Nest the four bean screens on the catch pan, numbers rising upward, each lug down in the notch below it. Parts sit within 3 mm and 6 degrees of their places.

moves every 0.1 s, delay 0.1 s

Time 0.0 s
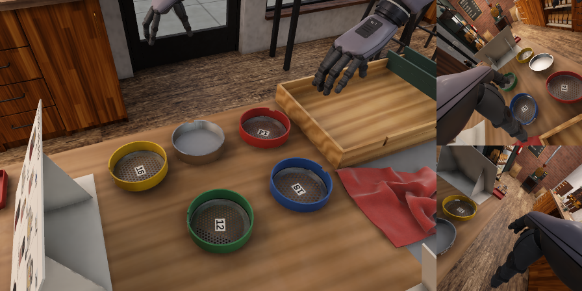C544 R464602471500600500407500463096t515488623i526605624m505606625r484606622l460602603e546541537 L566593403500600500593500537096t515512623i526395624m505394625r484394622l460398603e667535435

hold
B503500498
B512502494
B525503487
B538504481
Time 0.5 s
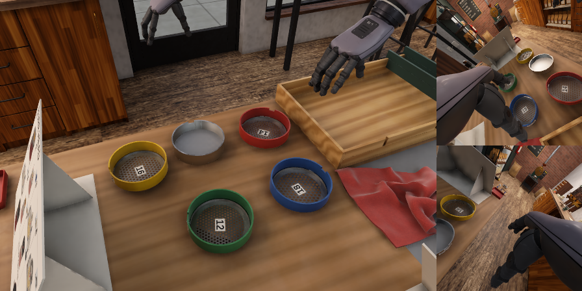C544 R462602472500600500407500464096t515488623i526605624m505606625r484606622l460602603e544541536 L563594403500600500593500536096t515512623i526395624m505394625r484394622l460398603e665535434

B548505475
B557506470
B563507467
B566507466
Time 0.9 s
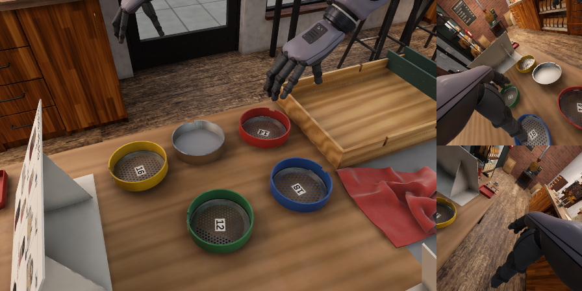C544 R439602473500600500404500471096t515488623i526605624m505606625r484606622l460602603e529541532 L535593397500600500596500529096t515512623i526395624m505394625r484394622l460398603e642535422

B569507464
B566506465
B562506467
B556506471
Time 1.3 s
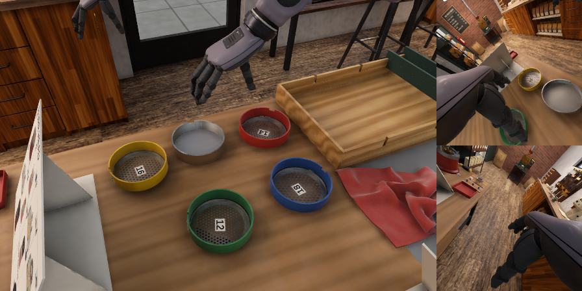C544 R409602478500600500402500481096t515488623i526605624m505606625r484606622l460602603e505541528 L497593393500600500598500519096t515512623i526395624m505394625r484394622l460398603e606535407

B548506475
B537504481
B525503487
B512501493
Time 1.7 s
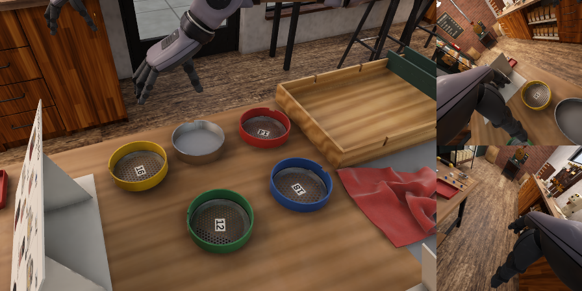C544 R390601483500600500401500488096t515488623i526605624m505606625r484606622l460602603e487541526 L472593392500600500599500512096t515512623i526395624m505394625r484394622l460398603e579535398

hold
hold
hold
hold
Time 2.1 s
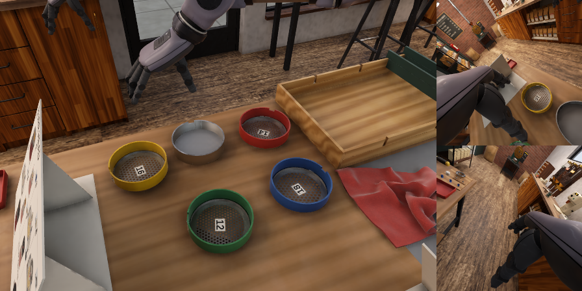C544 R389602484500600500401500488096t515488623i526605624m505606625r484606622l460602603e484541526 L470594392500600500599500512096t515512623i526395624m505394625r484394622l460398603e575535397

hold
hold
R500501500 L500501500
R500507500e500507500 L500507500e500507500
R500515500e500515500 L500515500e500515500
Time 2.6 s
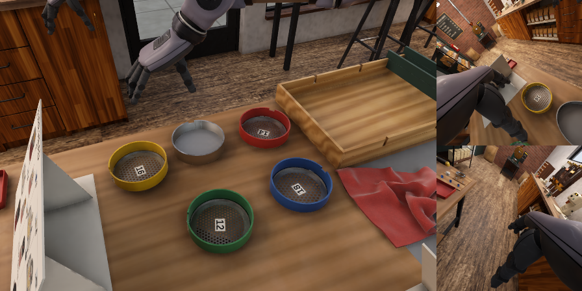C544 R389602484500600500401500488096t515488623i526605624m505606625r484606622l460602603e484541526 L470594392500600500599500512096t515512623i526395624m505394625r484394622l460398603e575535397

R500522501e500521500 L500522500e500522501
R500524500e499522500 L500524500e500523502
R500523500e500523500 L500523500e500523501
R500516500e501521499 L500516500e501518497
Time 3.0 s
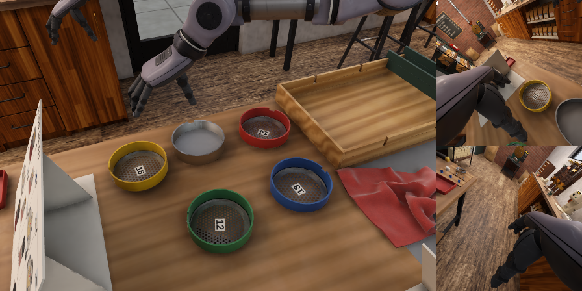C544 R389611484500600500401500488096t515488623i526605624m505606625r484606622l460602603e484548526 L470603392500600500599500512096t515512623i526395624m505394625r484394622l460398603e575543398

R500508500e501512499 L500508500
hold
hold
hold
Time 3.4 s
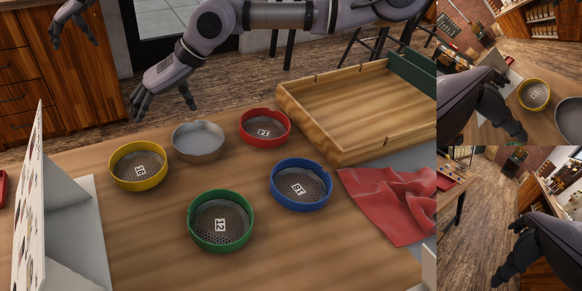C544 R389614484500600500401500488096t515488623i526605624m505606625r484606622l460602603e484553526 L470606392500600500599500512096t515512623i526395624m505394625r484394622l460398603e575548397

hold
L502505493t500499501i500501501m500502500r500502500l500501501
L504511485t500495501i500505501m500505500r500505500l501504502
L507517475500497499500t500492501i499508501m500508500r501508500l501506503
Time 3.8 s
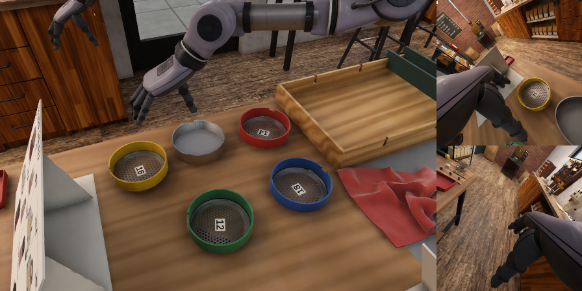C544 R388614484500600500401500488096t515488623i526605624m505606625r484606622l460602603e484553526 L470607390500600500599500512096t515511623i526396625m505395625r484395622l461399604e575547396

L508521469500492497500t500490501i499508500m500510500r501509500l501507503
L510525463501488495500t500490500i500505498m500510500r501510500l501506503
L511527460501486495500t500490500i500503498m500511500r501510500l501506502
L512528457501484494500t500490500i500504499m500511500r501511500l502507502
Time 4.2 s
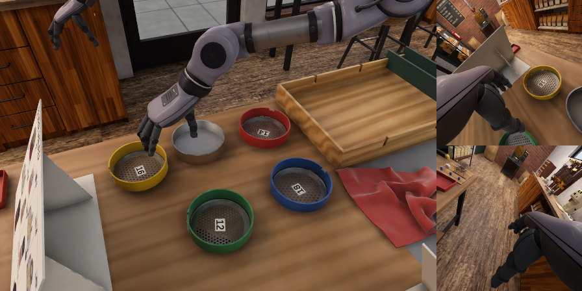C544 R389614484500600500401500488096t515488623i526605624m505606625r484606622l460602603e484553526 L474616377505600502597495523075t515498625i525408626m505408625r485407622l462407608e574544391

L513529457502483494500t500490500i499507500m500511500r501511500l502509501
L513529458502484494500t500489500i499510500m500510500r501511500l502509501
L515530458502484494500t500490500i499510500m500510500r501510500l502509500
L515531459503484494500t500490500i499510500m500511500r501510500l502509500
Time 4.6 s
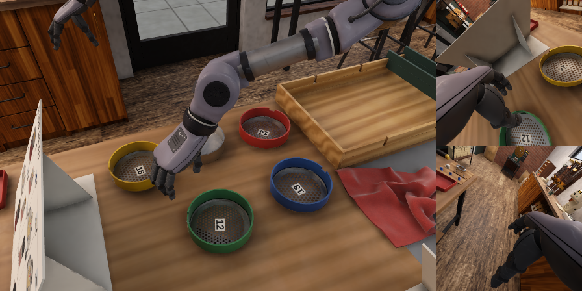C544 R389614484500600500401500488096t515488623i526605624m505606625r484606622l460602603e484553526 L479628360512599507589486544051t515485625i524417625m505422625r486422622l465419609e568545389

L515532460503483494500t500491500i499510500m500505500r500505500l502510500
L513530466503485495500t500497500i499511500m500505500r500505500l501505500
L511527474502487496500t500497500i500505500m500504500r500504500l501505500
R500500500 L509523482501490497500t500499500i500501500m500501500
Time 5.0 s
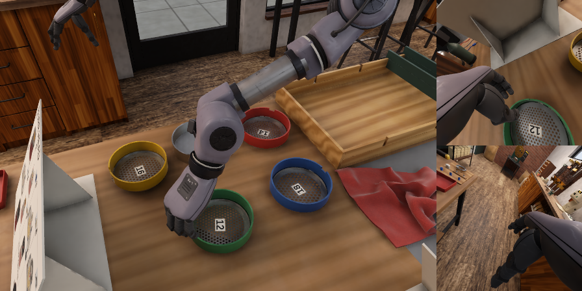C544 R389614484500600500401500488096t515488623i526605624m505606625r484606622l460602603e484553526 L485641345517597516575477561031t515477625i523430626m505430625r487430622l467429609e559549390

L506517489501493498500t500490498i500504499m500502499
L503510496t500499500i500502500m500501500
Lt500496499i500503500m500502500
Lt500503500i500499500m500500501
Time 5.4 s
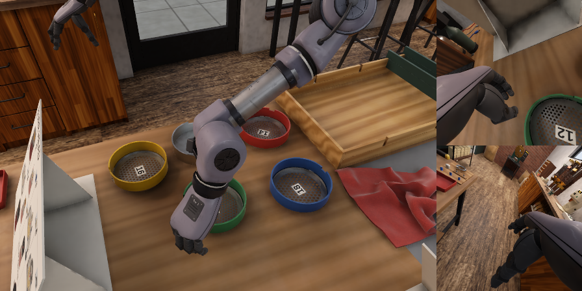C544 R389614484500600500401500488096t515488623i526605624m505606625r484606622l460602603e484553526 L488647341518597519569474567024t515472624i522433625m505433625r487432622l467431609e552552392

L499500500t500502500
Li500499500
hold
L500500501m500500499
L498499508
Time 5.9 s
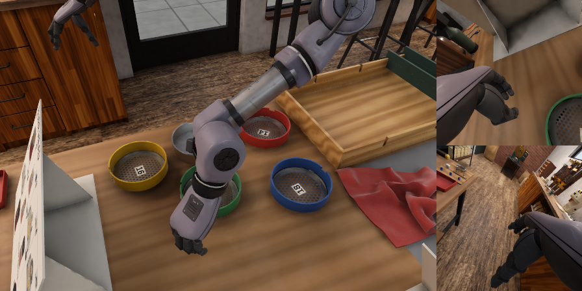C544 R389614484500600500401500488096t515488623i526605624m505606625r484606622l460602603e484553526 L487647341518597518569474567026t515474624i522432625m505433626r487432622l467431609e551552392

L495498517
L492497528
L490496536
L489497538
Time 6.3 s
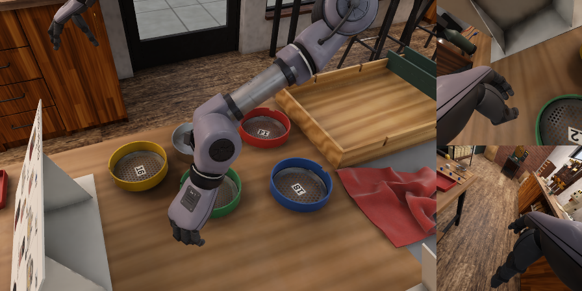C544 R389614484500600500401500488096t515488623i526605624m505606625r484606622l460602603e484553526 L485646347518597518569474567026t515474624i522432625m505433625r487432622l467431609e554554394

L489500535
L492504526
L495506516
L497505507
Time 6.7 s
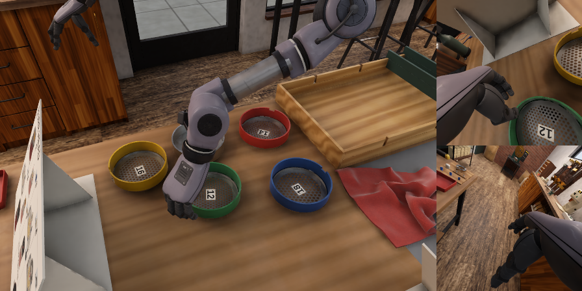C544 R388614484500600500401500488096t515488623i526605624m505606625r484606622l460602603e484553526 L482646361518597518569474567026t515474624i522432625m505433625r487432622l467431609e556557402

L499502503
hold
hold
hold
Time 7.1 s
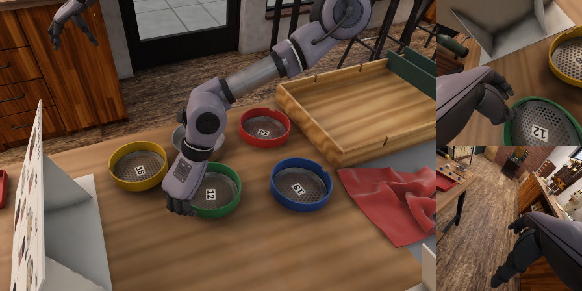C544 R389614484500600500401500488096t515488623i526605624m505606625r484606622l460602603e484553526 L481647363518597518569474567026t515474624i522432625m505433625r487432622l467431609e556559403

hold
L500509499t500498500i500503500m500503500r500504500l501503500
L500518499500500499500t500496500i500504500m500504500r500505500l501505500
L500523501i500504500m500504500r500505500l501505500
L499521501t500497500i500504500m500504500r500505500l501505500
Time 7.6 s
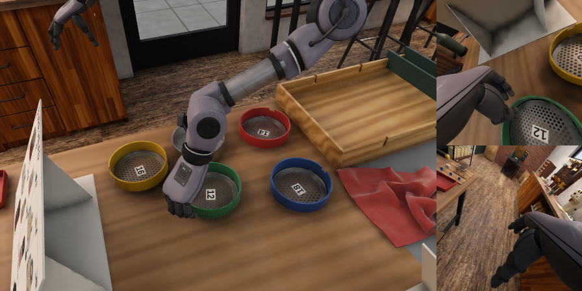C544 R389614484500600500401500488096t515488623i526605624m505606625r484606622l460602603e484553526 L481650363519596518569474567022t515472624i522435625m505435625r488436622l468434609e553560405

L500517500t500497500i500505500m500504500r500505500l501505500
L500512500t500497500i500505500m500504500r500505500l501505500
L500506500t500497500i500505500m500504500r500505500l501505500
Lt500497500i500505500m500504500r500505500l501505500
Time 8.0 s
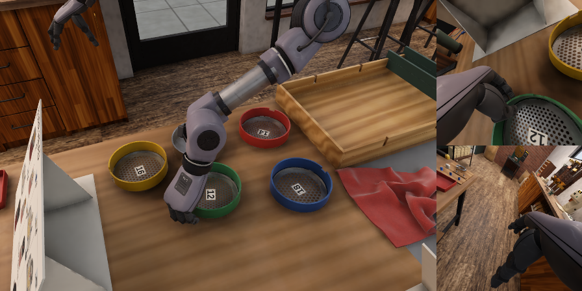C544 R389614484500600500401500488096t515488623i526605624m505606625r484606622l460602603e484553526 L481657363519596518569473567013t515468624i522440625m505440625r488442622l469441609e548562407

L500501499t500497500i500505500m500504500r500506500l501505500
Lt500497500i499505500m500504500l501504500
Lt500496500i500500499m500505500
Lm500504500
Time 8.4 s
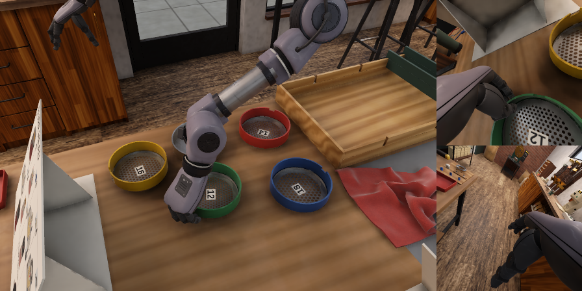C544 R388614484500600500401500488096t515488623i526605624m505606625r484606622l460602603e484553526 L481658363519596518569474567004t515465624i521446626m505445625r489449622l471447610e547562408

Lt500494498i499506498m500501499r500502500l500502500
Lt502480492i499514496m500504497r500503500l501503500
L500497501t504467483i498521492m500508495
L499491502500502500500t505465480i498522489m500509495
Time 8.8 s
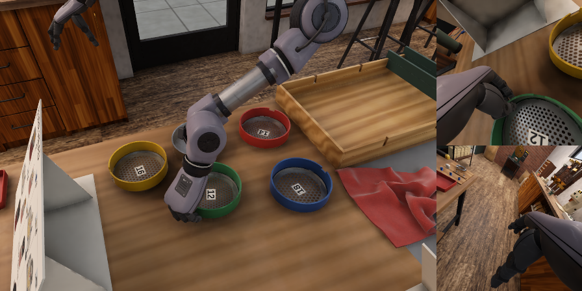C544 R389614484500600500401500488096t515488623i526605624m505606625r484606622l460602603e484553526 L481658363519596518569474567000t515462624i521447625m505448625r489451622l471449610e547562408

L496483506500507500500t505465480i498523489m500510495r500501500l500501500
L492477513500514500500r501507497l500501500
L487473525500520500500
L484475536501524500500
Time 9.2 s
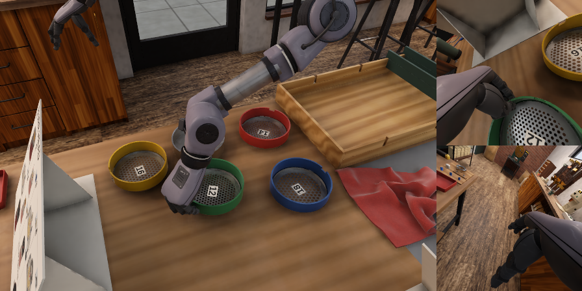C544 R389614484500600500401500488096t515488623i526605624m505606625r484606622l460602603e484553526 L479652366520597516575474560000t514461623i521448626m505448624r489452622l472451610e552561407

L483480544501525499500
L483485550501526499500
L486491551501525499500
L487495552501525500500
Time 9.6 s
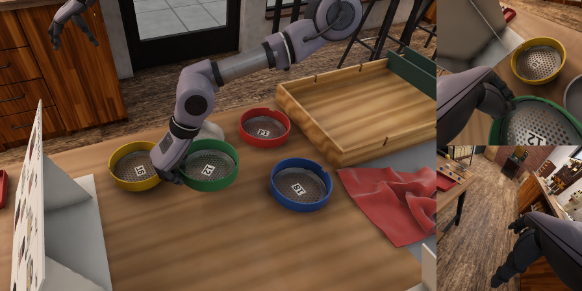C544 R389614484500600500401500488096t515488623i526605624m505606625r484606622l460602603e484553526 L473644382525597507591474531000t515461623i521448626m505448624r489453622l472452610e555562412

L488498553501525500500
L489499553501525499500t507464480r500504498
L491500553501525499500
L493501552501525499500
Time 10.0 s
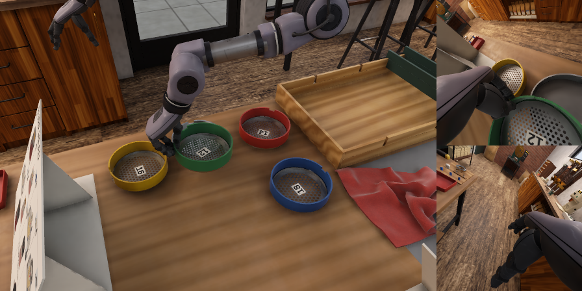C544 R389614484500600500401500488096t515488623i526605624m505606625r484606622l460602603e484553526 L469643404526597498597474497000t515461624i521448626m505449624r489454622l472452610e553567425

L495502549500523500500i498523488m500509496
L496503544500521500500
L497505536500517499500
L499506525501513499500
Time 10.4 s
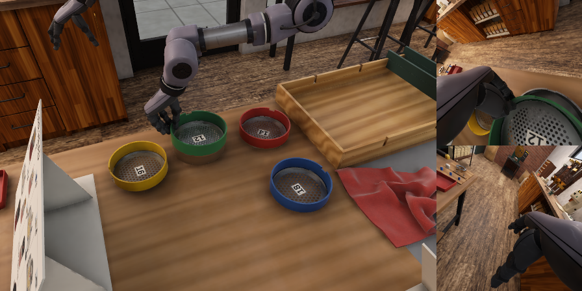C544 R389614484500600500401500488096t515488623i526605624m505606625r484606622l460602603e484553526 L466644423524597490590474465000t515461624i521448626m505449625r489454621l472452610e550569440

L500505514501508499500
hold
hold
hold
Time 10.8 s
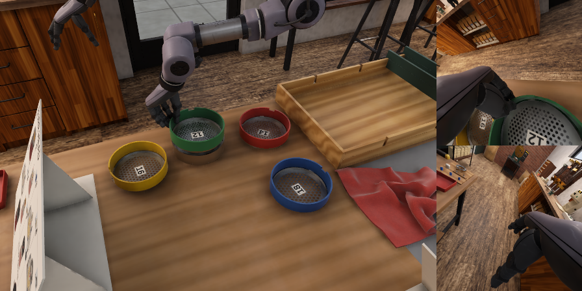C544 R389614484500600500401500488096t515488623i526605624m505606625r484606622l460602603e484553526 L466646431523597487585474454000t515461624i521448626m505449625r489454621l472452610e547569445

hold
hold
L500501500500498498500
L499502500501496497500
L499503501
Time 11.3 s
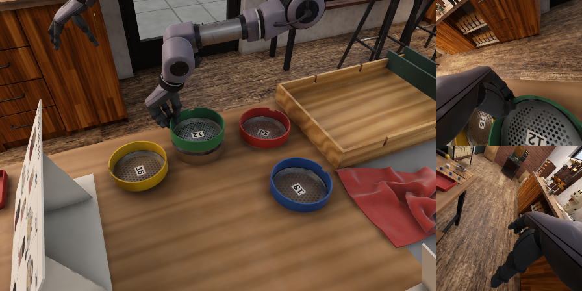C544 R389614484500600500401500488096t515488623i526605624m505606625r484606622l460602603e484553526 L466646430524596488585473455000t515461624i521448626m505449625r489454621l472452610e547569445

L499503500501498499500
L500505500
L500506499500500499500
L500507500
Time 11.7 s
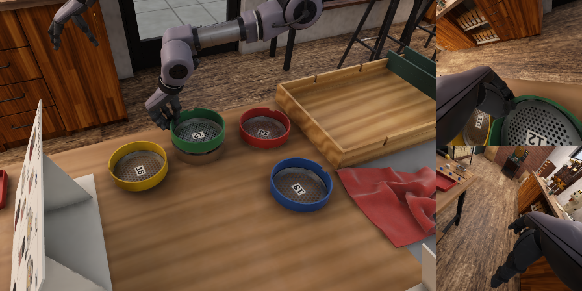C544 R389614484500600500401500488096t515488623i526605624m505606625r484606622l460602603e484553526 L466648431526596491586473457000t516461624i521448626m505449625r489454621l472452610e546569444

L499506500t504472487i498518491m500506497r500502499
L500506500500501500500t501490497i499506498m500502499r500501500
L500504500t500501500i500499500m500499500r500499500
L500502500l500499500
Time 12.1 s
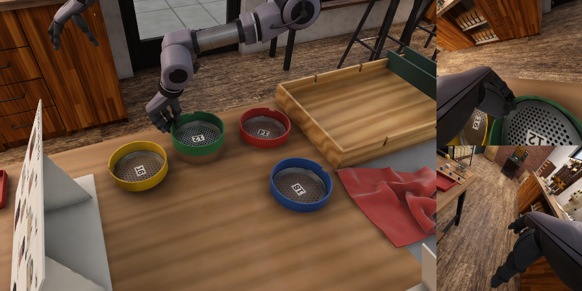C544 R389614484500600500401500488096t515488623i526605624m505606625r484606622l460602603e484553526 L466651431526596490586473456000t515463624i521448626m505449625r489454622l472452610e545569444

Lt500500499i500499500m500499500r500499500l500498500
Lt500500499i500499500m500499500r500498500
Lt500502500i500497500m500497500r500496500l499496500
Lt500504500i501492499m500493500r499492500
Lr499492500l499493500
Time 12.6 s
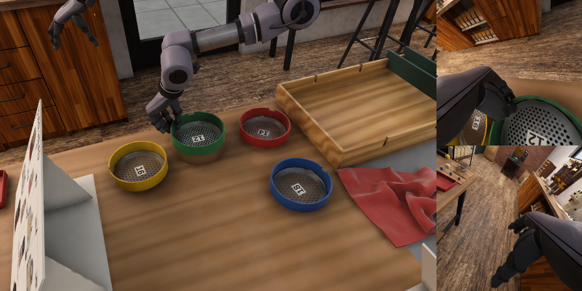C544 R389614484500600500401500488096t515488623i526605624m505606625r484606622l460602603e484553526 L466651431526596490585472456006t515466624i521444626m505446625r489450621l471448609e544569444

L500498500t500501501i500497500m500496501r499491500l498491500
L501491500t500503501i500497501m500495501r499491500l499494500
L503482500500499500500t500506500i501494500m500493500r499490500l498493500
L507474498500493500500m500493500r499492500l498493500
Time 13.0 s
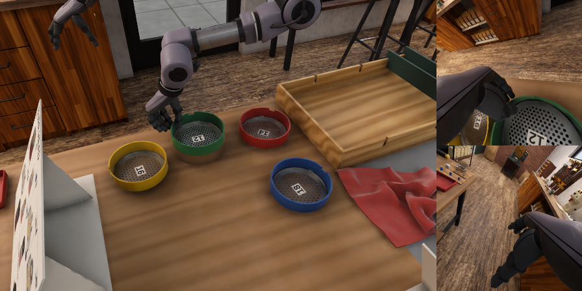C544 R389614484500600500401500488096t515488623i526605624m505606625r484606622l460602603e484553526 L466648431526596490586472456016t515469625i522438626m505438625r488438621l469440609e545569444

L513471495500486500500l498493500
L523474492499478500500
L532481490499473500500
L539490491499470500500
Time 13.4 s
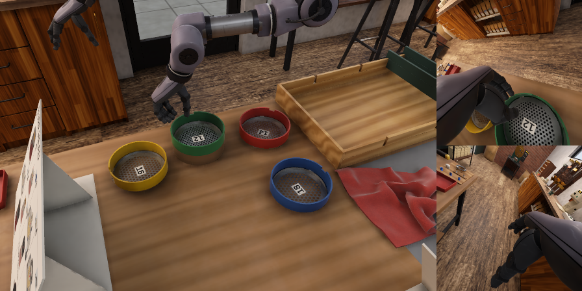C544 R388614484500600500401500488096t515488623i526605624m505606625r484606622l460602603e484553526 L473638429527596496593472477026t515474624i522433625m505433625r487432621l468432609e555568445

L542497490499470500500
L544503491499470501500
L547506491499470501500
L549508492499470500500
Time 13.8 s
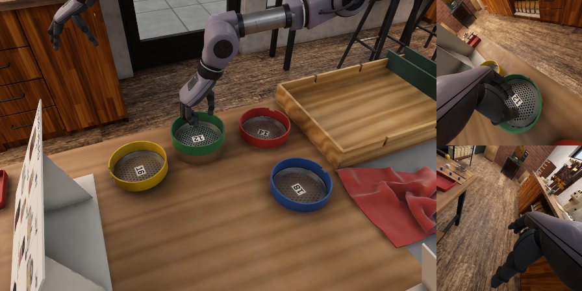C544 R388614484500600500401500488096t515488623i526605624m505606625r484606622l460602603e484553526 L490637425526596506595473519026t515474624i522433625m505432625r487432621l468432609e573563447

L549508493499471500500
L550509494499472500500
L548509496500474500500
L542512497500476500500
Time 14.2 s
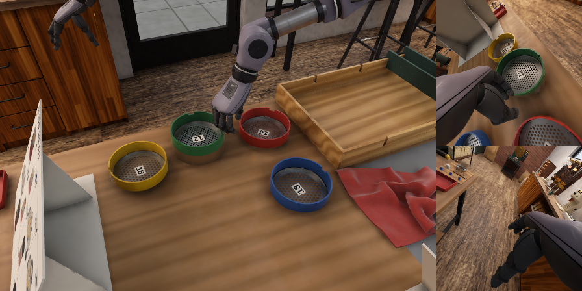C544 R389614484500600500401500488096t515488623i526605624m505606625r484606622l460602603e484553526 L510640423521596515579474555026t515474624i522433625m505432625r487432621l468432609e588554450

L533514497499480500500
L522516497499484499500
L512513498499489499500
L505508498500494500500
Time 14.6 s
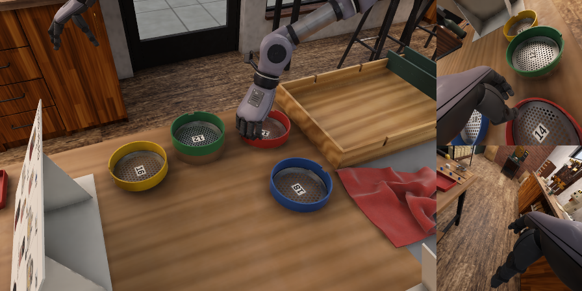C544 R389614484500600500401500488096t515488623i526605624m505606625r484606622l460602603e484553526 L522646421517596520562474574026t515474624i522433625m505432625r487432621l468432609e595549451

hold
hold
hold
L499509501t500499500i500501500m500502500r500501500l500502500
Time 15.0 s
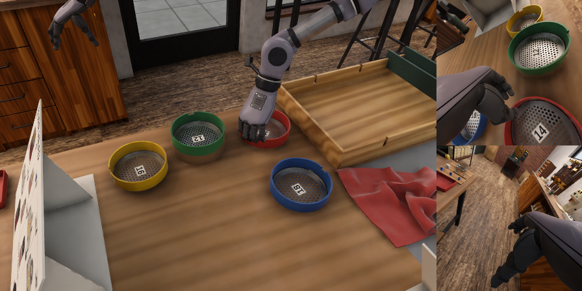C544 R389614484500600500401500488096t515488623i526605624m505606625r484606622l460602603e484553526 L523647421516596521560474576026t515474624i522433625m505432625r487432621l468432609e595549451

L499518500t500496500i500504500m500505500r500504500l501505500
L500522500m500505500l501505500
L500521500t500496500i500504500m500505500r500504500l501505500
L501517500t500497500i500504500m500505500r500504500l501505500
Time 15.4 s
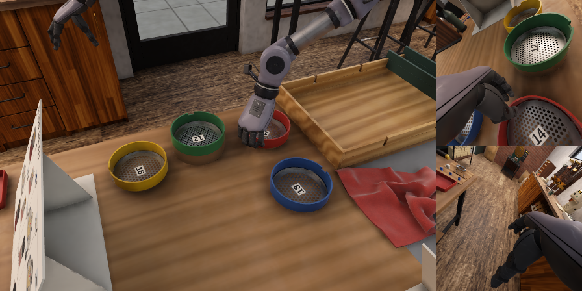C544 R389614484500600500401500488096t515488623i526605624m505606625r484606622l460602603e484553526 L523654421516596521560474576019t515470624i522436625m505437625r488436621l469437609e592551450

L500512500t500497500i500504500m500505500r500504500l501505500
L500506500t500497500i500504500m500505500r500504500l501505500
L500503500t500497500i500504500m500505500r500504500l501505500
Lt500496500i500505500m500505500r500504500l501506500
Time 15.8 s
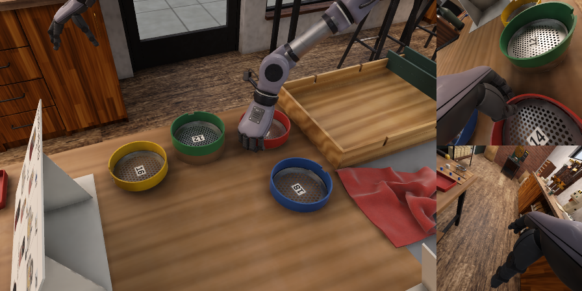C544 R389614484500600500401500488096t515488623i526605624m505606625r484606622l460602603e484553526 L523658421516596521560474576009t515467624i521441625m505444626r488441621l470443610e590553449

Li500505500m500505500r500504500
Lt499496500i500505500r500504500
Lt499496500i500505500m500500499r500504500
Lt501487495i499507497m500505497r501506500l501503500
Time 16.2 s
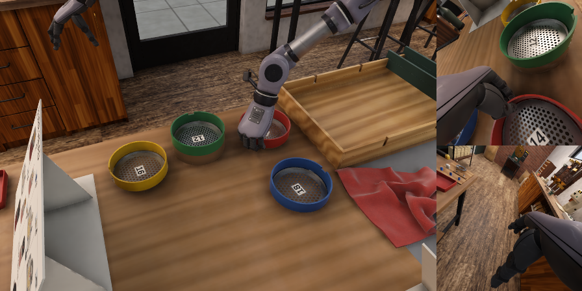C544 R389614484500600500401500488096t515488623i526605624m505606625r484606622l460602603e484553526 L523658421516597521560474576002t515464625i521446626m505448626r489446621l471448609e590553449

Lt504473487i499514493m500509495r501506500
L501501500t506463479i498520489m500512494
L501500500t505465480
Lt505465480m500512494r500501500l500501500
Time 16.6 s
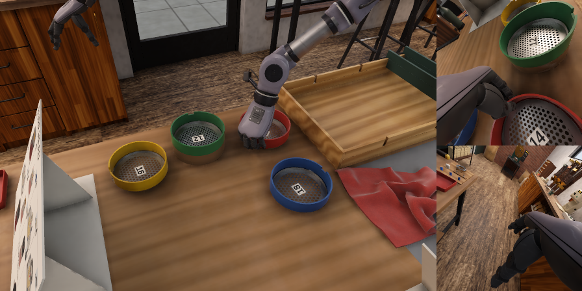C544 R389614484500600500401500488096t515488623i526605624m505606625r484606622l460602603e484553526 L523658421516597520560474576000t515461623i521447625m505448625r489452621l472451610e590553449

Lr500501500
Li498521490
L500500500500500500500
L500497500i498521489r500505497
L500492500500499500500
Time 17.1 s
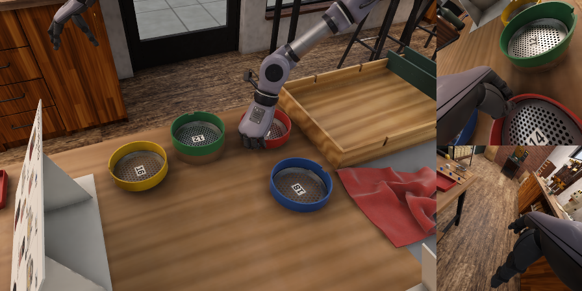C544 R389614484500600500401500488096t515488623i526605624m505606625r484606622l460602603e484553526 L523658421516597520560474576000t515461623i521447625m505448625r489452622l472452610e590553449

L501483498500497500500
L501473496500493500500t506465480r500502499
L497465493500489500500
L491459491500486499500
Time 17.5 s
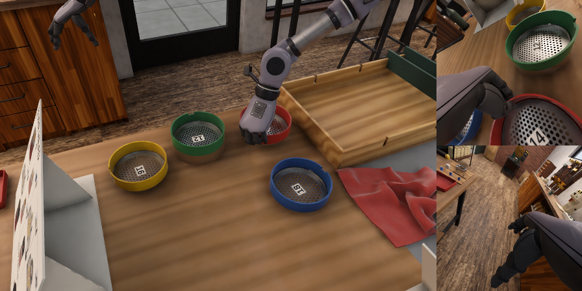C544 R389614484500600500401500488096t515488623i526605624m505606625r484606622l460602603e484553526 L523652421515597520556475579000t515461623i521447625m505448625r489454620l472452610e593551450

L482460488500484499500
L472465485500483500500
L464476482500482500500
L458484480500481499500
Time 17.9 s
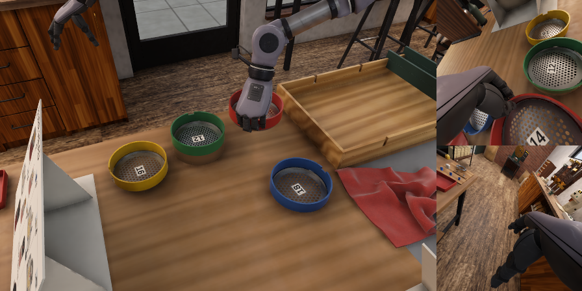C544 R389614484500600500401500488096t515488623i526605624m505606625r484606622l460602603e484553526 L517637416510597523538475589000t515461623i521447625m505448625r489454621l472452610e593551450

L455493481500481499500
L455498482499481499500
L457502483499482500500
L462505485500484500500
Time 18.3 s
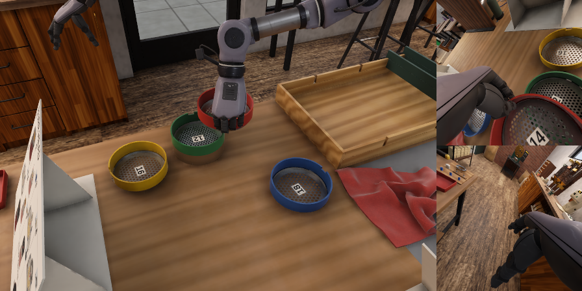C544 R389614484500600500401500488096t515488623i526605624m505606625r484606622l460602603e484553526 L499633408504597524512476596000t515461623i521447625m505449625r489454620l472452610e577561444

L472508489500487500500
L483510494500491499500
L493509498500495500500
hold
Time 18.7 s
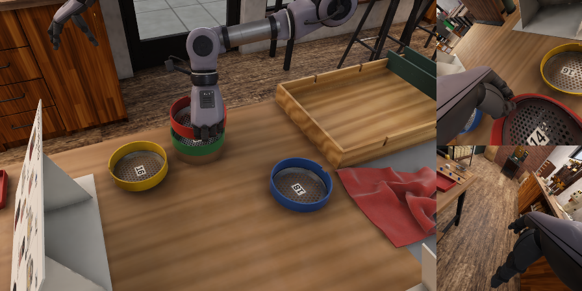C544 R388614484500600500401500488096t515488623i526605624m505606625r484606622l460602603e484553526 L487636404500597524494476597000t515461623i521447625m505449625r489454620l472452610e563566441

L500501499
hold
hold
L500502500501501500500
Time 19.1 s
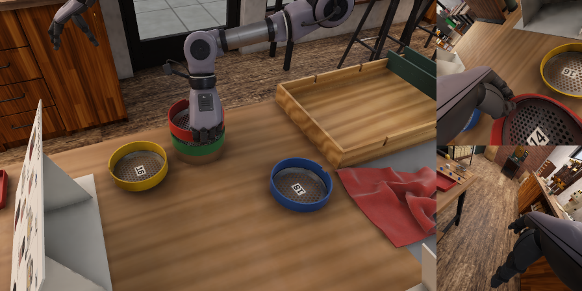C544 R389614484500600500401500488096t515488623i526605624m505606625r484606622l460602603e484553526 L486637404499597523492477597000t515461623i521447625m505449625r489454620l472452610e562567441

L500505500
L500507499502501500500
L500507499
L500506499
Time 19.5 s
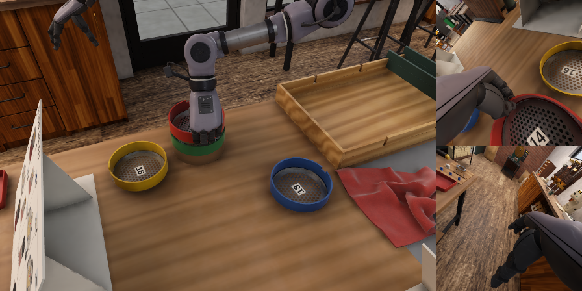C544 R389614484500600500401500488096t515488623i526605624m505606625r484606622l460602603e484553526 L487639404500597525493475597000t515461623i521447625m505449625r489454620l472452610e562567440

L500506500500500500500t505473487i499516492m500509495r500501500
L500506500t502490497i500506498m500503499r500501500
L500504500t500501500i500499500m500499500r500499500
Ll500499500
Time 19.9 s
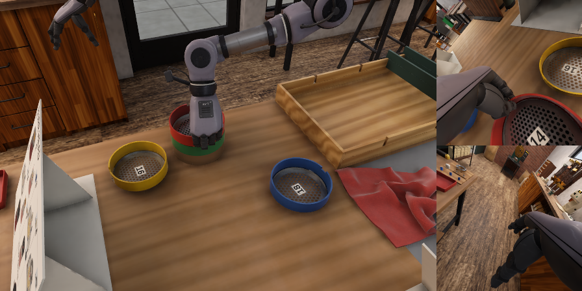C544 R389614484500600500401500488096t515488623i526605624m505606625r484606622l460602603e484553526 L487642403500597525493475597000t516462624i521447625m505448625r489454621l472452610e561567440

Li500499500m500499500r500498500l500498500
Lt500500499i500499500m500499500
Lt500502500i500497500m500497500r500497500l499496500
Lt500505500i501494500m500492500r499492500l498493500
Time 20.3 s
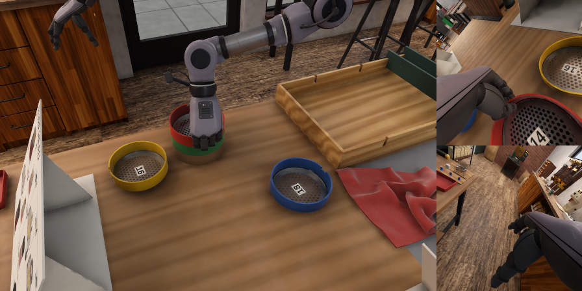C544 R389614484500600500401500488096t515488623i526605624m505606625r484606622l460602603e484553526 L487642403500597525493475597003t515464624i521445625m505446625r489452621l471450610e561567440

Lm500493500r499489501l498489501
L500498500t500502501i500498500m500497500r499491501l499493500
L499491499t500503501i500496500m500496500r499492501l498493500
L496483497t500506500i501493500m500493500r499491500l498492499
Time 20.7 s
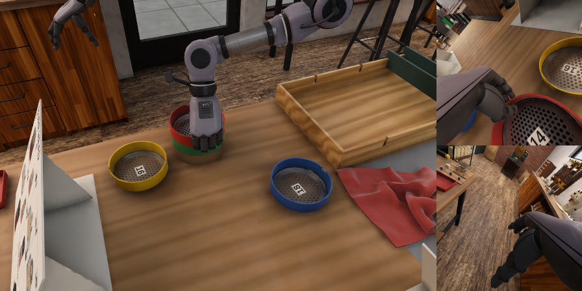C544 R389614484500600500401500488096t515488623i526605624m505606625r484606622l460602603e484553526 L487642403500597525493475597014t515468624i522440625m505440625r488441621l469440610e561567440

L488477491500495500500
L478478484500489500500t500503500l499496500
L467491477500483500500
L462506473500480500500
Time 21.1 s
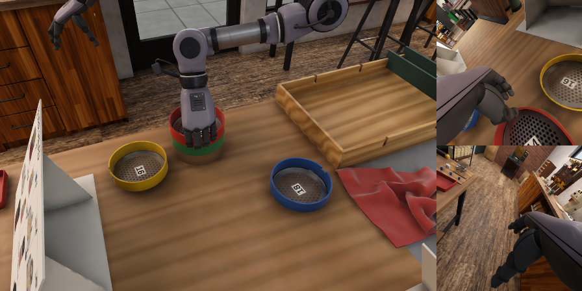C544 R389614484500600500401500488096t515488623i526605624m505606625r484606622l460602603e484553526 L480633399497597525484475595026t515474624i522433625m505433625r487433621l468432609e557567436

L460515472500478500500
L460518473500478501500
L464519477500480501500
L472520483500483501500
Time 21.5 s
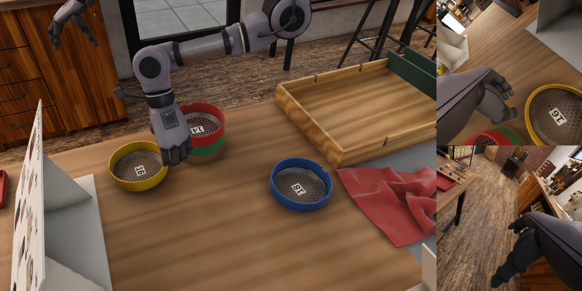C544 R388614484500600500401500488096t515488623i526605624m505606625r484606622l460602603e484553526 L464639388489597523456474586026t515474624i522433625m505433625r487433621l468432610e536568428

L483519490499487500500
L492516496499492500500
L497509499500496500500
L499503500
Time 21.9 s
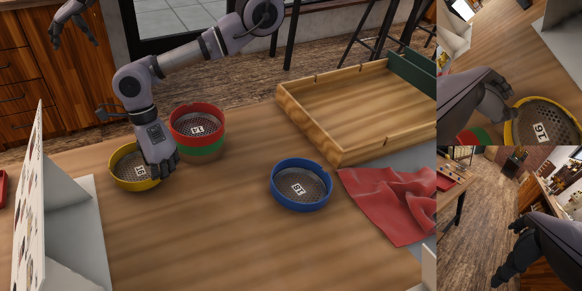C544 R389614484500600500401500488096t515488623i526605624m505606625r484606622l460602603e484553526 L457647384485597521443474578026t515474624i522433625m505433625r487433621l468432610e521566426

hold
hold
L500509501t500497500i500502500m500502500r500502500l501502500
L500518500t500494500i500505500m500505500r500505500l501505500
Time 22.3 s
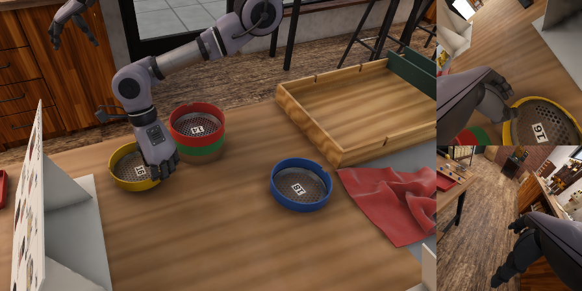C544 R389614484500600500401500488096t515488623i526605624m505606625r484606622l460602603e484553526 L457647384485597521442474577026t515474624i522433625m505433625r487433621l468432610e520565426

L500523500t500494500m500505500l501505500
L500521500499500500500t500495500i499505500m500505500r500505500l501506500
L501516500t500496500i500505500m500505500r500505500l501506500
L501511500t500496500i499505500m500505500r500505500l501506500
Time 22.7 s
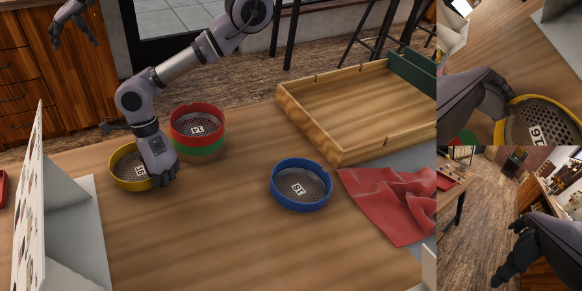C544 R389614484500600500401500488096t515488623i526605624m505606625r484606622l460602603e484553526 L457656384485597521442475578013t515467624i522439626m505439625r488439621l469439610e515564427

L500506499t500495500i499506500m500505500r500505500l501506500
Lt500495500i499506500m500505500r500505500l501506500
L500501500t500495500i499506500m500505500r500505500
Lt500499499i500502499m500501499r500505500l501503500
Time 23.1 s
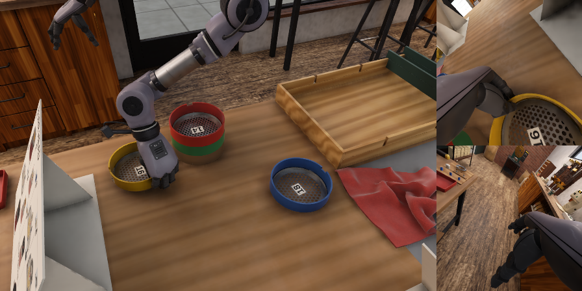C544 R389614484500600500401500488096t515488623i526605624m505606625r484606622l460602603e484553526 L457658384485597520442475578002t515462625i521445626m505445626r489445622l471446610e512563427

Lt502485494i499509496m500503498r500505500l501503500
Lt504470485i499516492m500507496
L500499500t505462478i498521489m500510495
L499493499500502500500t505464479
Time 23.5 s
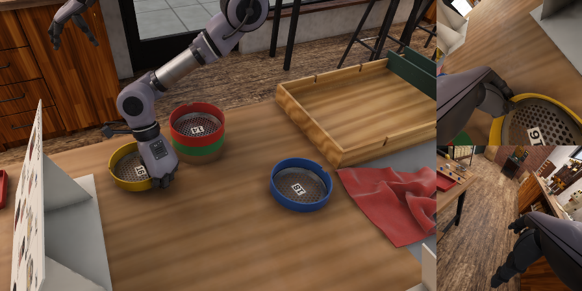C544 R389614484500600500401500488096t515488623i526605624m505606625r484606622l460602603e484553526 L457658384485597520442475578000t515460624i521446625m505446625r489451622l471450610e512563427

L497486498500505501500r500506497
L493476495500513501500
L490468493500520500500t507465480
L487459493501527500500
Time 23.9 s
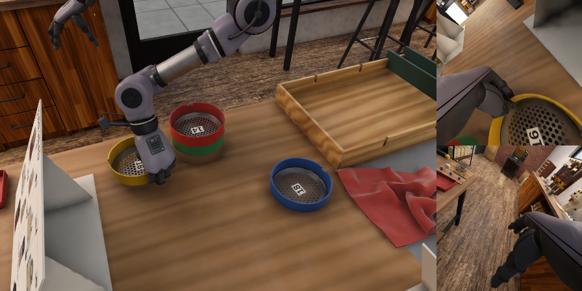C544 R389614484500600500401500488096t515488623i526605624m505606625r484606622l460602603e484553526 L456651383487597521452475584000t514459623i521446625m505446625r489452621l471450610e516565427

L487454495501532500500
L490454500501534500500t506464480m500511495r500503499
L495458507501535500500
L503468516501535500500
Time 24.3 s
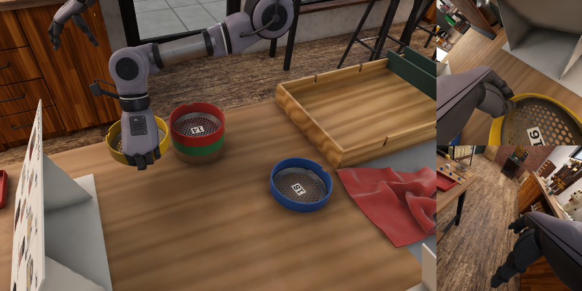C544 R389614484500600500401500488096t515488623i526605624m505606625r484606622l460602603e484553526 L451633382499597525494475597000t515459623i521446625m505446625r489452621l471450610e525566424

L511479523501534500500
L516489530501534500500
L518494533501534500500
L520497537501535500500
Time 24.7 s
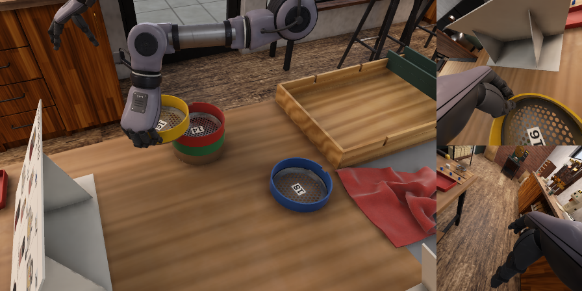C544 R389614484500600500401500488096t515488623i526605624m505606625r484606622l460602603e484553526 L456625392511597523539475588000t515459624i521446625m505446625r489453621l471450610e538568426

L522499538501534500500
L521503536501530500500
L517506532501526500500
L512509524501521499500
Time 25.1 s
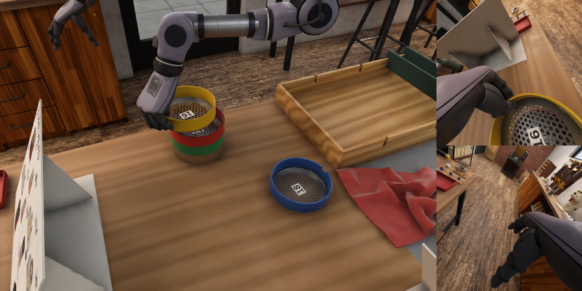C544 R389614484500600500401500488096t515488623i526605624m505606625r484606622l460602603e484553526 L465625406520597515575475562000t515459624i521446625m505446625r489453621l471450610e552568434

L506510515501514499500
L502507506501507500500
hold
L500500500
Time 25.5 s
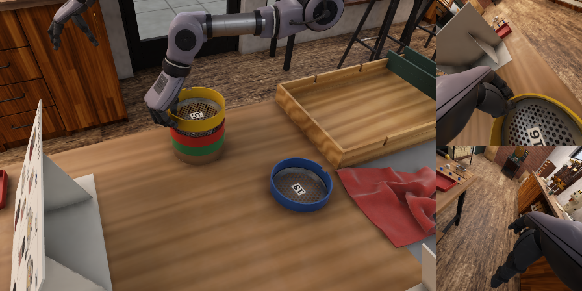C544 R389614484500600500401500488096t515488623i526605624m505606625r484606622l460602603e484553526 L468629412522597512584475548000t515459624i521446625m505446625r489453621l471450610e556568439

hold
hold
L500500500500500499500
L500501500
L499504501501500499500
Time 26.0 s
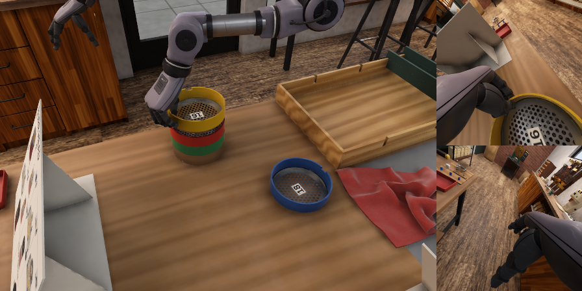C544 R389614484500600500401500488096t515488623i526605624m505606625r484606622l460602603e484553526 L468629412522597512584474548000t515459624i521446625m505446625r489453621l471450610e556568439

L499506501
L500507500
L500507500
L500506500
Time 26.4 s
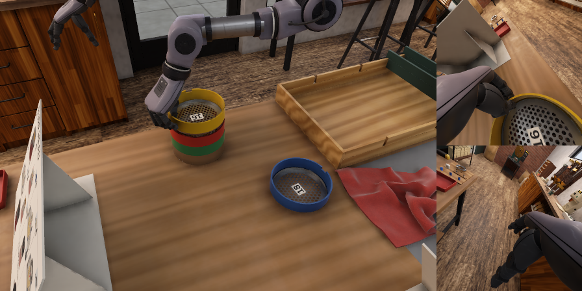C544 R389614484500600500401500488096t515488623i526605624m505606625r484606622l460602603e484553526 L468631412523596513584474547000t515459624i521446625m505446625r489453621l471450610e555568439

L499505500500501500500t503481492i499511495m500506497r500502499
L499505500t500499500i500501500m500501500r500501500
L500504500t500501500i500499500m500499500r500499500l500499500
hold
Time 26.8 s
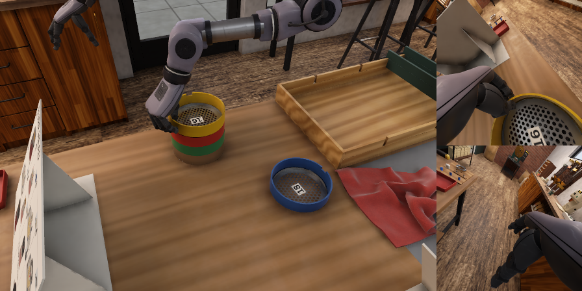C544 R389614484500600500401500488096t515488623i526605624m505606625r484606622l460602603e484553526 L468634412523596513584474547000t515461624i521446625m505446625r489453621l471450610e555568439

Lt500499499i500499500m500498500r500498500l500498500
L500500500t500500499i500499500m500498500r500498500l500498500
Lt500504500i501495500m500494500r500494500l499495500
Lt500505500i501494500m500495500r499492500l499494500
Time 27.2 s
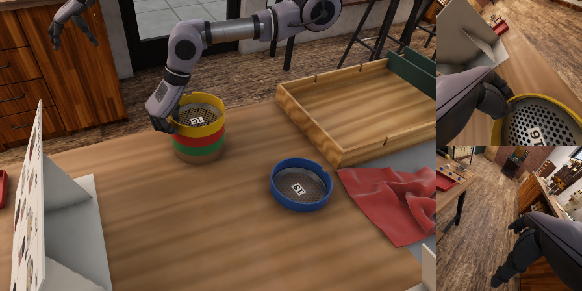C544 R389614484500600500401500488096t515488623i526605624m505606625r484606622l460602603e484553526 L468634412523596513584474547004t515463624i521444625m505444625r489450621l471448610e555568439

Li500496500m500497500r499491500l498490500
Lt500501500i500499500r499493501l499495500
L499500499l499496500
Ll500499500
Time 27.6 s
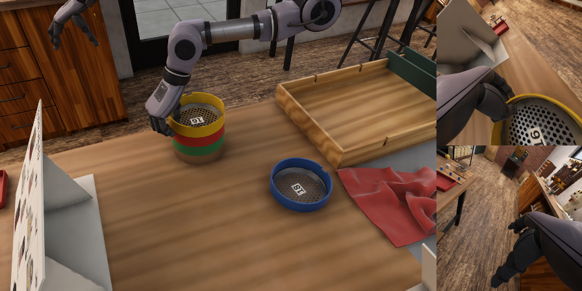C544 R389614484500600500401500488096t515488623i526605624m505606625r484606622l460602603e484553526 L468634412523596513584474547012t515467624i522439625m505440625r488440622l469439610e554568439

hold
hold
L501491500t500502500i500498500m500498500r500498500l500498500
L503481500500501500500t500506500i501494500m500494500r499494500l499494500
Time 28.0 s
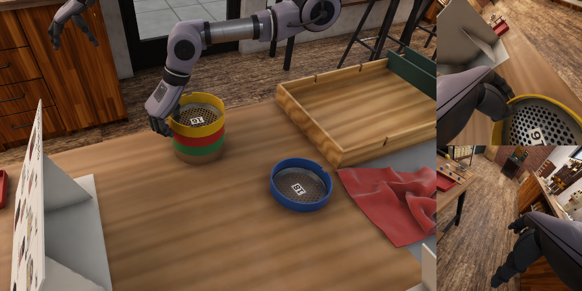C544 R389614484500600500401500488096t515488623i526605624m505606625r484606622l460602603e484553526 L467634412523596513584473547012t515467624i522439625m505440625r488439622l469438610e554568439

L507471498500505500500t500507500i501494500m500493500r499494500l499494500
L513466495500509500500
L526471489500514500500m500498500
L538481485500518500500
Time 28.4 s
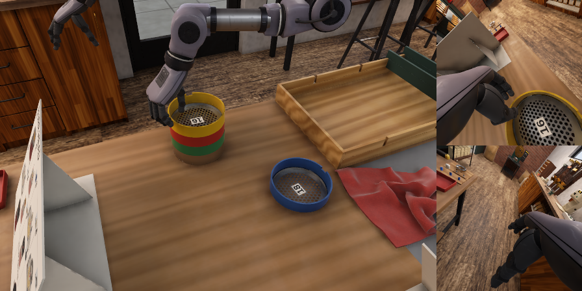C544 R388614484500600500401500488096t515488623i526605624m505606625r484606622l460602603e484553526 L471622410524597510588474539025t515473624i522433625m505433625r487433622l468432610e559567436

L546495483501520499500
L548504483501521499500
L547512483501520500500
L547517484500520500500
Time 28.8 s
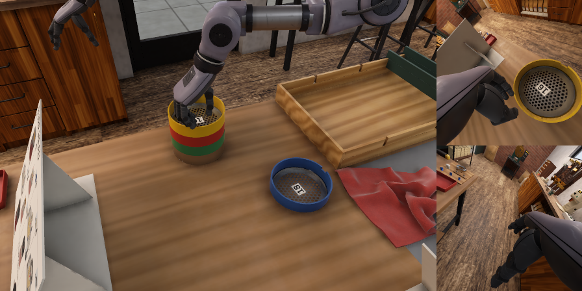C544 R389614484500600500401500488096t515488623i526605624m505606625r484606622l460602603e484553526 L490620403526596503596473513026t515474624i522433625m505433625r487433622l468432610e578556417

L547520485500519500500
L545521486500519500500
L545522486501519500500
L544522486500518500500
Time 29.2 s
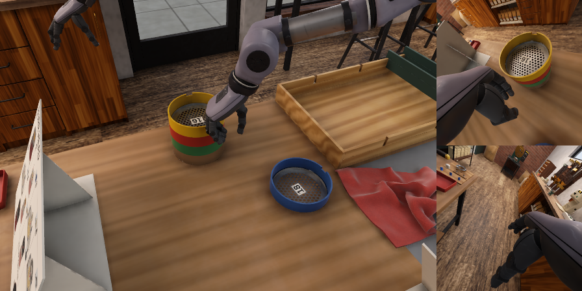C544 R389614484500600500401500488096t515488623i526605624m505606625r484606622l460602603e484553526 L509628397526596495595474486026t515474624i522433625m505432625r487433622l468432610e590540401

L544524487500517500500
L543525488500517500500
L537525490500516500500
L530525492500514500500
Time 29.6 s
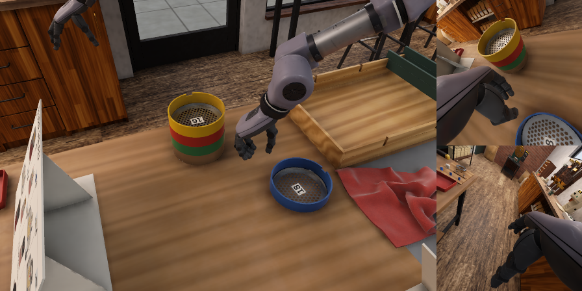C544 R389614484500600500401500488096t515488623i526605624m505606625r484606622l460602603e484553526 L526638391524596489589474463026t515474624i522433625m505433625r487433622l468432610e594531395

L519522497500510500500
L510516499500507500500
L505510500
hold
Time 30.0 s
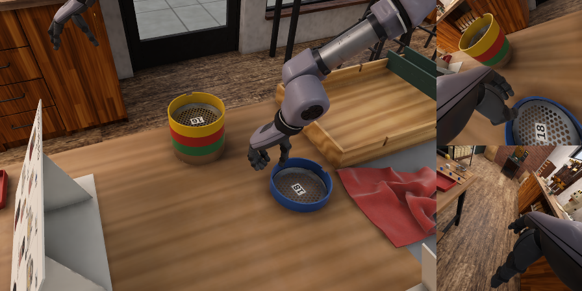C544 R389614484500600500401500488096t515488623i526605624m505606625r484606622l460602603e484553526 L533646390522597486583474451026t515474624i522433625m505433625r487433622l468432610e594533397

hold
hold
L500509500t500499500i500502500m500502500r500503500l501503500
L500518500501500500500t500496500i500505500m500505500r501506500l501506500
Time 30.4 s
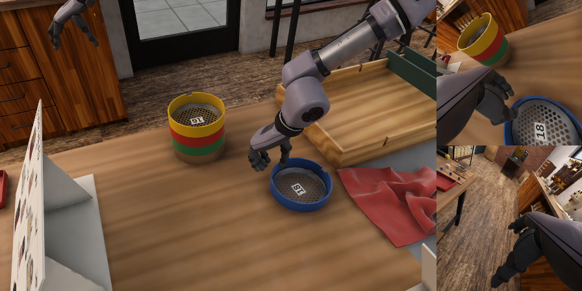C544 R389614484500600500401500488096t515488623i526605624m505606625r484606622l460602603e484553526 L534647390522597486583474451026t515474624i522433625m505433625r487433622l468432610e594534398

L500523501l501506500
L499520500t500497500i500505500m500505500r501506500l501506500
L500516500t500497500i500505500m500505500r501506500l501506500
L500512500i500505500m500505500r501506500l501506500
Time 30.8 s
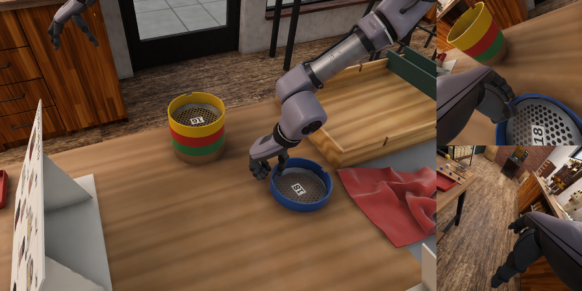C544 R389614484500600500401500488096t515488623i526605624m505606625r484606622l460602603e484553526 L534656390522597487583474451016t515470624i522439625m505439625r488440622l469440610e591540402

L500506500t500497501i499505500m500505500r501506499l501507500
L500503500t500497501i499505500m500505500r501506499
L500501500t500495500i499506500m500505500
Lt500493500i500501500m500505500r500502500
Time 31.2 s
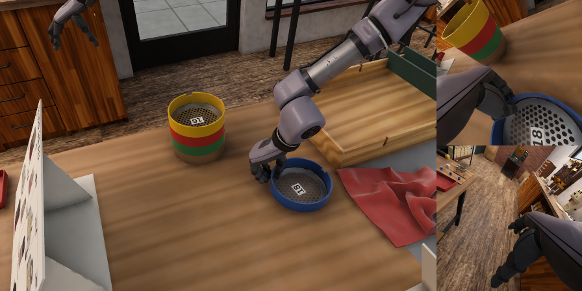C544 R389614484500600500401500488096t515488623i526605624m505606625r484606622l460602603e484553526 L534658390522597487583474451006t515466625i521445626m505445625r489448621l471447610e589543404

Lt500494500
Lt500498499i500503499m500500499r500501500l500501500
L500499500t502485494i499512496m500504498r500504500l501504499
L499494499500499500500t504471485i498519492m500508495
L498486498500497500500t506462479i498523489m500511494
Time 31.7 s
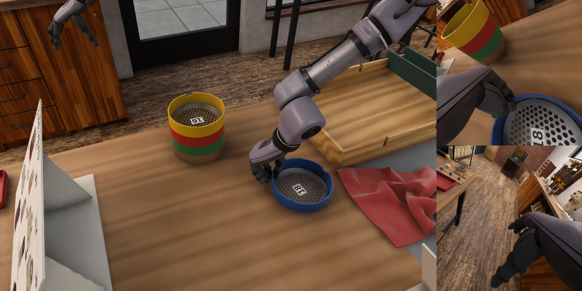C544 R389614484500600500401500488096t515488623i526605624m505606625r484606622l460602603e484553526 L534658390522597487583474451000t515462624i521447626m505448625r489451621l471449610e589543404

L496475495500493500500l500501500
L494466493499488499500m500512494r500506497
L489457493499483499500
L482452495500480500500
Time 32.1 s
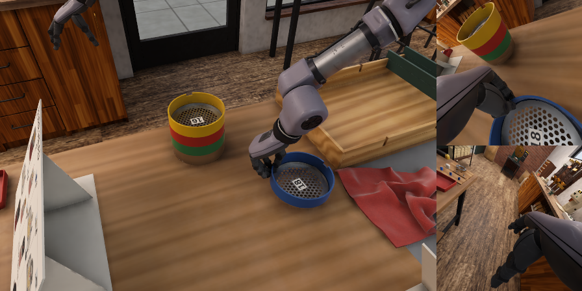C544 R389614484500600500401500488096t515488623i526605624m505606625r484606622l460602603e484553526 L532649388524597489587474459000t514461624i521448626m505448625r489453622l472452609e593536399

L476452498500478500500
L470454501500477500500
L464461506500476500500
L458467509500475500500
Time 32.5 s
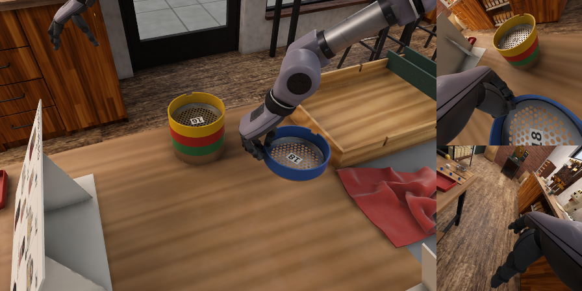C544 R389614484500600500401500488096t515488623i526605624m505606625r484606622l460602603e484553526 L523630388526597496596474486000t515461624i521448626m505449625r489454621l472452609e594523388

L454476512500474500500
L451482514500474500500
L449489517500473500500
L449493518500473499500
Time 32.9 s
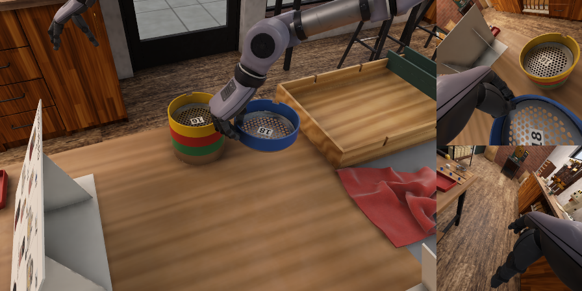C544 R389614484500600500401500488096t515488623i526605624m505606625r484606622l460602603e484553526 L505619392525597505594474521000t515461624i521448626m505449625r489454621l472452609e591533393

L448496520500472499500t506463479r500503499
L449497521500472500500
L456501520500475500500
L463504518500478499500
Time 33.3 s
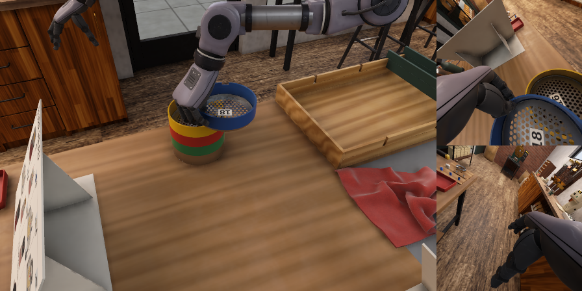C544 R388614484500600500401500488096t515488623i526605624m505606625r484606622l460602603e484553526 L484617400521597515579474556000t515461624i521448626m505449625r489454621l472452609e575559419

L475508513500484499500
L484509509500489499500
L494507504500494499500
L498503501500498500500
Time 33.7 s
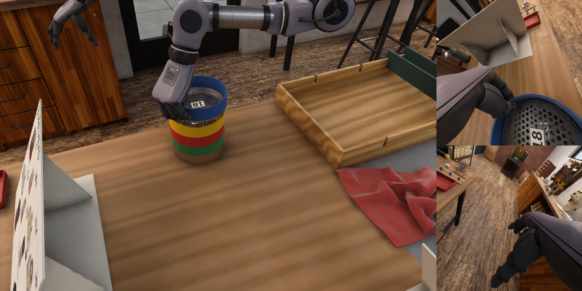C544 R388614484500600500401500488096t515488623i526605624m505606625r484606622l460602603e484553526 L473619406517597520563474573000t515461624i521448626m505449625r489454621l472452609e559567435

hold
hold
L501502499501500500500
L502505499502499500500
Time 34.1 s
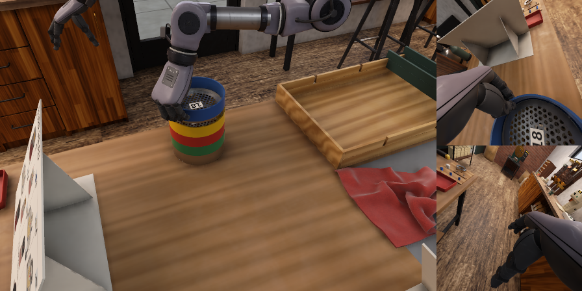C544 R389614484500600500401500488096t515488623i526605624m505606625r484606622l460602603e484553526 L472620407517597520561474575000t515461624i521448626m505449625r489454621l472452609e559567436

L502507499502499500500
L501507500
L501507500
L500507500t504471486i499517492m500508496
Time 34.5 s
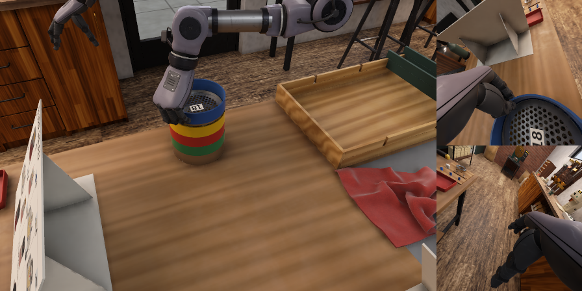C544 R389614484500600500401500488096t515488623i526605624m505606625r484606622l460602603e484553526 L473623406516596521561473575000t515461624i521448626m505449625r489454621l472452609e559567435

L500506499500501500500t501490497i500506498m500503499r500501499
L499504499t500501500i500499500m500499500r500499500
Ll500499500
L500501500i500499500m500498500r500498500l500498500
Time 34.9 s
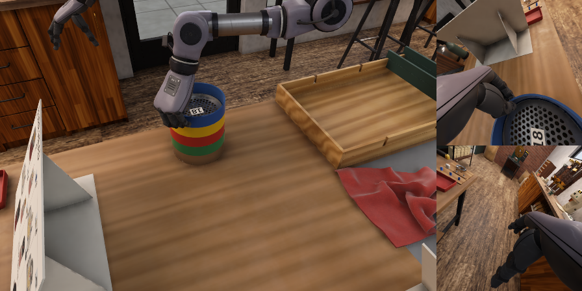C544 R389614484500600500401500488096t515488623i526605624m505606625r484606622l460602603e484553526 L473625406516596521561473574000t515463625i521448626m505449625r489454621l472452609e559567435

Lt500500499i500499500
Lt500502500i500497500m500497500r500496500l499496500
Lt500505500i501492499m500493500r499492501l499495500
Lt500505500m500493500r499492500l498493500
Lt500502500i500496500r499491500
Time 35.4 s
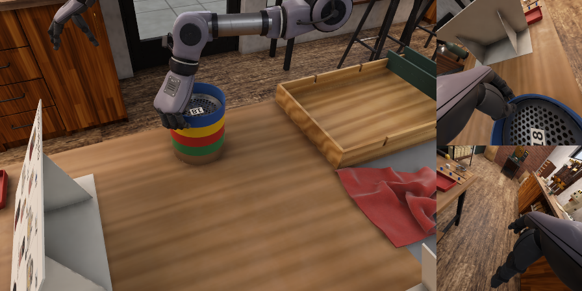C544 R389614484500600500401500488096t515488623i526605624m505606625r484606622l460602603e484553526 L473625406516596521561473574007t515466624i521443625m505444625r489449621l471447609e559567435

L500497500t500501500i500499500m500497500r499493500l499493500
L500490500t500503500i500496500m500495500r499492501l498493500
L500481500t500507500i501493500m500492500r499491500l498489500
L500471500t500509500i501491500m500491500r499490500l498490501
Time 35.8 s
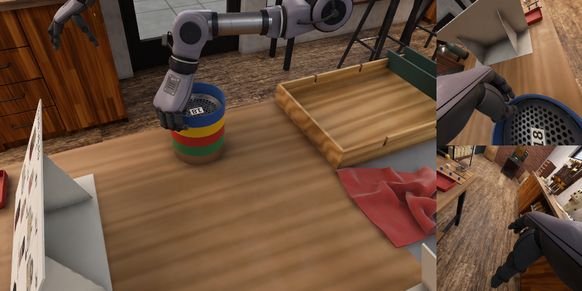C544 R389614484500600500401500488096t515488623i526605624m505606625r484606622l460602603e484553526 L473624406516596521562473574016t515469624i522438625m505438625r488438622l469439609e559567435

L499464498l498492500
L497459493
L494458487l500499500
L491465480
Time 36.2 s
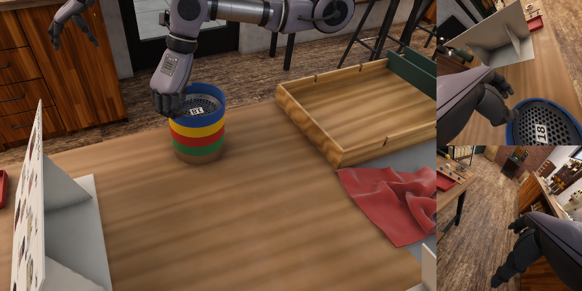C544 R389614484500600500401500488096t515488623i526605624m505606625r484606622l460602603e484553526 L472610405516596521561473574033t515478624i523429625m505429625r487429622l467428609e559567432

L490475477
L491484479
L493492484
L497497492
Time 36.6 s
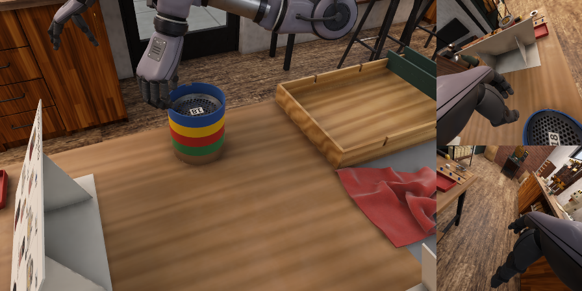C544 R389614484500600500401500488096t515488623i526605624m505606625r484606622l460602603e484553526 L469599397516596521562473574034t515478624i523429625m505429625r487428622l467428609e555564417

L499499497
hold
hold
hold
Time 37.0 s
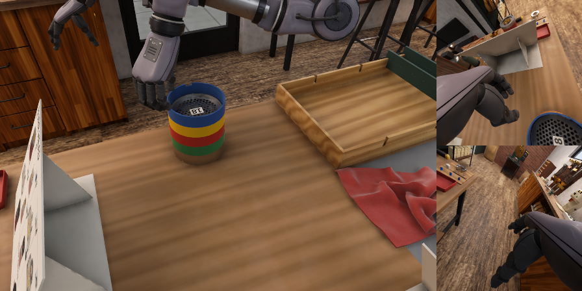C544 R389614484500600500401500488096t515488623i526605624m505606625r484606622l460602603e484553526 L468598395516596521561473574034t515478624i523429625m505429625r487428622l467428609e555563413

hold
hold
hold
hold
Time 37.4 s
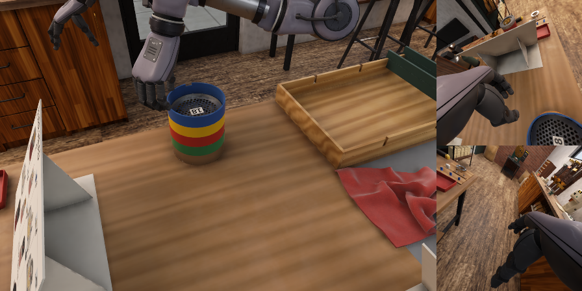C544 R389614484500600500401500488096t515488623i526605624m505606625r484606622l460602603e484553526 L468598395516596521561473574034t515478624i523429625m505429625r487428622l467428609e555563413

hold
hold
hold
hold
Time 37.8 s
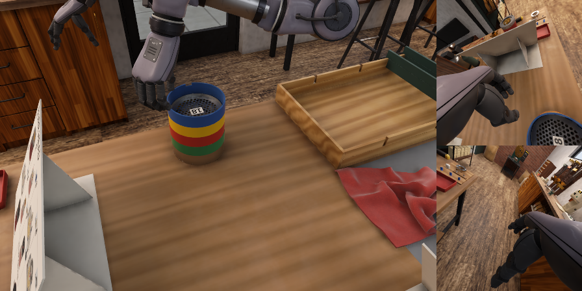C544 R389614484500600500401500488096t515488623i526605624m505606625r484606622l460602603e484553526 L468598395516596521561473574034t515478624i523429625m505429625r487428622l467428609e555563413

done
